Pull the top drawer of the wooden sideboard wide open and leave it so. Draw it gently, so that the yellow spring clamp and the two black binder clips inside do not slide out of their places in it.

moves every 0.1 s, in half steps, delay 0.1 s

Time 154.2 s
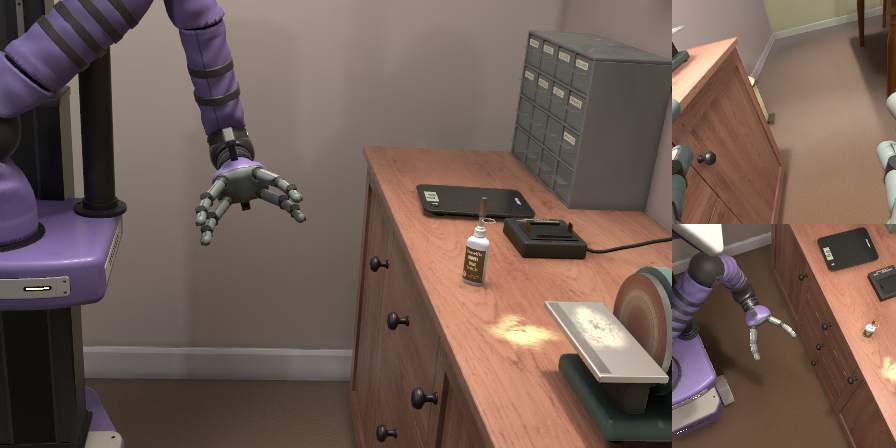C521 R474607532525521405405523480126t518426647i518574647m482574647r482426647e435518568

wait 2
Re505498503
R500502500e513496506
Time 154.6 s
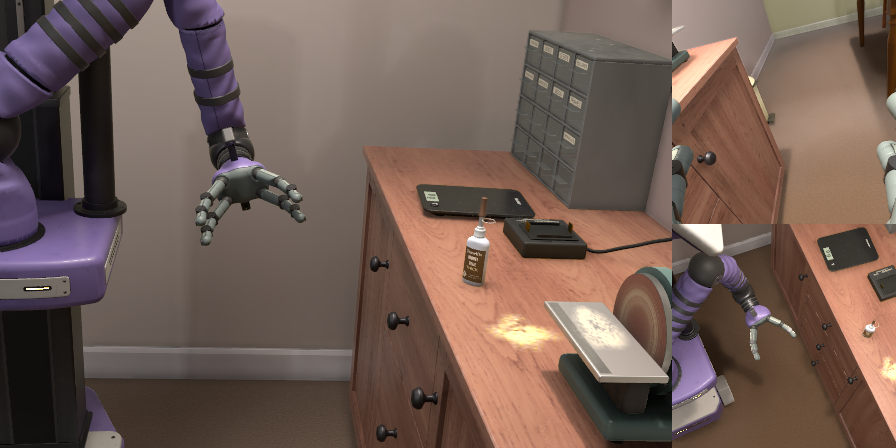C521 R474607532525521405405523480126t518426647i518574647m482574647r482426647e435518568

Re516496508
Re518494509
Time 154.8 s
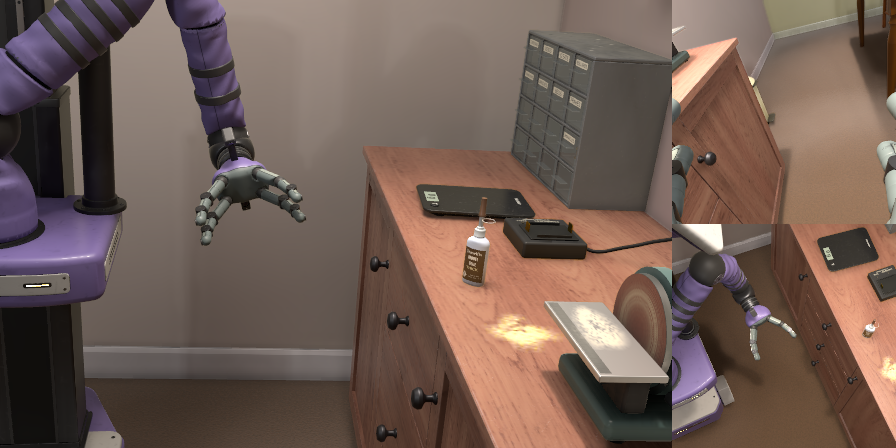C521 R474607532525521405405524480126t518426647i518574647m482574647r482426647e436517568

Re520492510
Re522492510
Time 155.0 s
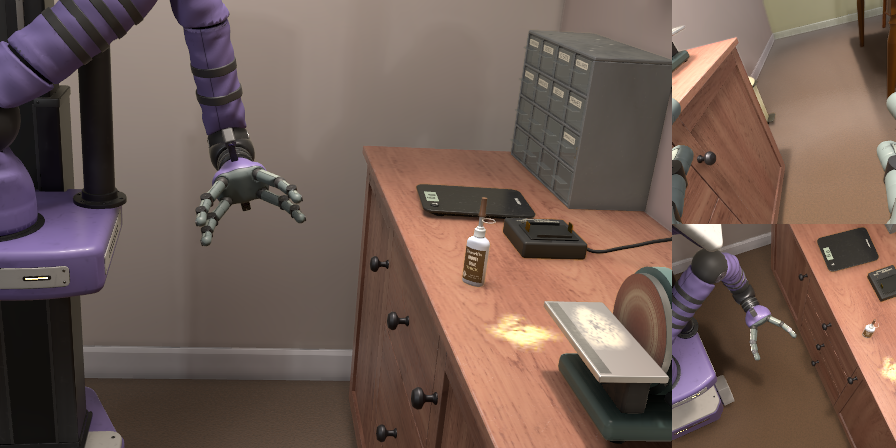C521 R474607532525520405405524480126t518426647i518574647m482574647r482426647e438517569

Re520492510
Re518494509
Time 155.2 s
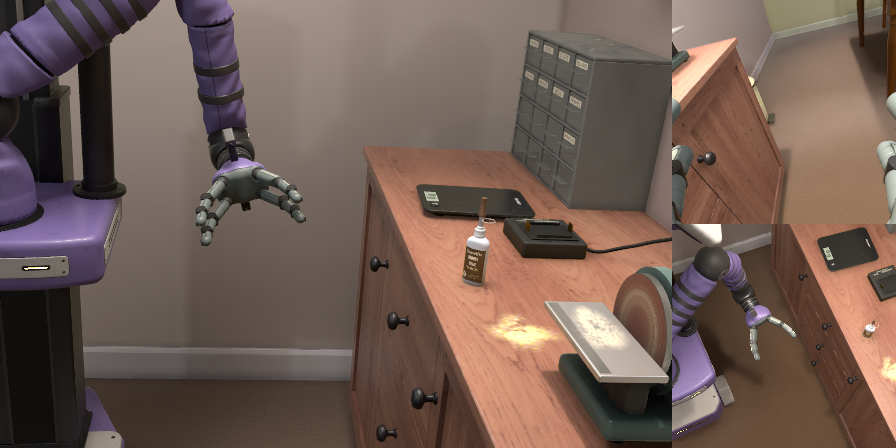C521 R474607532525520405405524480126t518426647i518574647m482574647r482426647e441515571

R500498500e516494508
Re514494507
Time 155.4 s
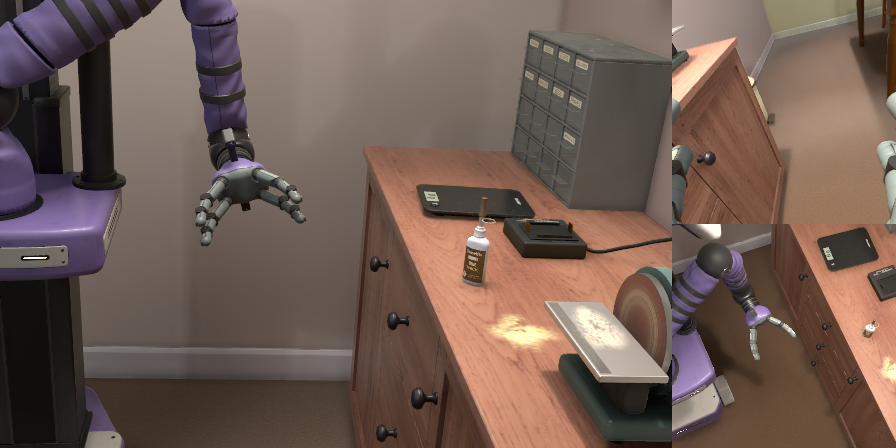C521 R474607532525520405405524480126t518426647i518574647m482574647r482426647e442515571

Re511496505
hold
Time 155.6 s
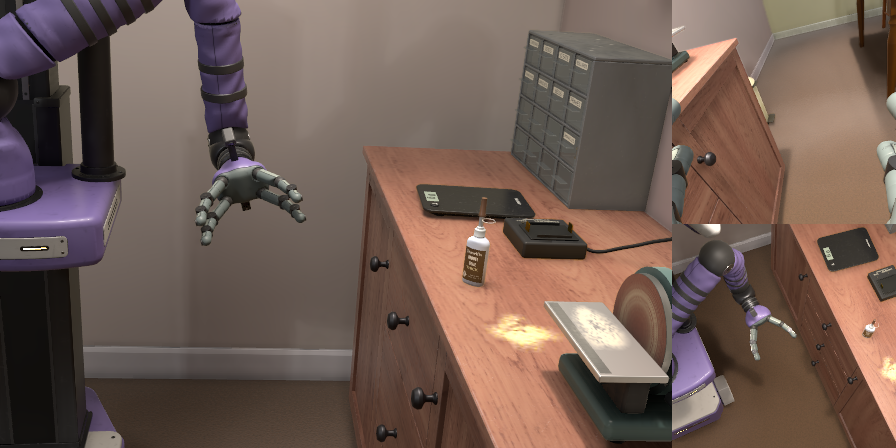C521 R474607532525520405405524480126t518426647i518574647m482574647r482426647e444514572

hold
hold
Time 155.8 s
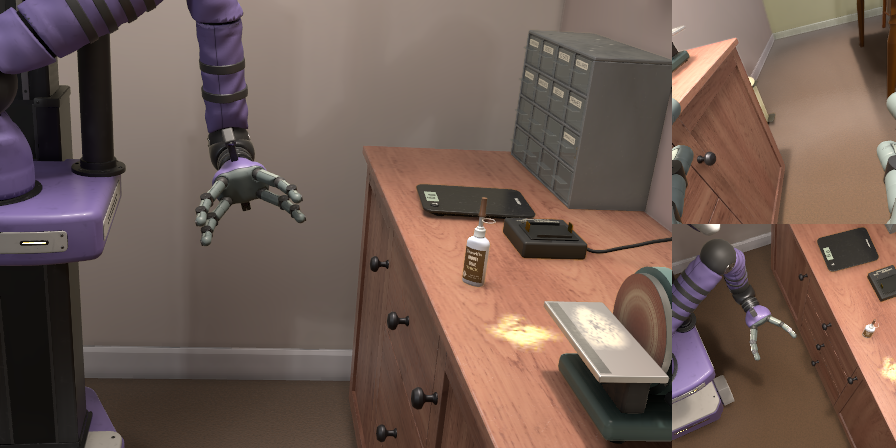C521 R474607532525520405405524480126t518426647i518574647m482574647r482426647e445514572

hold
R505502504504502497500t500502500i500498500m500498500r500502500
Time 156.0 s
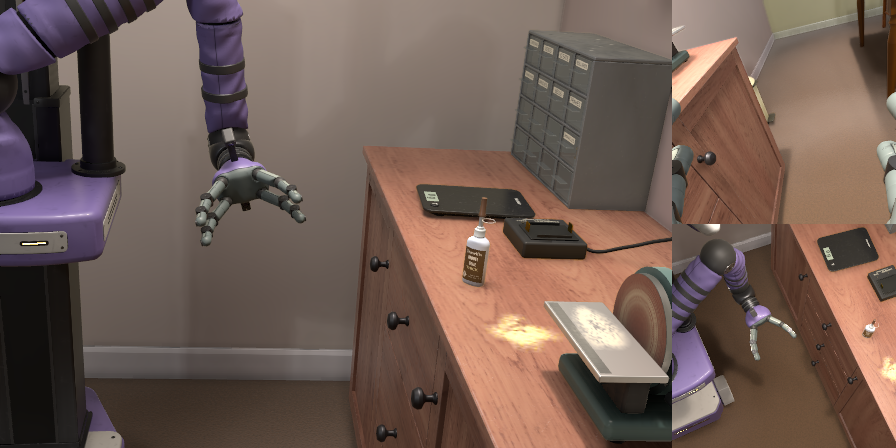C521 R474607532525521405405524480126t518426647i518574647m482574647r482426647e444514572

R512508508506502492500t500508500i500492500m500492500r500508500
R519516511509504486500t500512500i500488500m500488500r500512500
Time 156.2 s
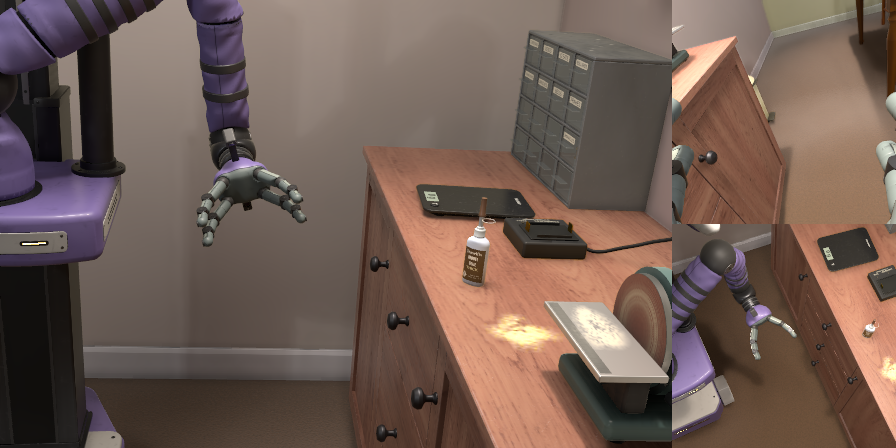C521 R476608533524522406405527482125t518429647i518570647m482570647r482430647e445515572

R523522516512506484500t500511500i500489500m500489500r500511500
R530526521517506479500t500508499i500489499m500489499r500511499
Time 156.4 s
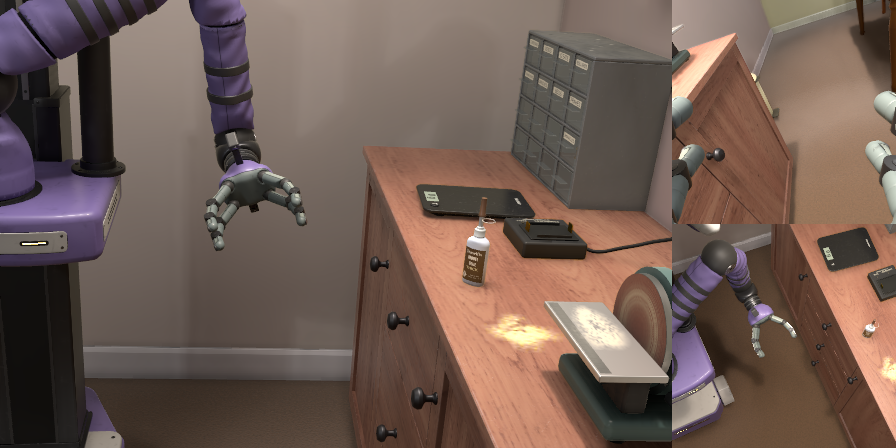C521 R478610534524524406406532484111t518436647i518563647m482563647r482437647e445516572

R533530525518506476500t500506500i500489500m500489500r500511500
R534534527519508474500t500505500i500489500m500489500r500511500
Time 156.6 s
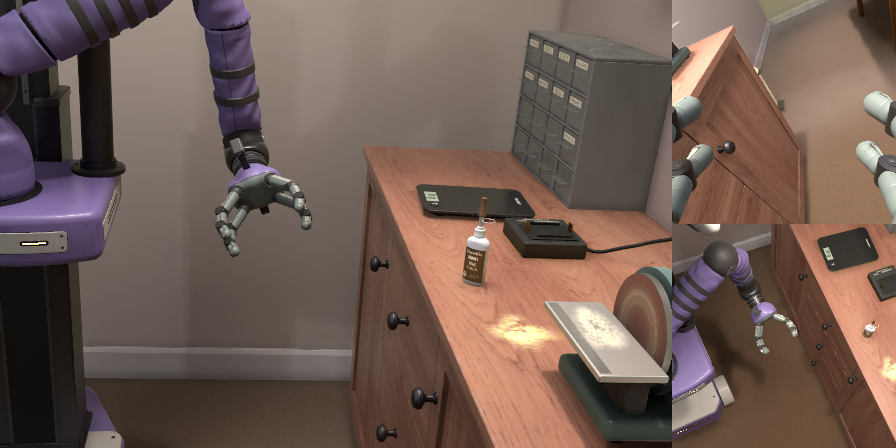C521 R481613537524528407409540489099t518441647i518557647m482557647r482443647e446517572

R535532528520508472500t500506500i500488500m500488500r500512500
R536532526520508472500t500507500i500489500m500489500r500511500
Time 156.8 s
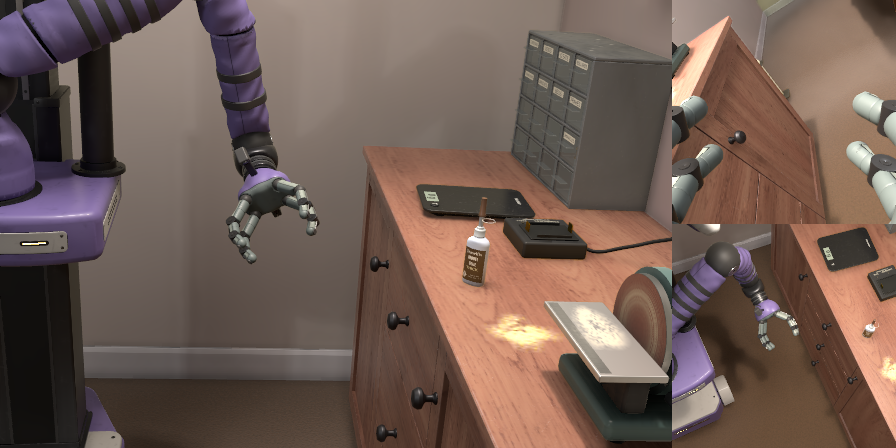C521 R485617540524532408414550495090t518445647i518550647m482550647r482450647e447520573

R536532526519508474500t500508500i500489500m500489500r500511500
R535534528519508474500t500509500i500488500m500488500r500512500
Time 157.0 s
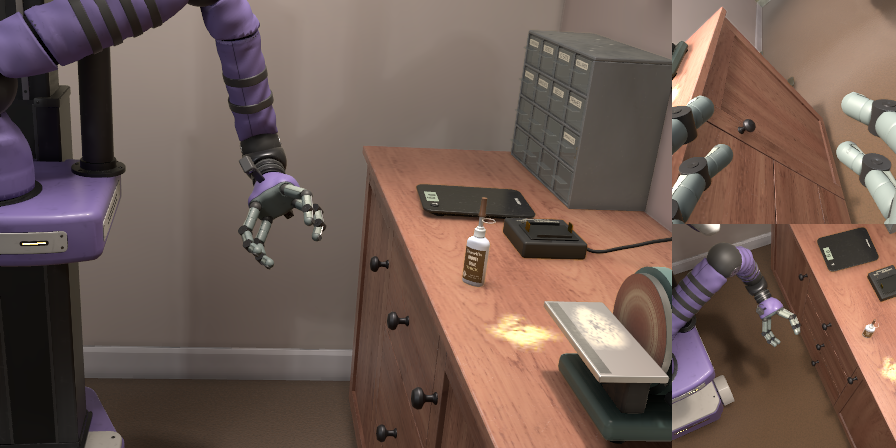C521 R489621543524536410420559502078t518449647i518543647m482543647r482457647e449522573

R534534527519508474500t500509500i500488500m500488500r500512500
R534532527519506474500t500509500i500495500m500495500r500505500
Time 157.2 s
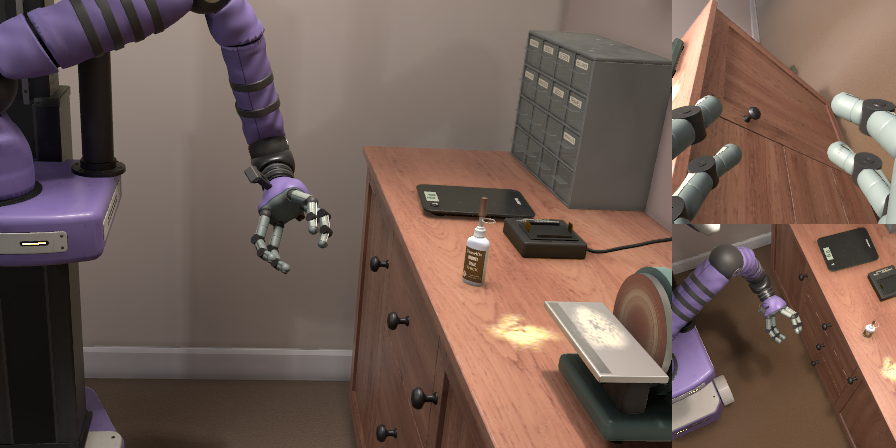C521 R493625546525540412426567509065t518455647i518536647m482536647r482464647e450525574

R534532527519506474500t500510500i500495500m500495500r500505500
R534532530519508474500t500512500i500496500m500496500r500504500
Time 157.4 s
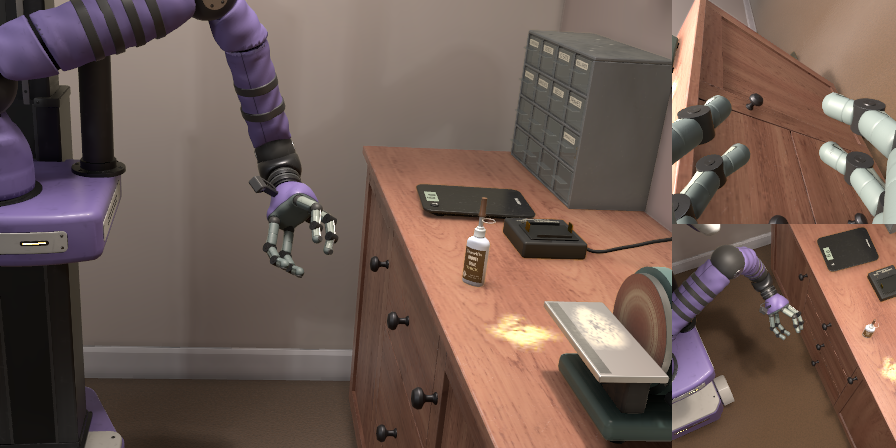C521 R497628549527544414434573516056t518461647i518532647m482532647r482468647e451527575

R535534528520508472500t500504499i500491498m500491498r500509498
R534534527520506472500t500514496i500475492m500475492r500525492
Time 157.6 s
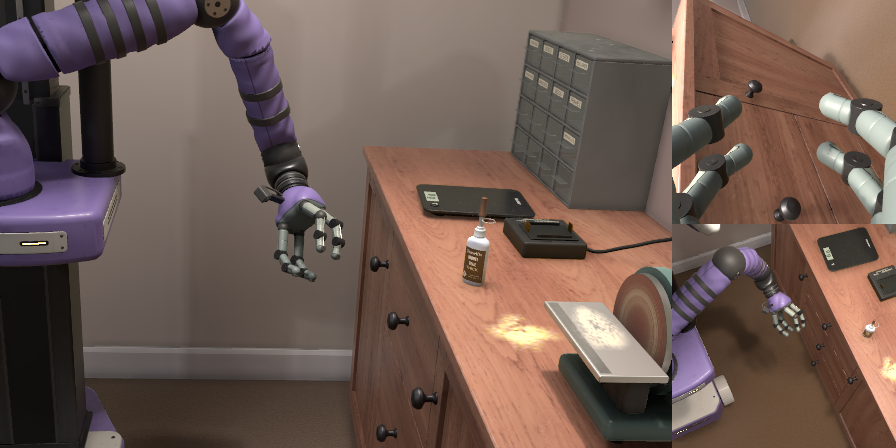C521 R502633553530548418445579526044t518468647i518528647m482528647r482472647e452532576

R534532525519506474500t500501500i500499500m500499500r500501500e513526495
R536534526521508475500t500501501i500507502m500507502r500493502
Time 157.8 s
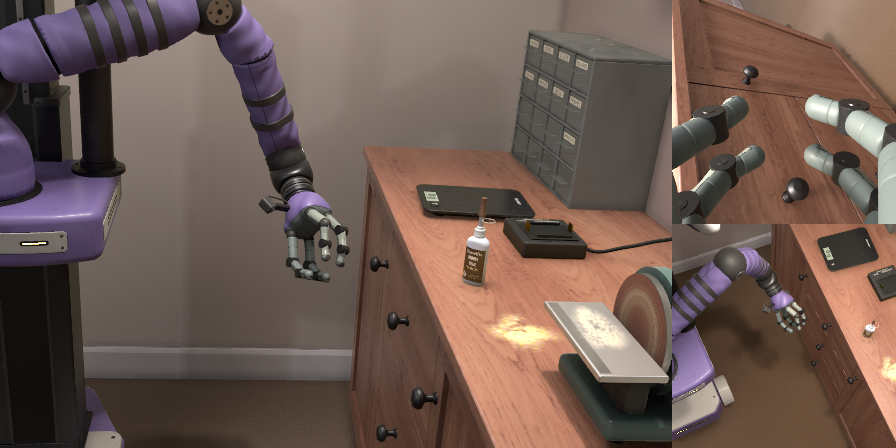C521 R505636556532550420451582531027t518474645i518517643m482517643r482483643e452533576

R537534524521508475500
R535534524519508474500
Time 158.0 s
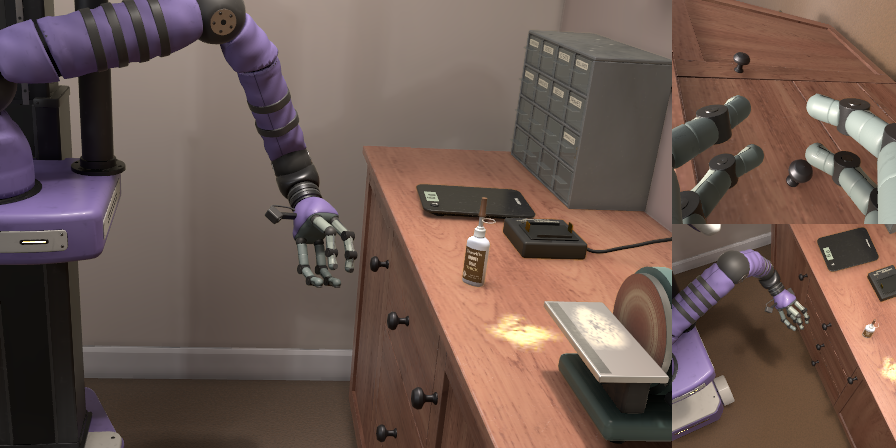C521 R510641559535554423463583541039t518471646i518526646m482526646r482474646e454538575

R534534525519508474500
R537534524520508472500
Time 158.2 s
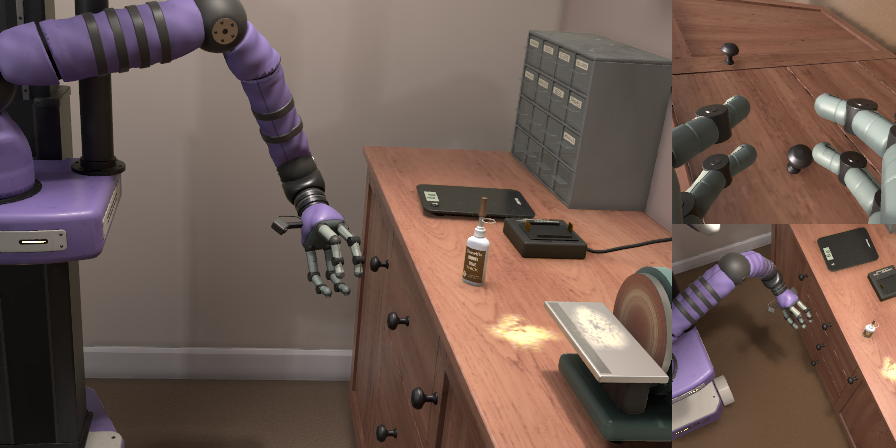C521 R513644560537555425471583547040t518471646i518528646m482528646r482472646e455540576

R537534520519506474500i500501500m500501500r500499500
R534530512516504477500
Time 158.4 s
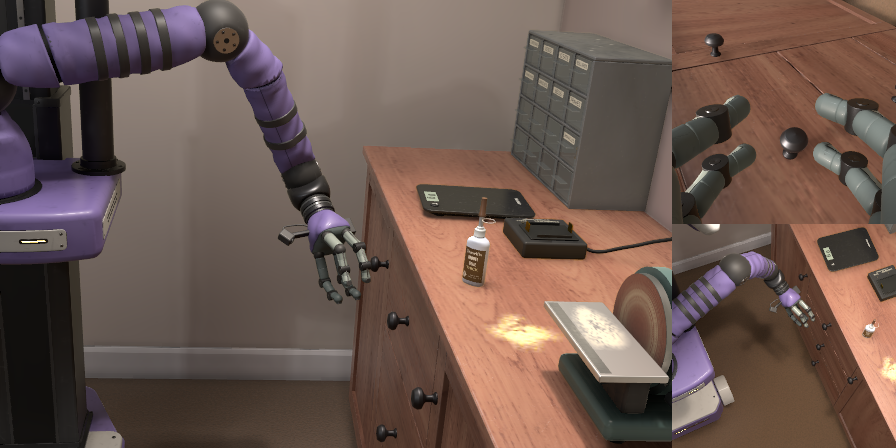C521 R517648563540556428481582554041t518471646i518528646m482528646r482472646e455544577

R530524508514504480500
R521516501511504486500
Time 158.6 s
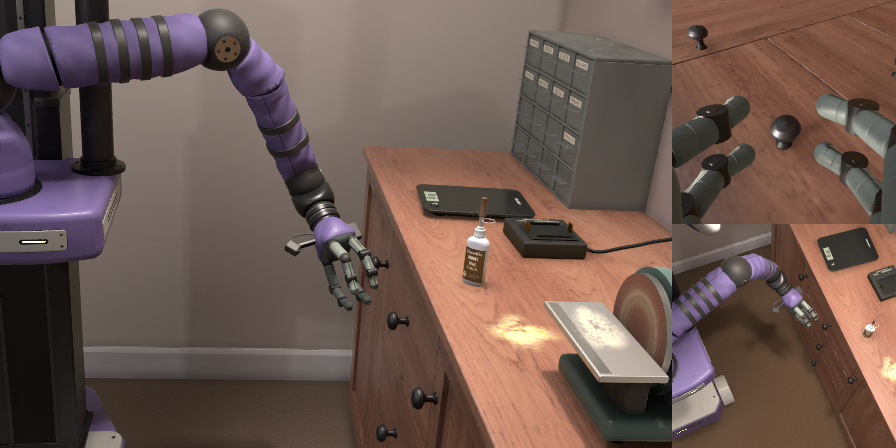C521 R522652565545557431491580560041t518471646i518529646m482529646r482471646e456549578

R515510492507502490500
R509506491503502495500
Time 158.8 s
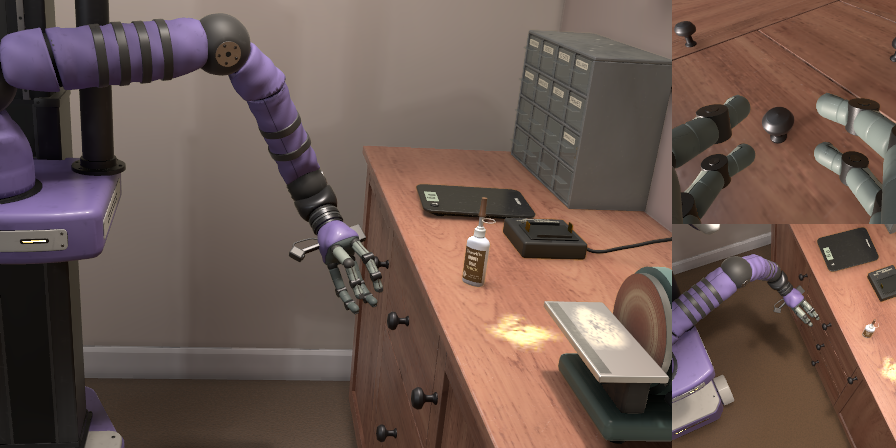C521 R524653564546557432494578562041t518471646i518529646m482529646r482471646e456550577

R503502495
hold
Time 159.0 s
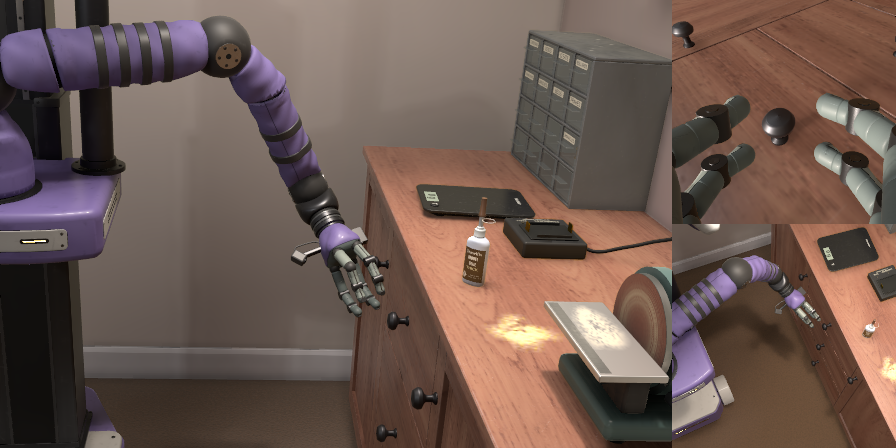C521 R524654564546557432496578562041t518471646i518529646m482529646r482471646e456550577

hold
hold
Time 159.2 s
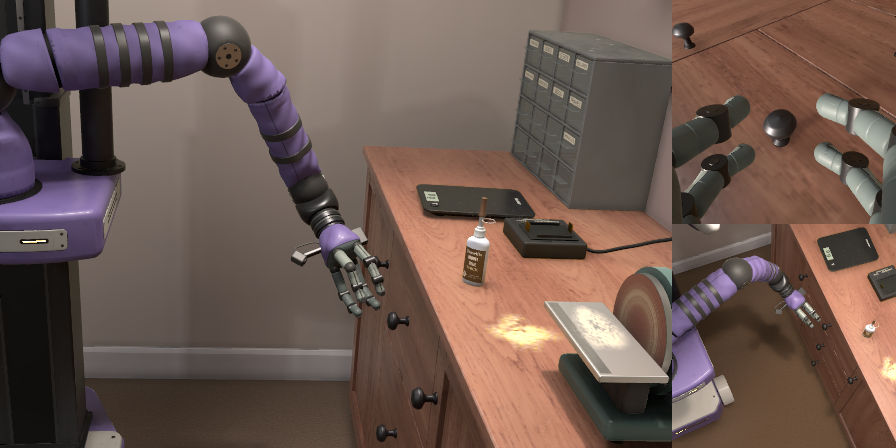C521 R524653564546557432495578562041t518471646i518529646m482529646r482471646e456550577

R500500500
R500502500e502500496
R499502502e502498501
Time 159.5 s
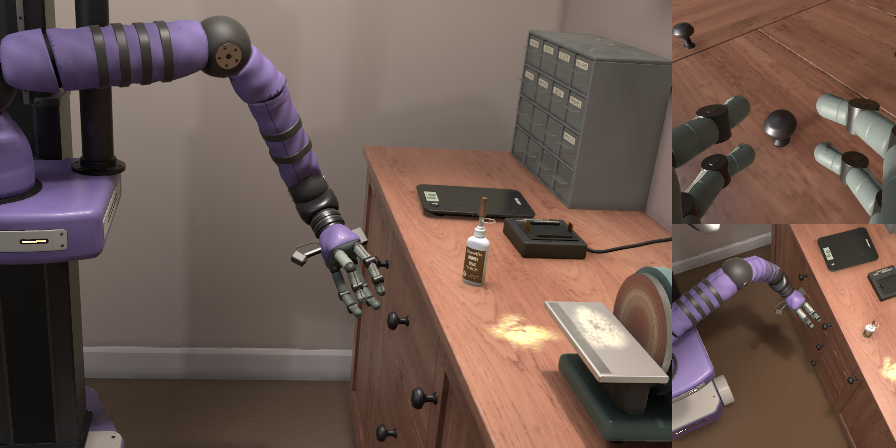C521 R524654564546557432495578562041t518471646i518529646m482529646r482471646e456550577

Re500496504
Re501500503
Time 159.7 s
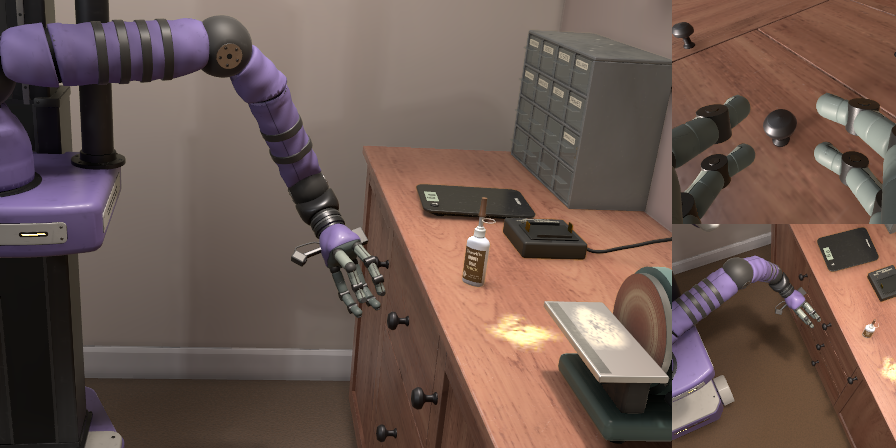C521 R524654563546557432495578562041t518471646i518529646m482529646r482471646e457550577

Re501498503
R500500500e501496503
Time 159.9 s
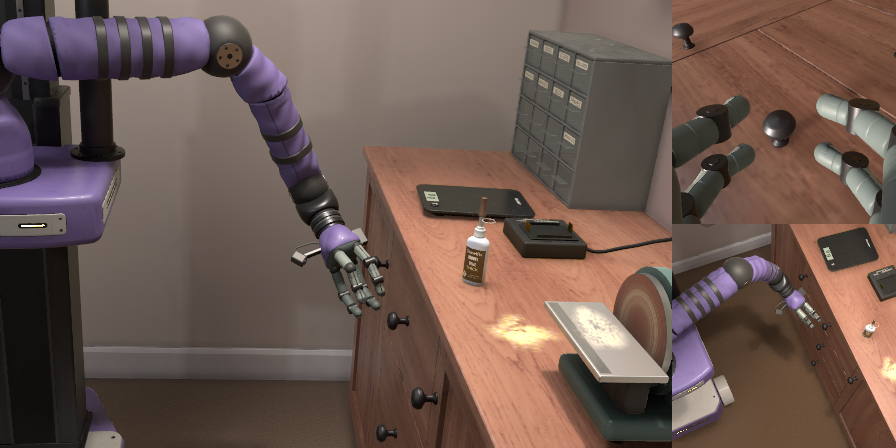C521 R524654564546557432495578562041t518471646i518529646m482529646r482471646e457550577

R500498500e499496502
Re498496504
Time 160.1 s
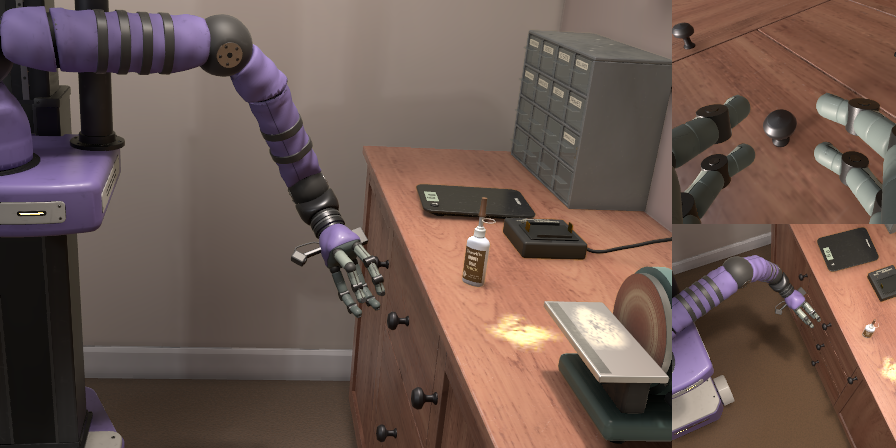C521 R524653564546557432495578562041t518471646i518529646m482529646r482471646e457550577

Re496496503
R500496500e498494499
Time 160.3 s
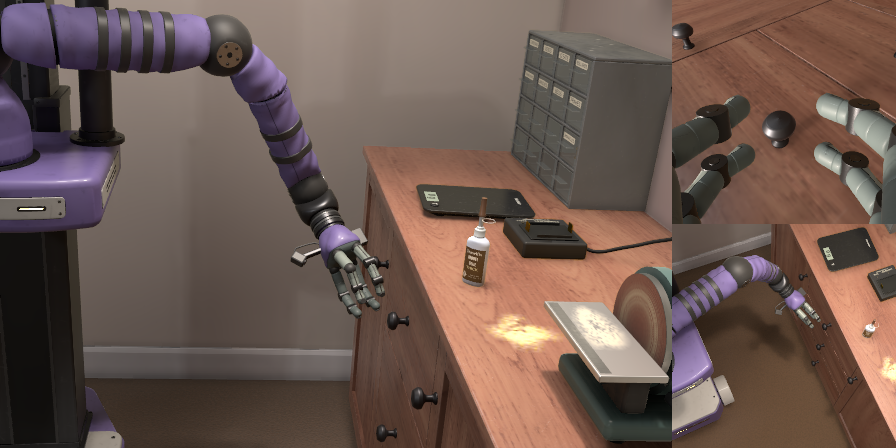C521 R524654564546557432495578562041t518471646i518529646m482529646r482471646e457550578

hold
hold
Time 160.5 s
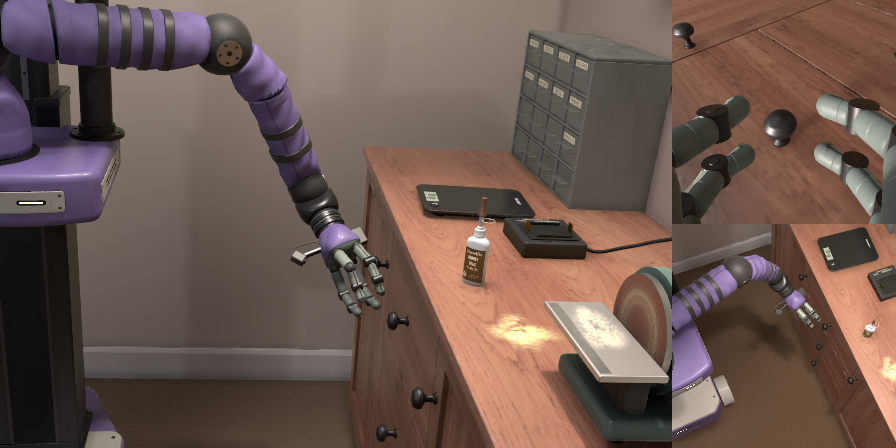C521 R524653564546557432495578562041t518471646i518529646m482529646r482471646e457549578

R499502502
hold
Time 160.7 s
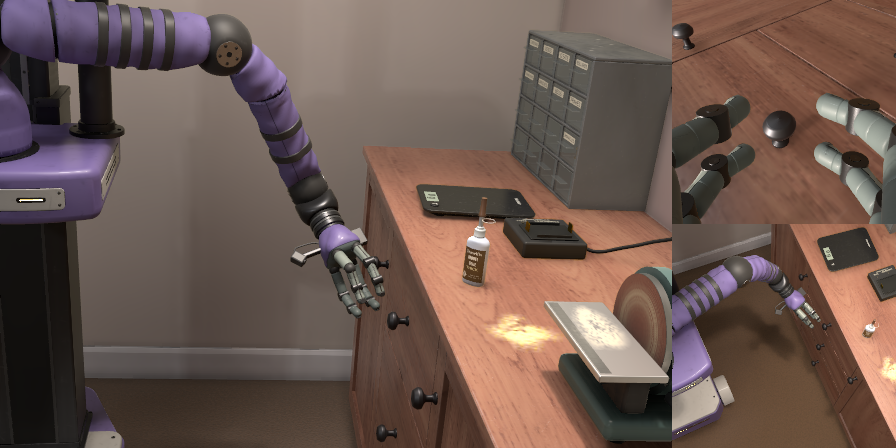C521 R524654564546557432495578562041t518471646i518529646m482529646r482471646e457549578

hold
R510502494
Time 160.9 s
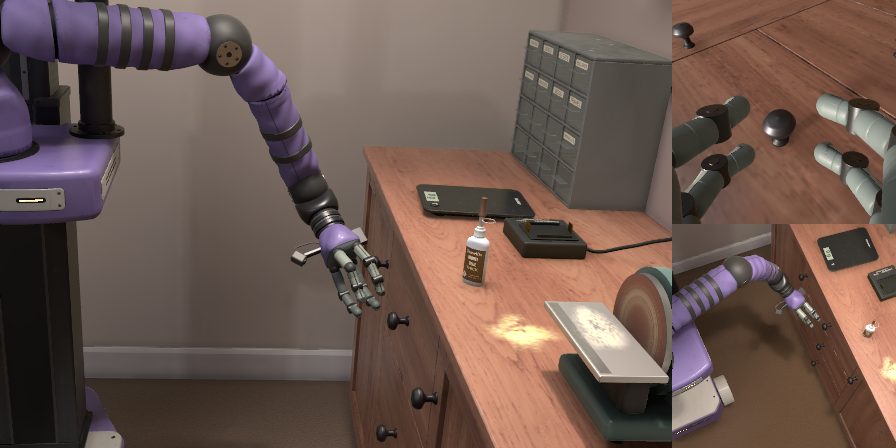C521 R524654564546557432495578562041t518471646i518529646m482529646r482471646e457550578

R520506485
R531512477
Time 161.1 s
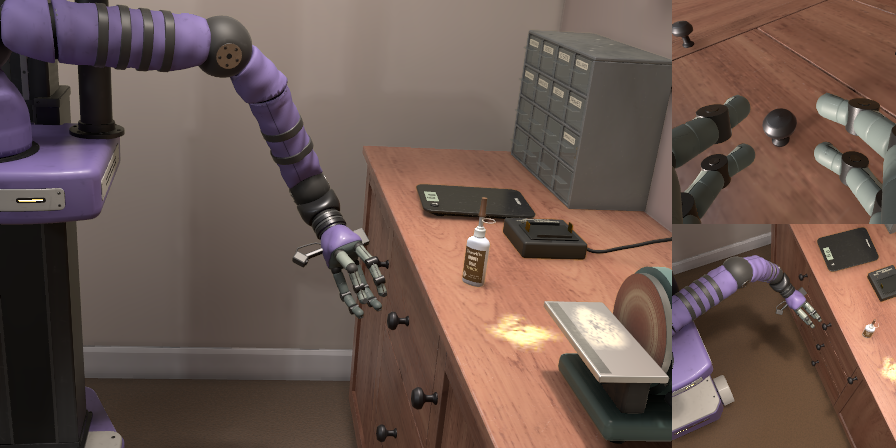C521 R525654563546557432495578562041t518471646i518529646m482529646r482471646e457550578

R535518473
R531518473502498501500
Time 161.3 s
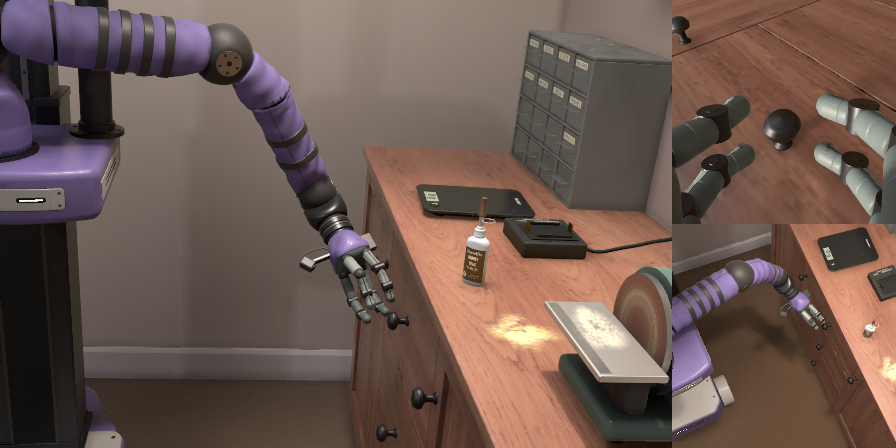C521 R529656560546557432495578562041t518471646i518529646m482529646r482471646e457553576

R525516476t500502500i500497500m500497500r500503500
R518512482t500505500i500495500m500495500r500505500
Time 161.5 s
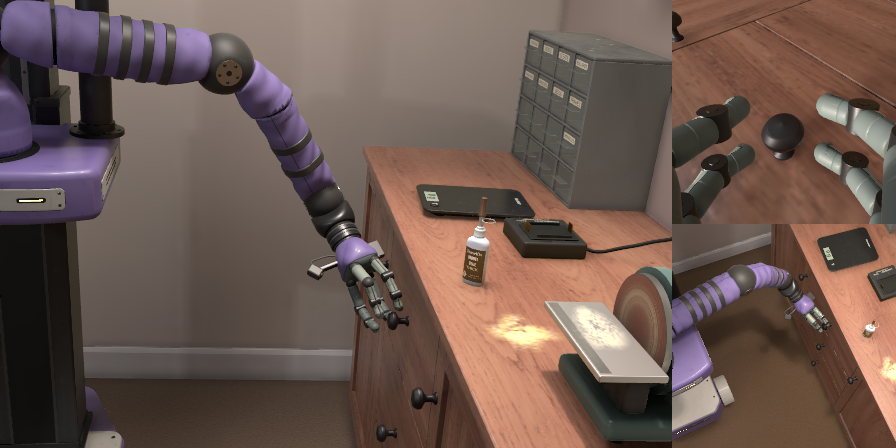C521 R532658557546558433495578563041t518471646i518529646m482529646r482471646e458556574

R511512487
R505504494t500505500i500495500m500495500r500505500
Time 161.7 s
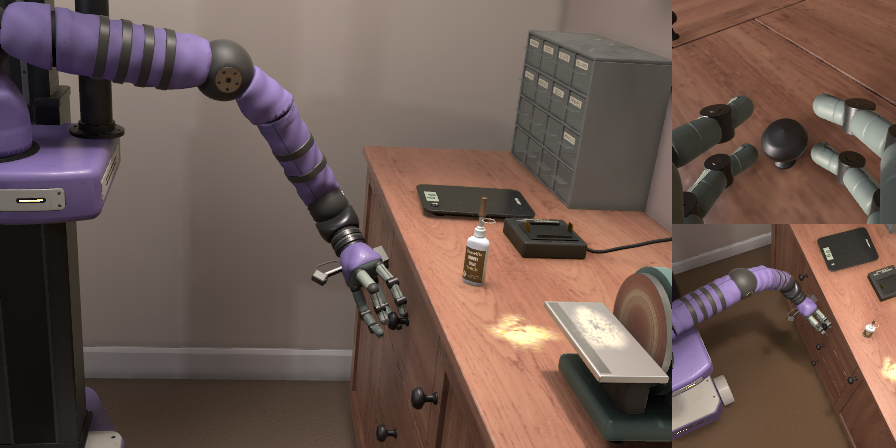C521 R534659555546558433494578563035t518475646i518526646m482526646r482474646e458559572

Rt500505500i500495500m500495500r500505500
Ri500495500m500495500r500505500
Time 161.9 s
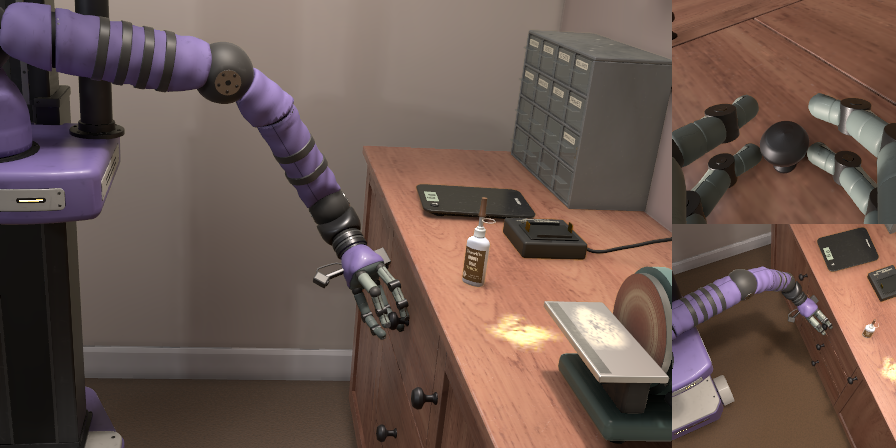C521 R535660555547558433494578563030t518477646i518523646m482523646r482477646e458560572

Rt500505500i500495500m500495500r500505500
Rt500504500i500495500m500495500r500505500
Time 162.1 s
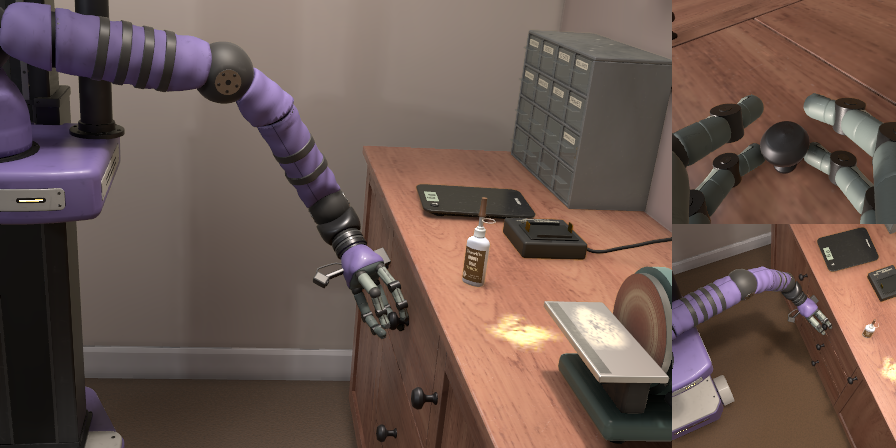C521 R534660555547558433494578563024t518480646i518520646m482520646r482480646e458560572

Rt500504500i500495500m500495500r500505500
Rt500504500i500495500m500495500r500505500
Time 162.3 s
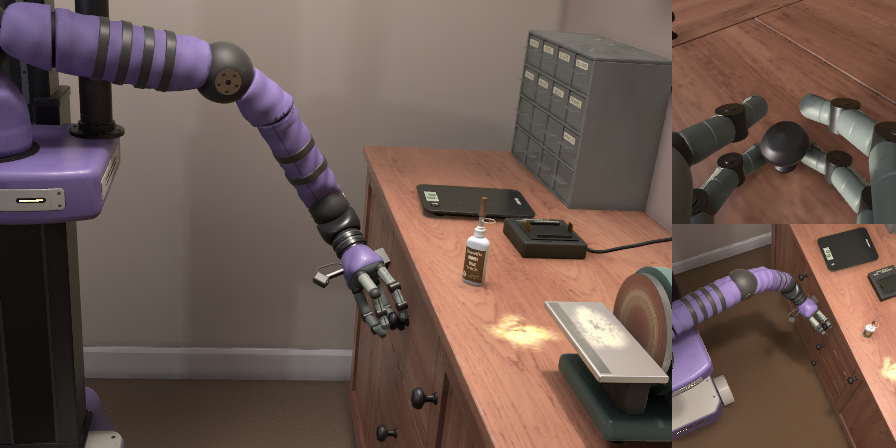C521 R534660555547558433494578563018t518483646i518517646m482517646r482483646e458560572

Rt500504500i500495500m500495500r500505500
Rt500504500i500495500m500495500r500505500
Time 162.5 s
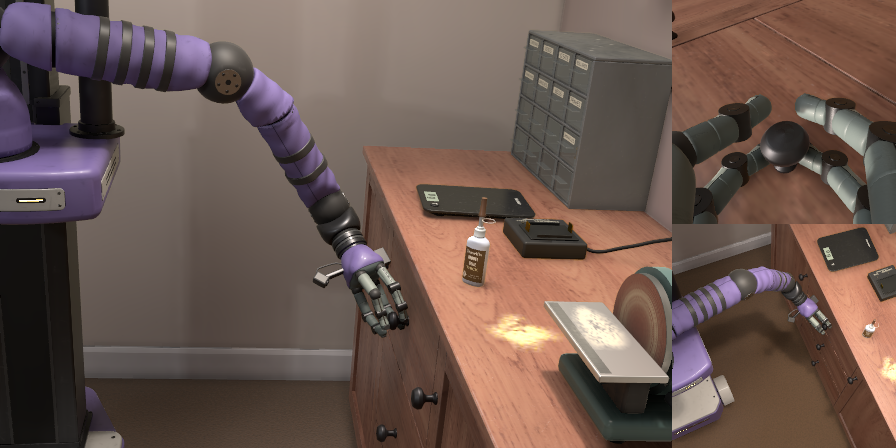C521 R534660555547558433494578563011t518486646i518514647m482514647r482486647e458559572

Rt500504500i500495500m500495500r500505500
Rt500504500i500495500m500500499r500502500
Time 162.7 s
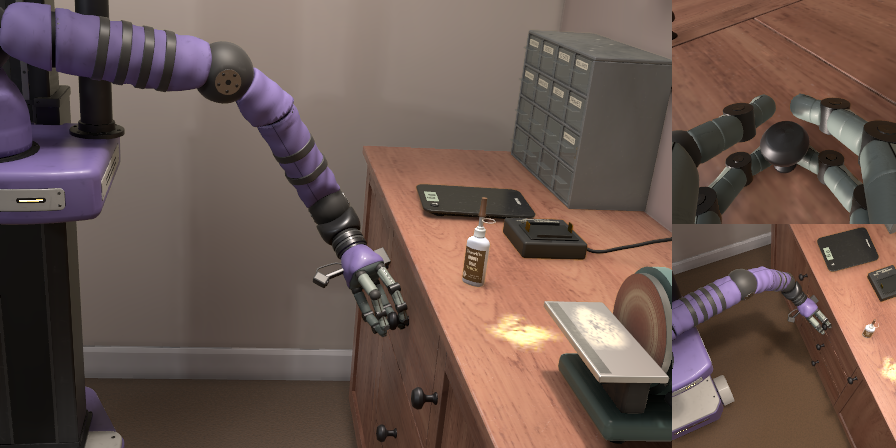C521 R534660555547558433494578563007t518488646i518511647m482513647r482488647e458559572

Rt500504500i500495500m500500499r500500499
Rt500504500i500495500r500500499
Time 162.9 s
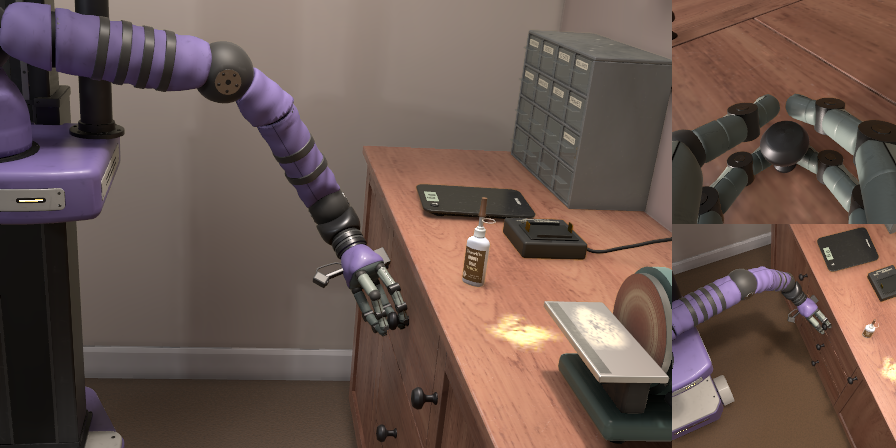C521 R534659555547558433494578563001t518491646i518508647m482513647r482488647e458559572

Rt500504500i500496500
R500500500t500503498i500494497m500493497r500508497
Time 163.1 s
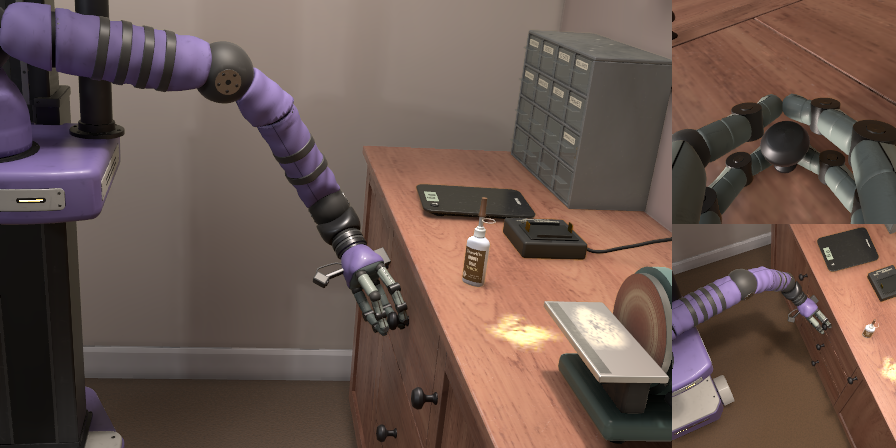C521 R534660555547558433494578563000t518493647i518507647m482513647r482488646e458559572

Rt500514492i500479487m500478489r500523489
Rt500508495i500486492m500485494r500515494
Rt500501500i500497499m500496499r500504499
R496500500t500500499i500498499r500504499
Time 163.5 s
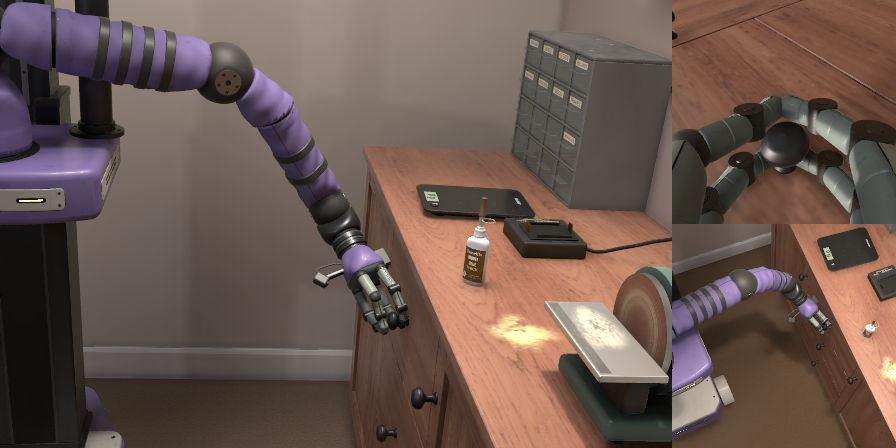C521 R535660555547558433494578563000t518493646i518505646m482512646r482490646e458560572

R494500499i500498499
R487500498t500501499
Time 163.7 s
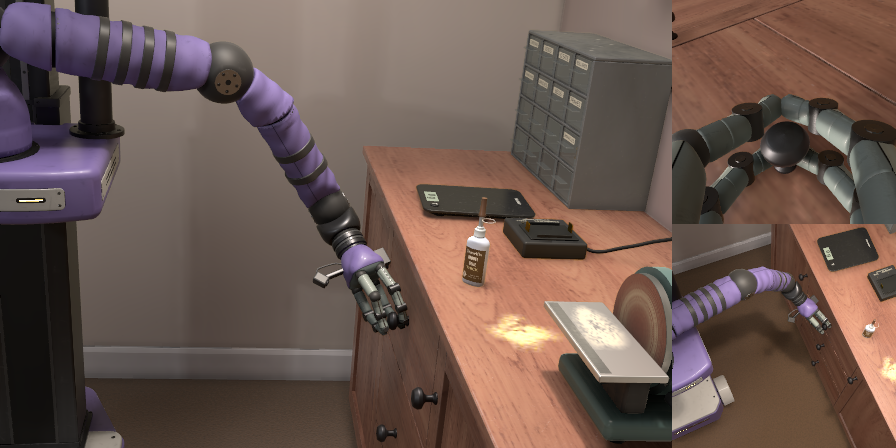C521 R534660555547558433495578563000t518492646i518505646m482512646r482489647e458559572

R479500499
R468500498
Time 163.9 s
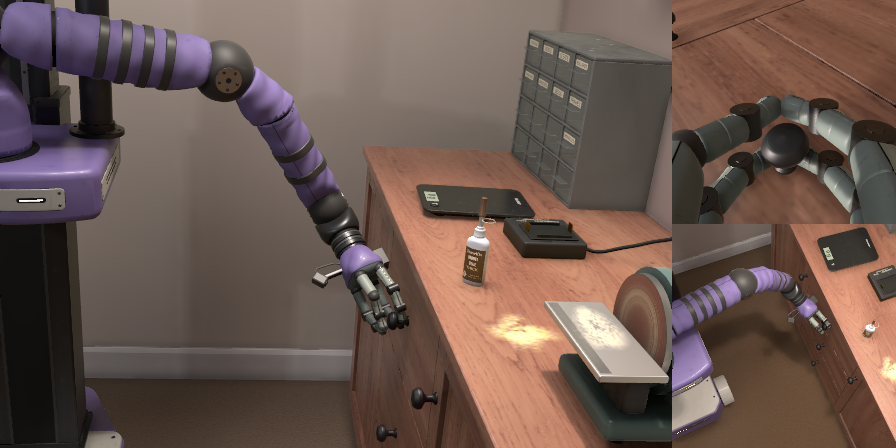C521 R534659555547558433494578563000t518492646i518505646m482513647r482489647e458558572

R453502497
R437502496
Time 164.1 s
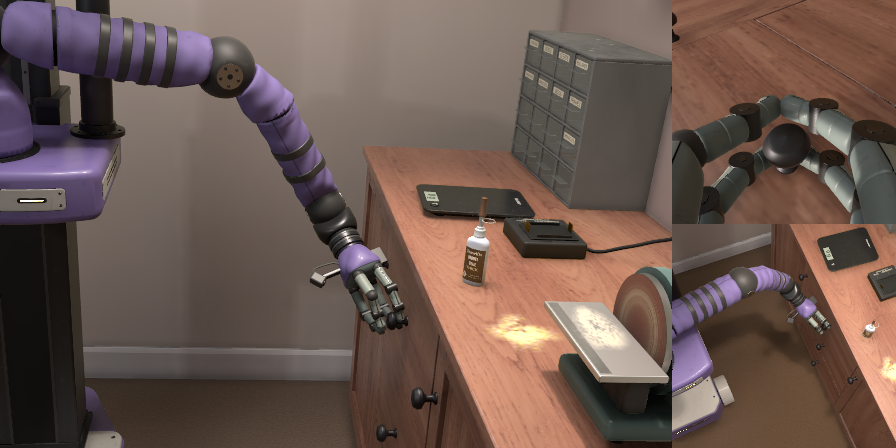C521 R533659555547557433495578563000t518492646i518505646m482514647r482489647e458557572

R427502494
R412502493499502502500
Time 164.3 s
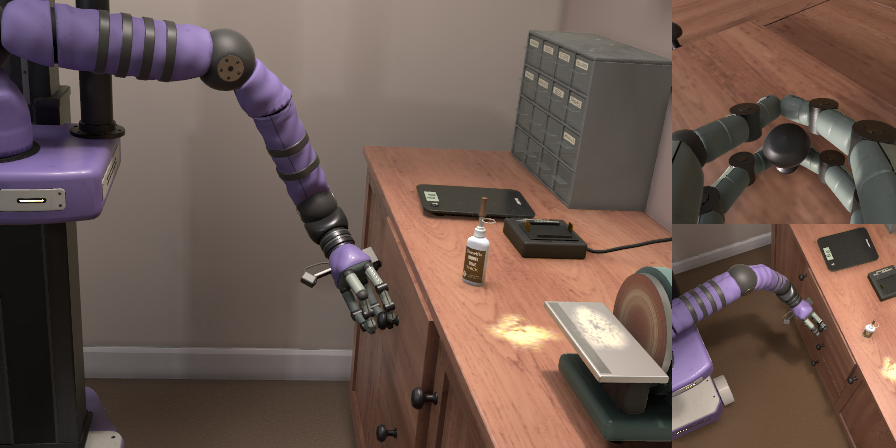C521 R528659554547557433495578563000t518492646i518505646m482514647r482489647e458553573

R401502493
R397502493498504504500t500503500i500497499
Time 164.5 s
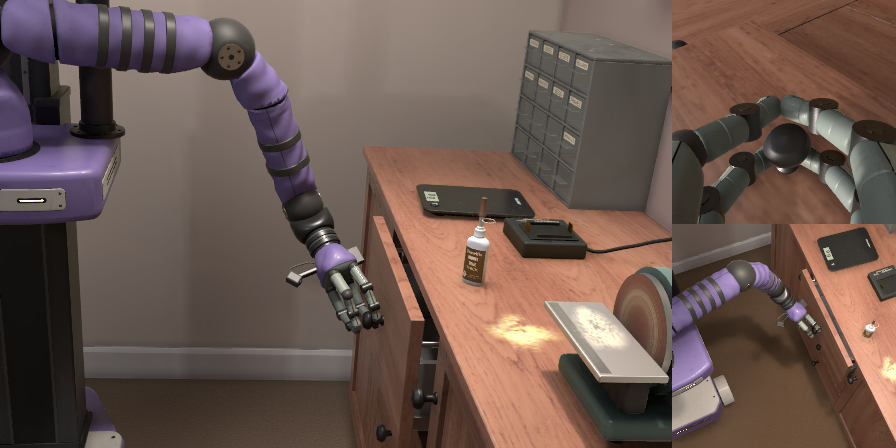C521 R521659554547557433495578563000t518492646i518505646m482514647r482489647e458549575

R398502491498506504500
R399500493497506505500e500482500
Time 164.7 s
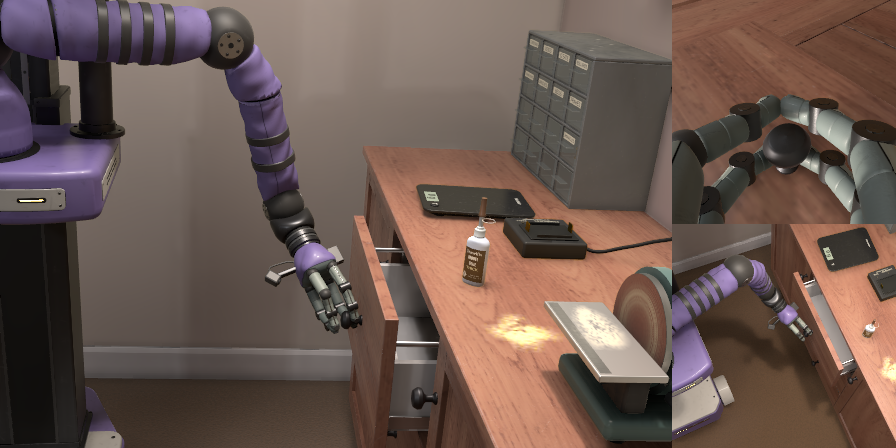C521 R511659553546557432495578563000t518492646i518505646m482514647r482489647e457546577

R397500493497506505500t500503499i500496499m500493498r500505498e505486485
R400500492497506505500r500506498e500492500
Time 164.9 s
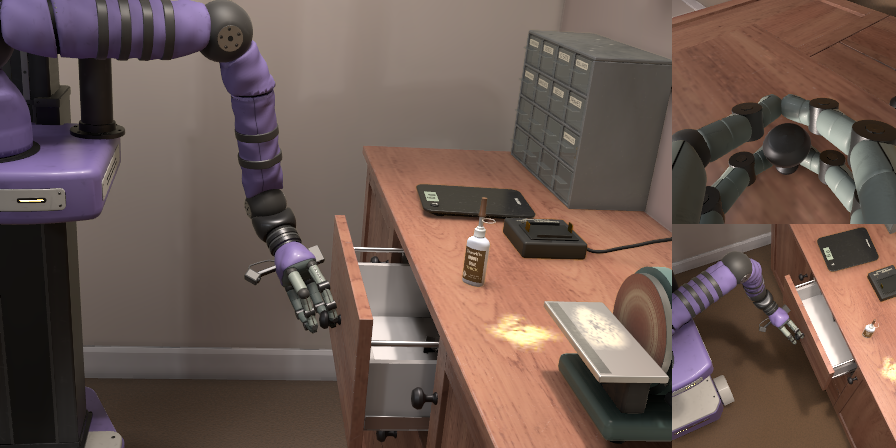C521 R499659552544558431495578562000t518493646i518506646m482514647r482489647e457543576

R399500493497508507500i500495498e496492509
R397500493497508507500e500496500
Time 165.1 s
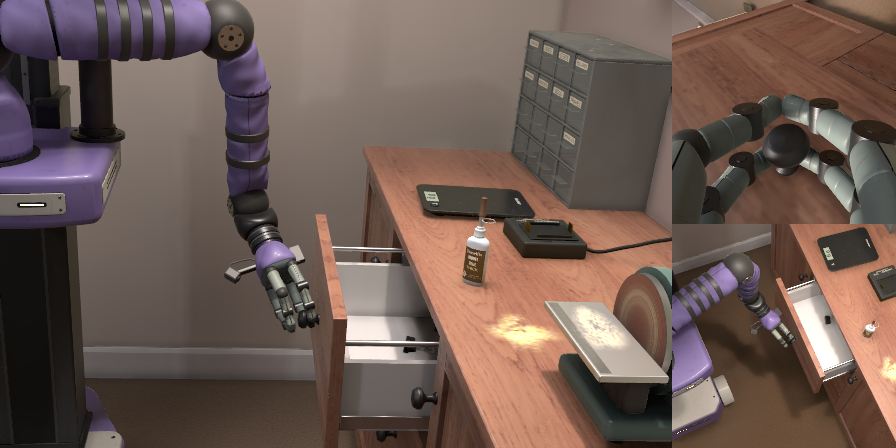C521 R493659552543558430495579562000t518493646i518506647m482514647r482489647e457542577

R398502491497508505500t500504499m500492497r500506497e501502498
R398500491497508505500e501506498
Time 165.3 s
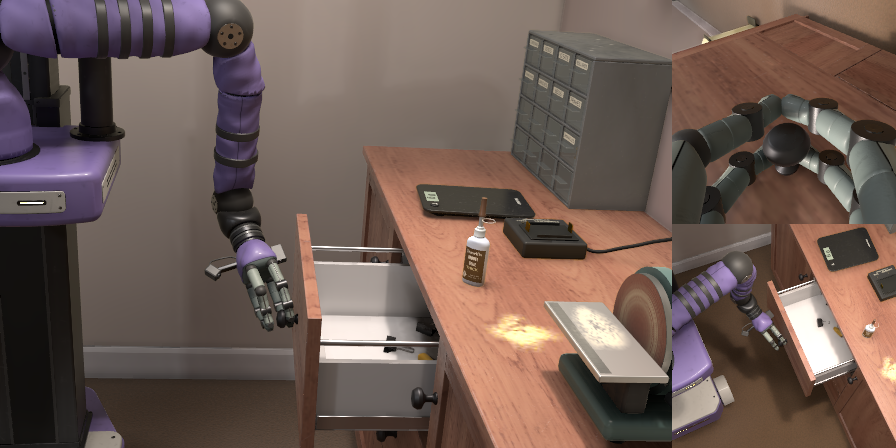C521 R483659551540558429495579561000t518493646i518505646m482514648r482489647e457542577

R398500491497506507500e498512504
R398500491497506505500i500495498r500507497e499514506
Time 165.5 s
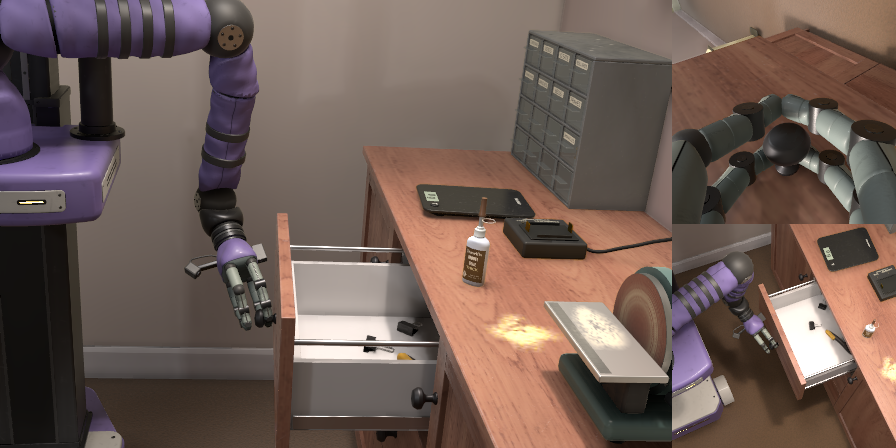C521 R472659550537558427495579561000t518493647i518506646m482514647r482489647e457542577

R400500492497506505500t500503498
R406500492497506505500e496518509
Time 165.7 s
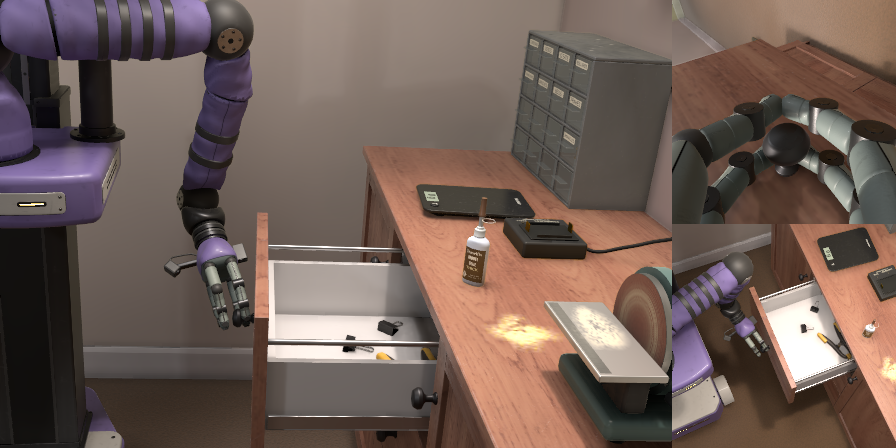C521 R465659550535558426495580560000t518493647i518506646m482514647r482489647e457543577

R413500491i500495498e500526500
R422500491e502524496
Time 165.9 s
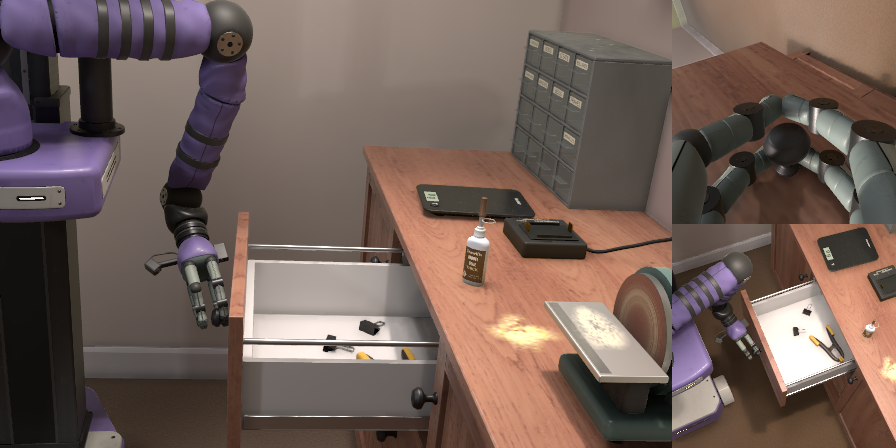C521 R456659549534558425495580560000t518493646i518506646m482513647r482489647e457544578

R430500493e497522505
R441500494e499520502
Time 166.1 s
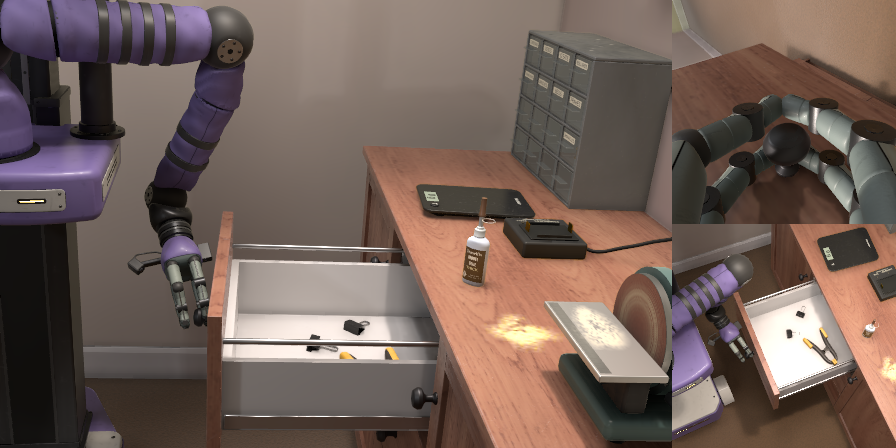C521 R448659549533558425495580560000t518493646i518506646m482514647r482489647e457548578

R447500495498502504500t500503499e502520496
R456500494i500496498
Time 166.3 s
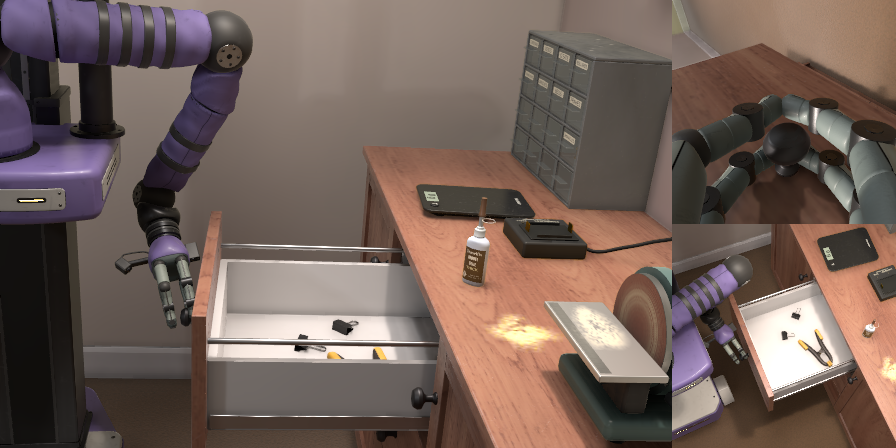C521 R445659548533558425495580560000t518493646i518506646m482513647r482489647e457549578

R461500494499502502500t500502499
R467500495
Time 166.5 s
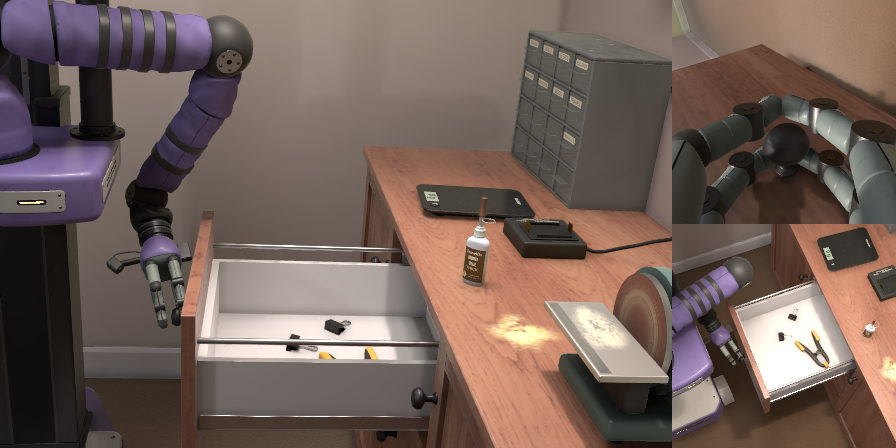C521 R441659548533558425495580560000t518493646i518506646m482513647r482489647e457550578

R469500496
R473500496e502510496
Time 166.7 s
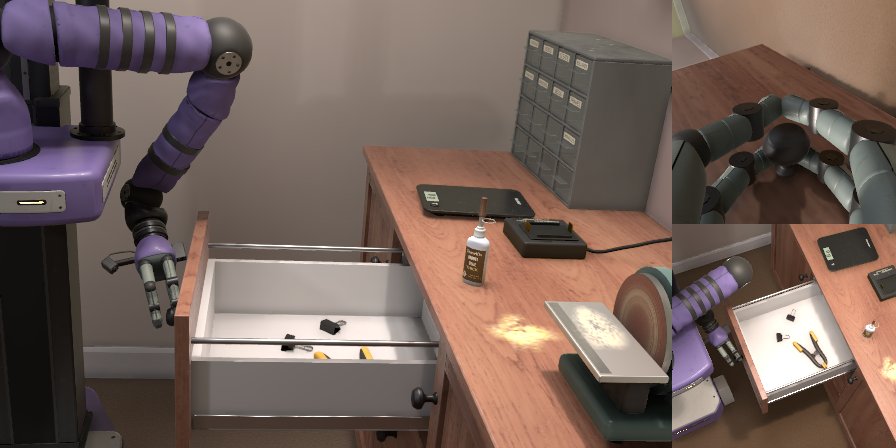C521 R439659548533558425495580560000t518493646i518505646m482513647r482489647e457551578

R473500496e502516492
Re501514494
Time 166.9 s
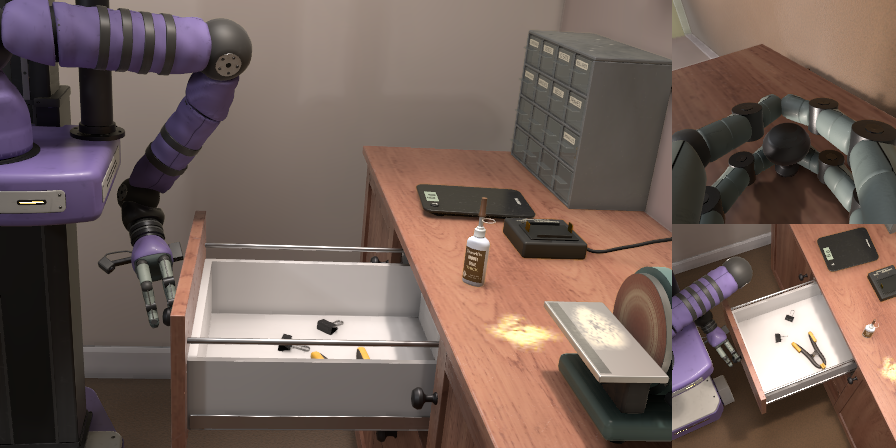C521 R438659548533558425495580560000t518493646i518505646m482513647r482489647e457552578

hold
hold
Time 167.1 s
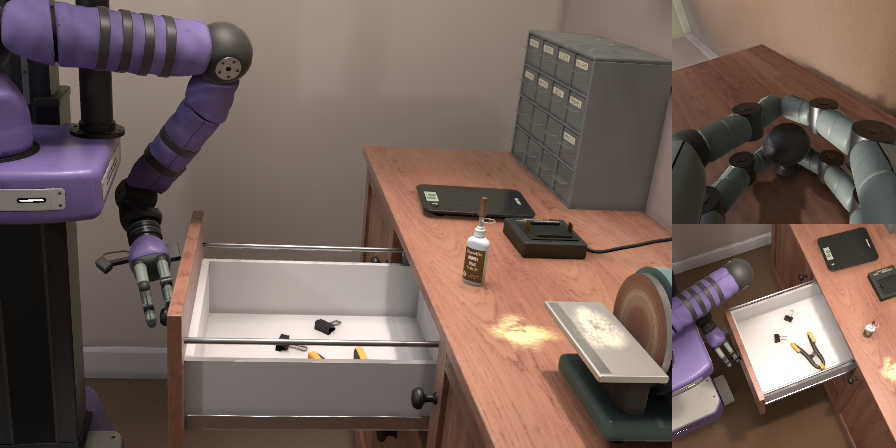C521 R437659548533557425495580559000t518493646i518505646m482513647r482489647e457553577

R492498498t500502499i500497499r500506498
R498498499500500500500t500490501i500509501m500504500r500495500
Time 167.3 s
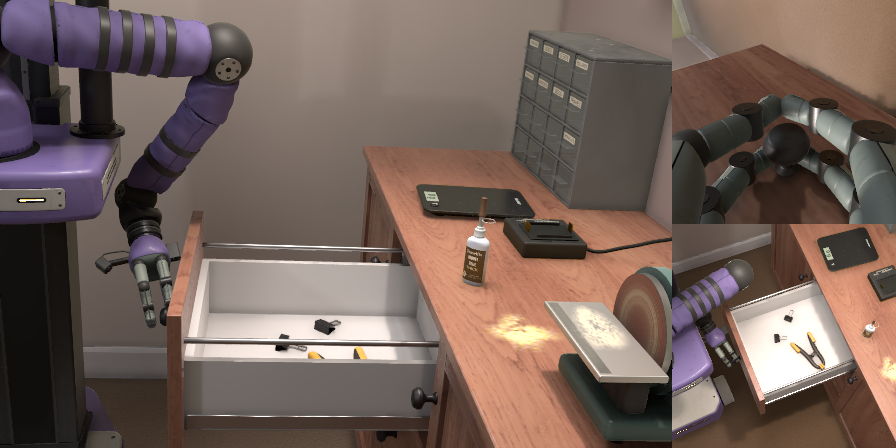C521 R437659548533557425495580559000t518493646i518505646m482513647r482489647e457553577

R500498500t500469502i500532503m500524501r500474501
Rt500460501i500546501m500537500r500460500
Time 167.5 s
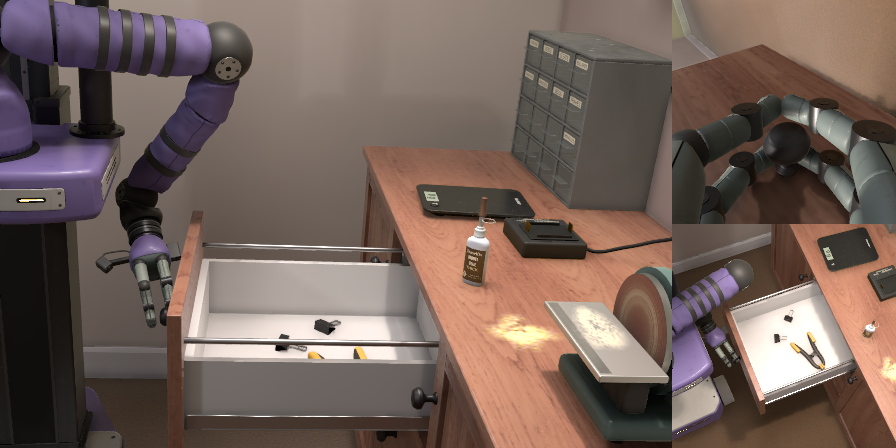C521 R437659548533558425495580560000t518491646i518507646m482514647r482489647e457552577

Rt500465499i500539499m500536499r500463499
R499498502t500481498m500521498r500478498
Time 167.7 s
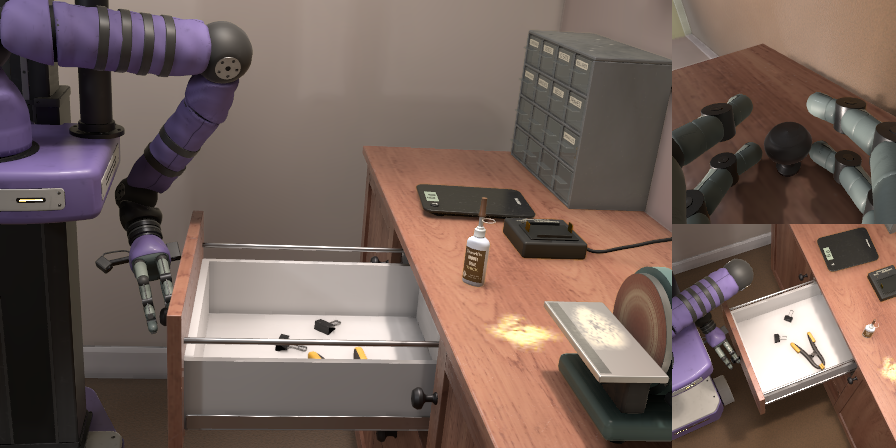C521 R437659548533557425495580559064t518459648i518539649m482539649r482462648e457552577

R495492511500502500500i500509498
R490484520500506500500m500502499
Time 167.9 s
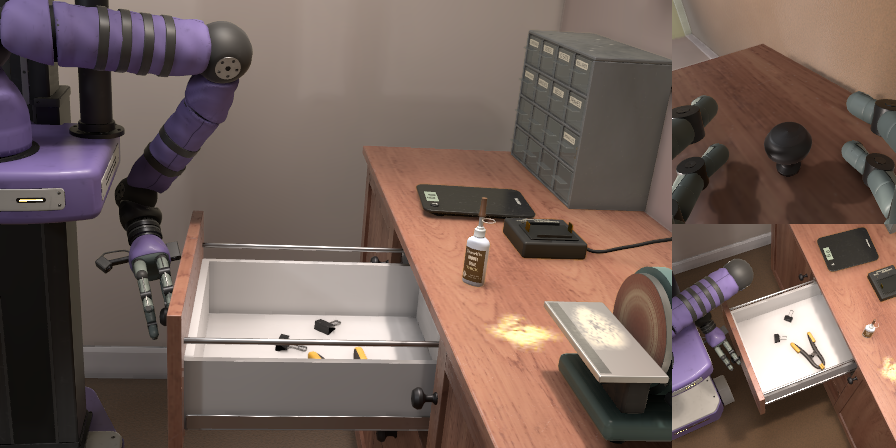C521 R437659548533557425495580559087t518448647i518551648m482551647r482450647e457552577

R487476532500510500500t500501500
R485470541500512500500t500501500
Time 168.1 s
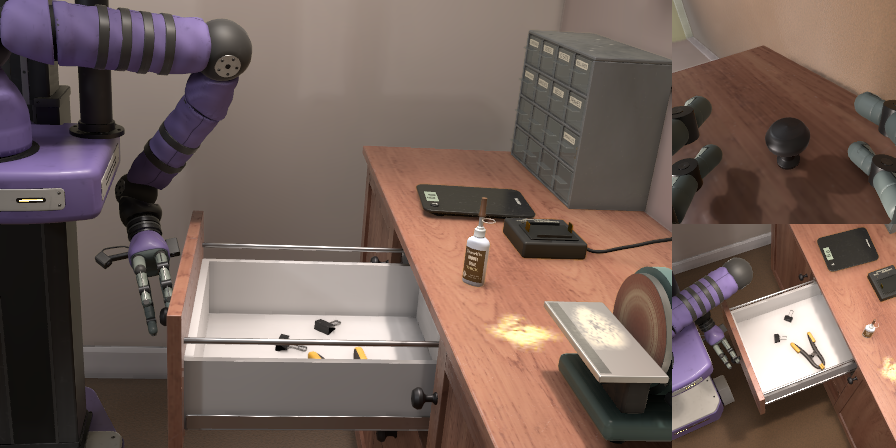C521 R436657550531558424497580560091t518446647i518553647m482553647r482447647e457551578

R483466545500512500500e502488496
R482466542500510500500i500499500
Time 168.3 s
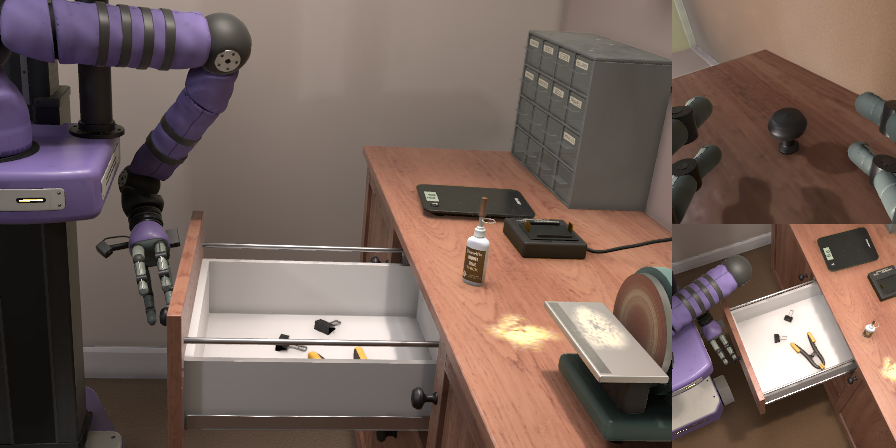C521 R434653556527558423500580560090t518447647i518554647m482553646r482447647e457548578

R486472533500510500500
R490480526
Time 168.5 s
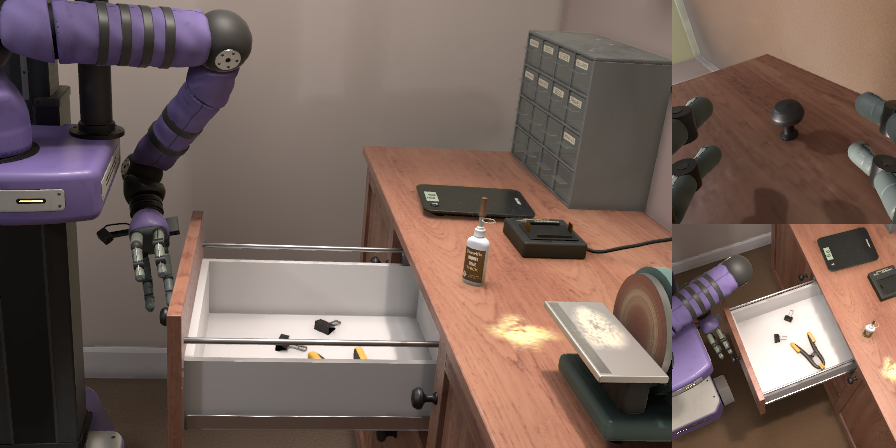C521 R432649560524558422502580560090t518447647i518553647m482553646r482447647e456546579

R494490513500504500500
hold
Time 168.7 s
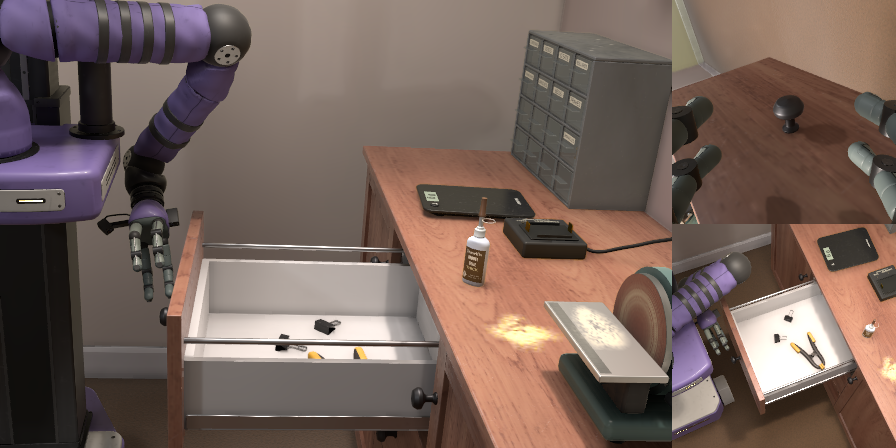C521 R431648562523558422503580560090t518447647i518553647m482553646r482447647e456546579

hold
hold
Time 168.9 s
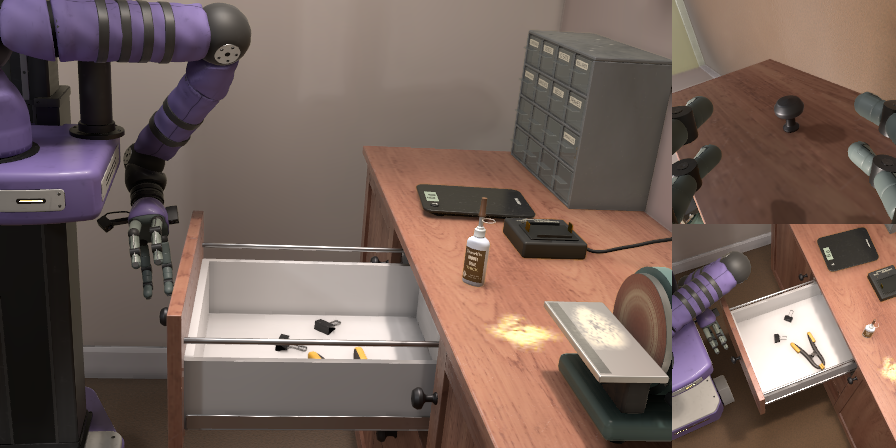C521 R430647563522558421504580560090t518447647i518553647m482553646r482447647e456545579

hold
hold
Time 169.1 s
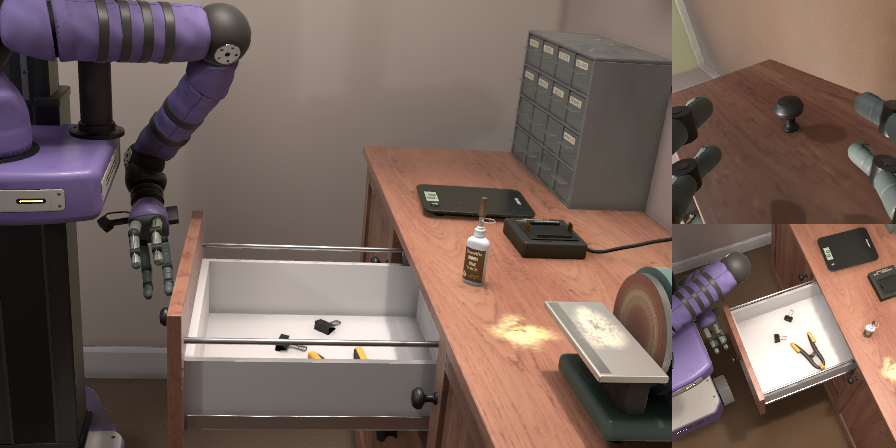C521 R430647563522558421504580560090t518447647i518553647m482553646r482447647e456545579

hold
hold
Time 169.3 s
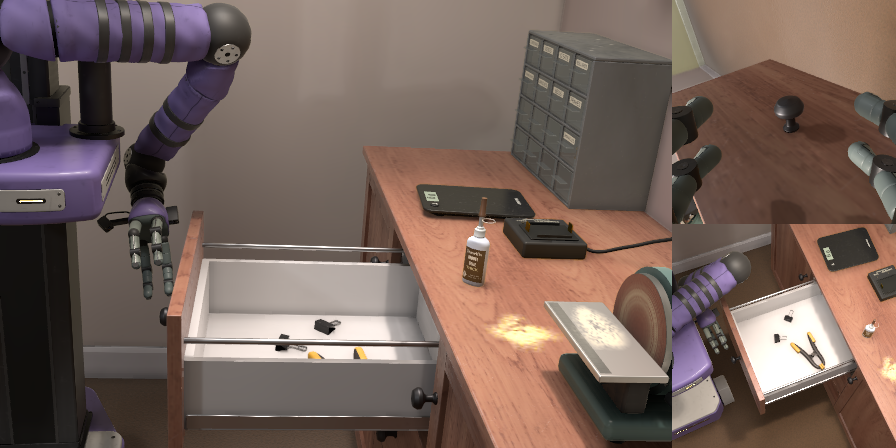C521 R430647563522558421504580560090t518447647i518553647m482553646r482447647e456545579

hold
hold
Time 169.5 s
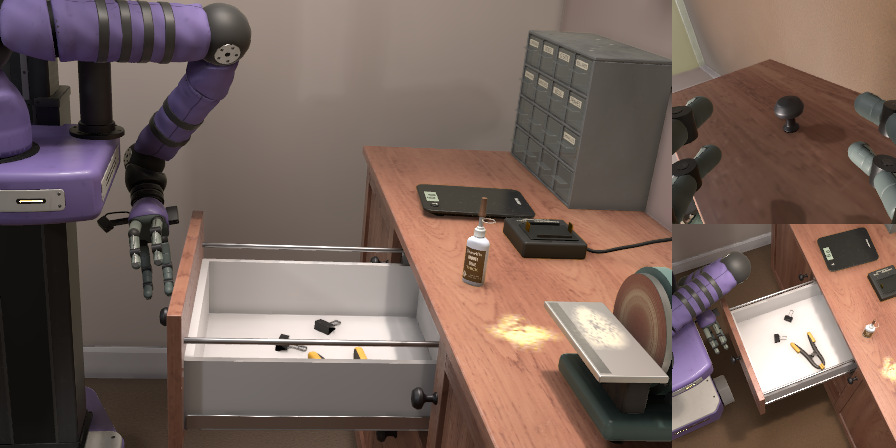C521 R430647563522558421504580560090t518447647i518553647m482553646r482447647e456545579

hold
hold
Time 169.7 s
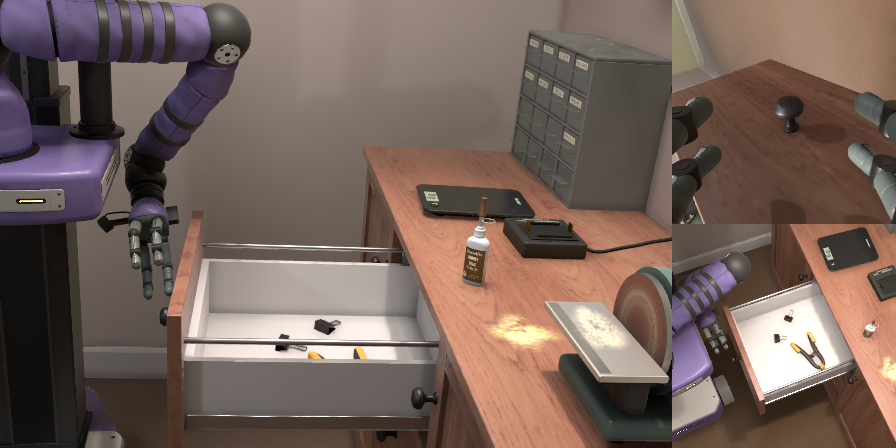C521 R430647563522558421504580560090t518447647i518553647m482553646r482447647e456545579

done
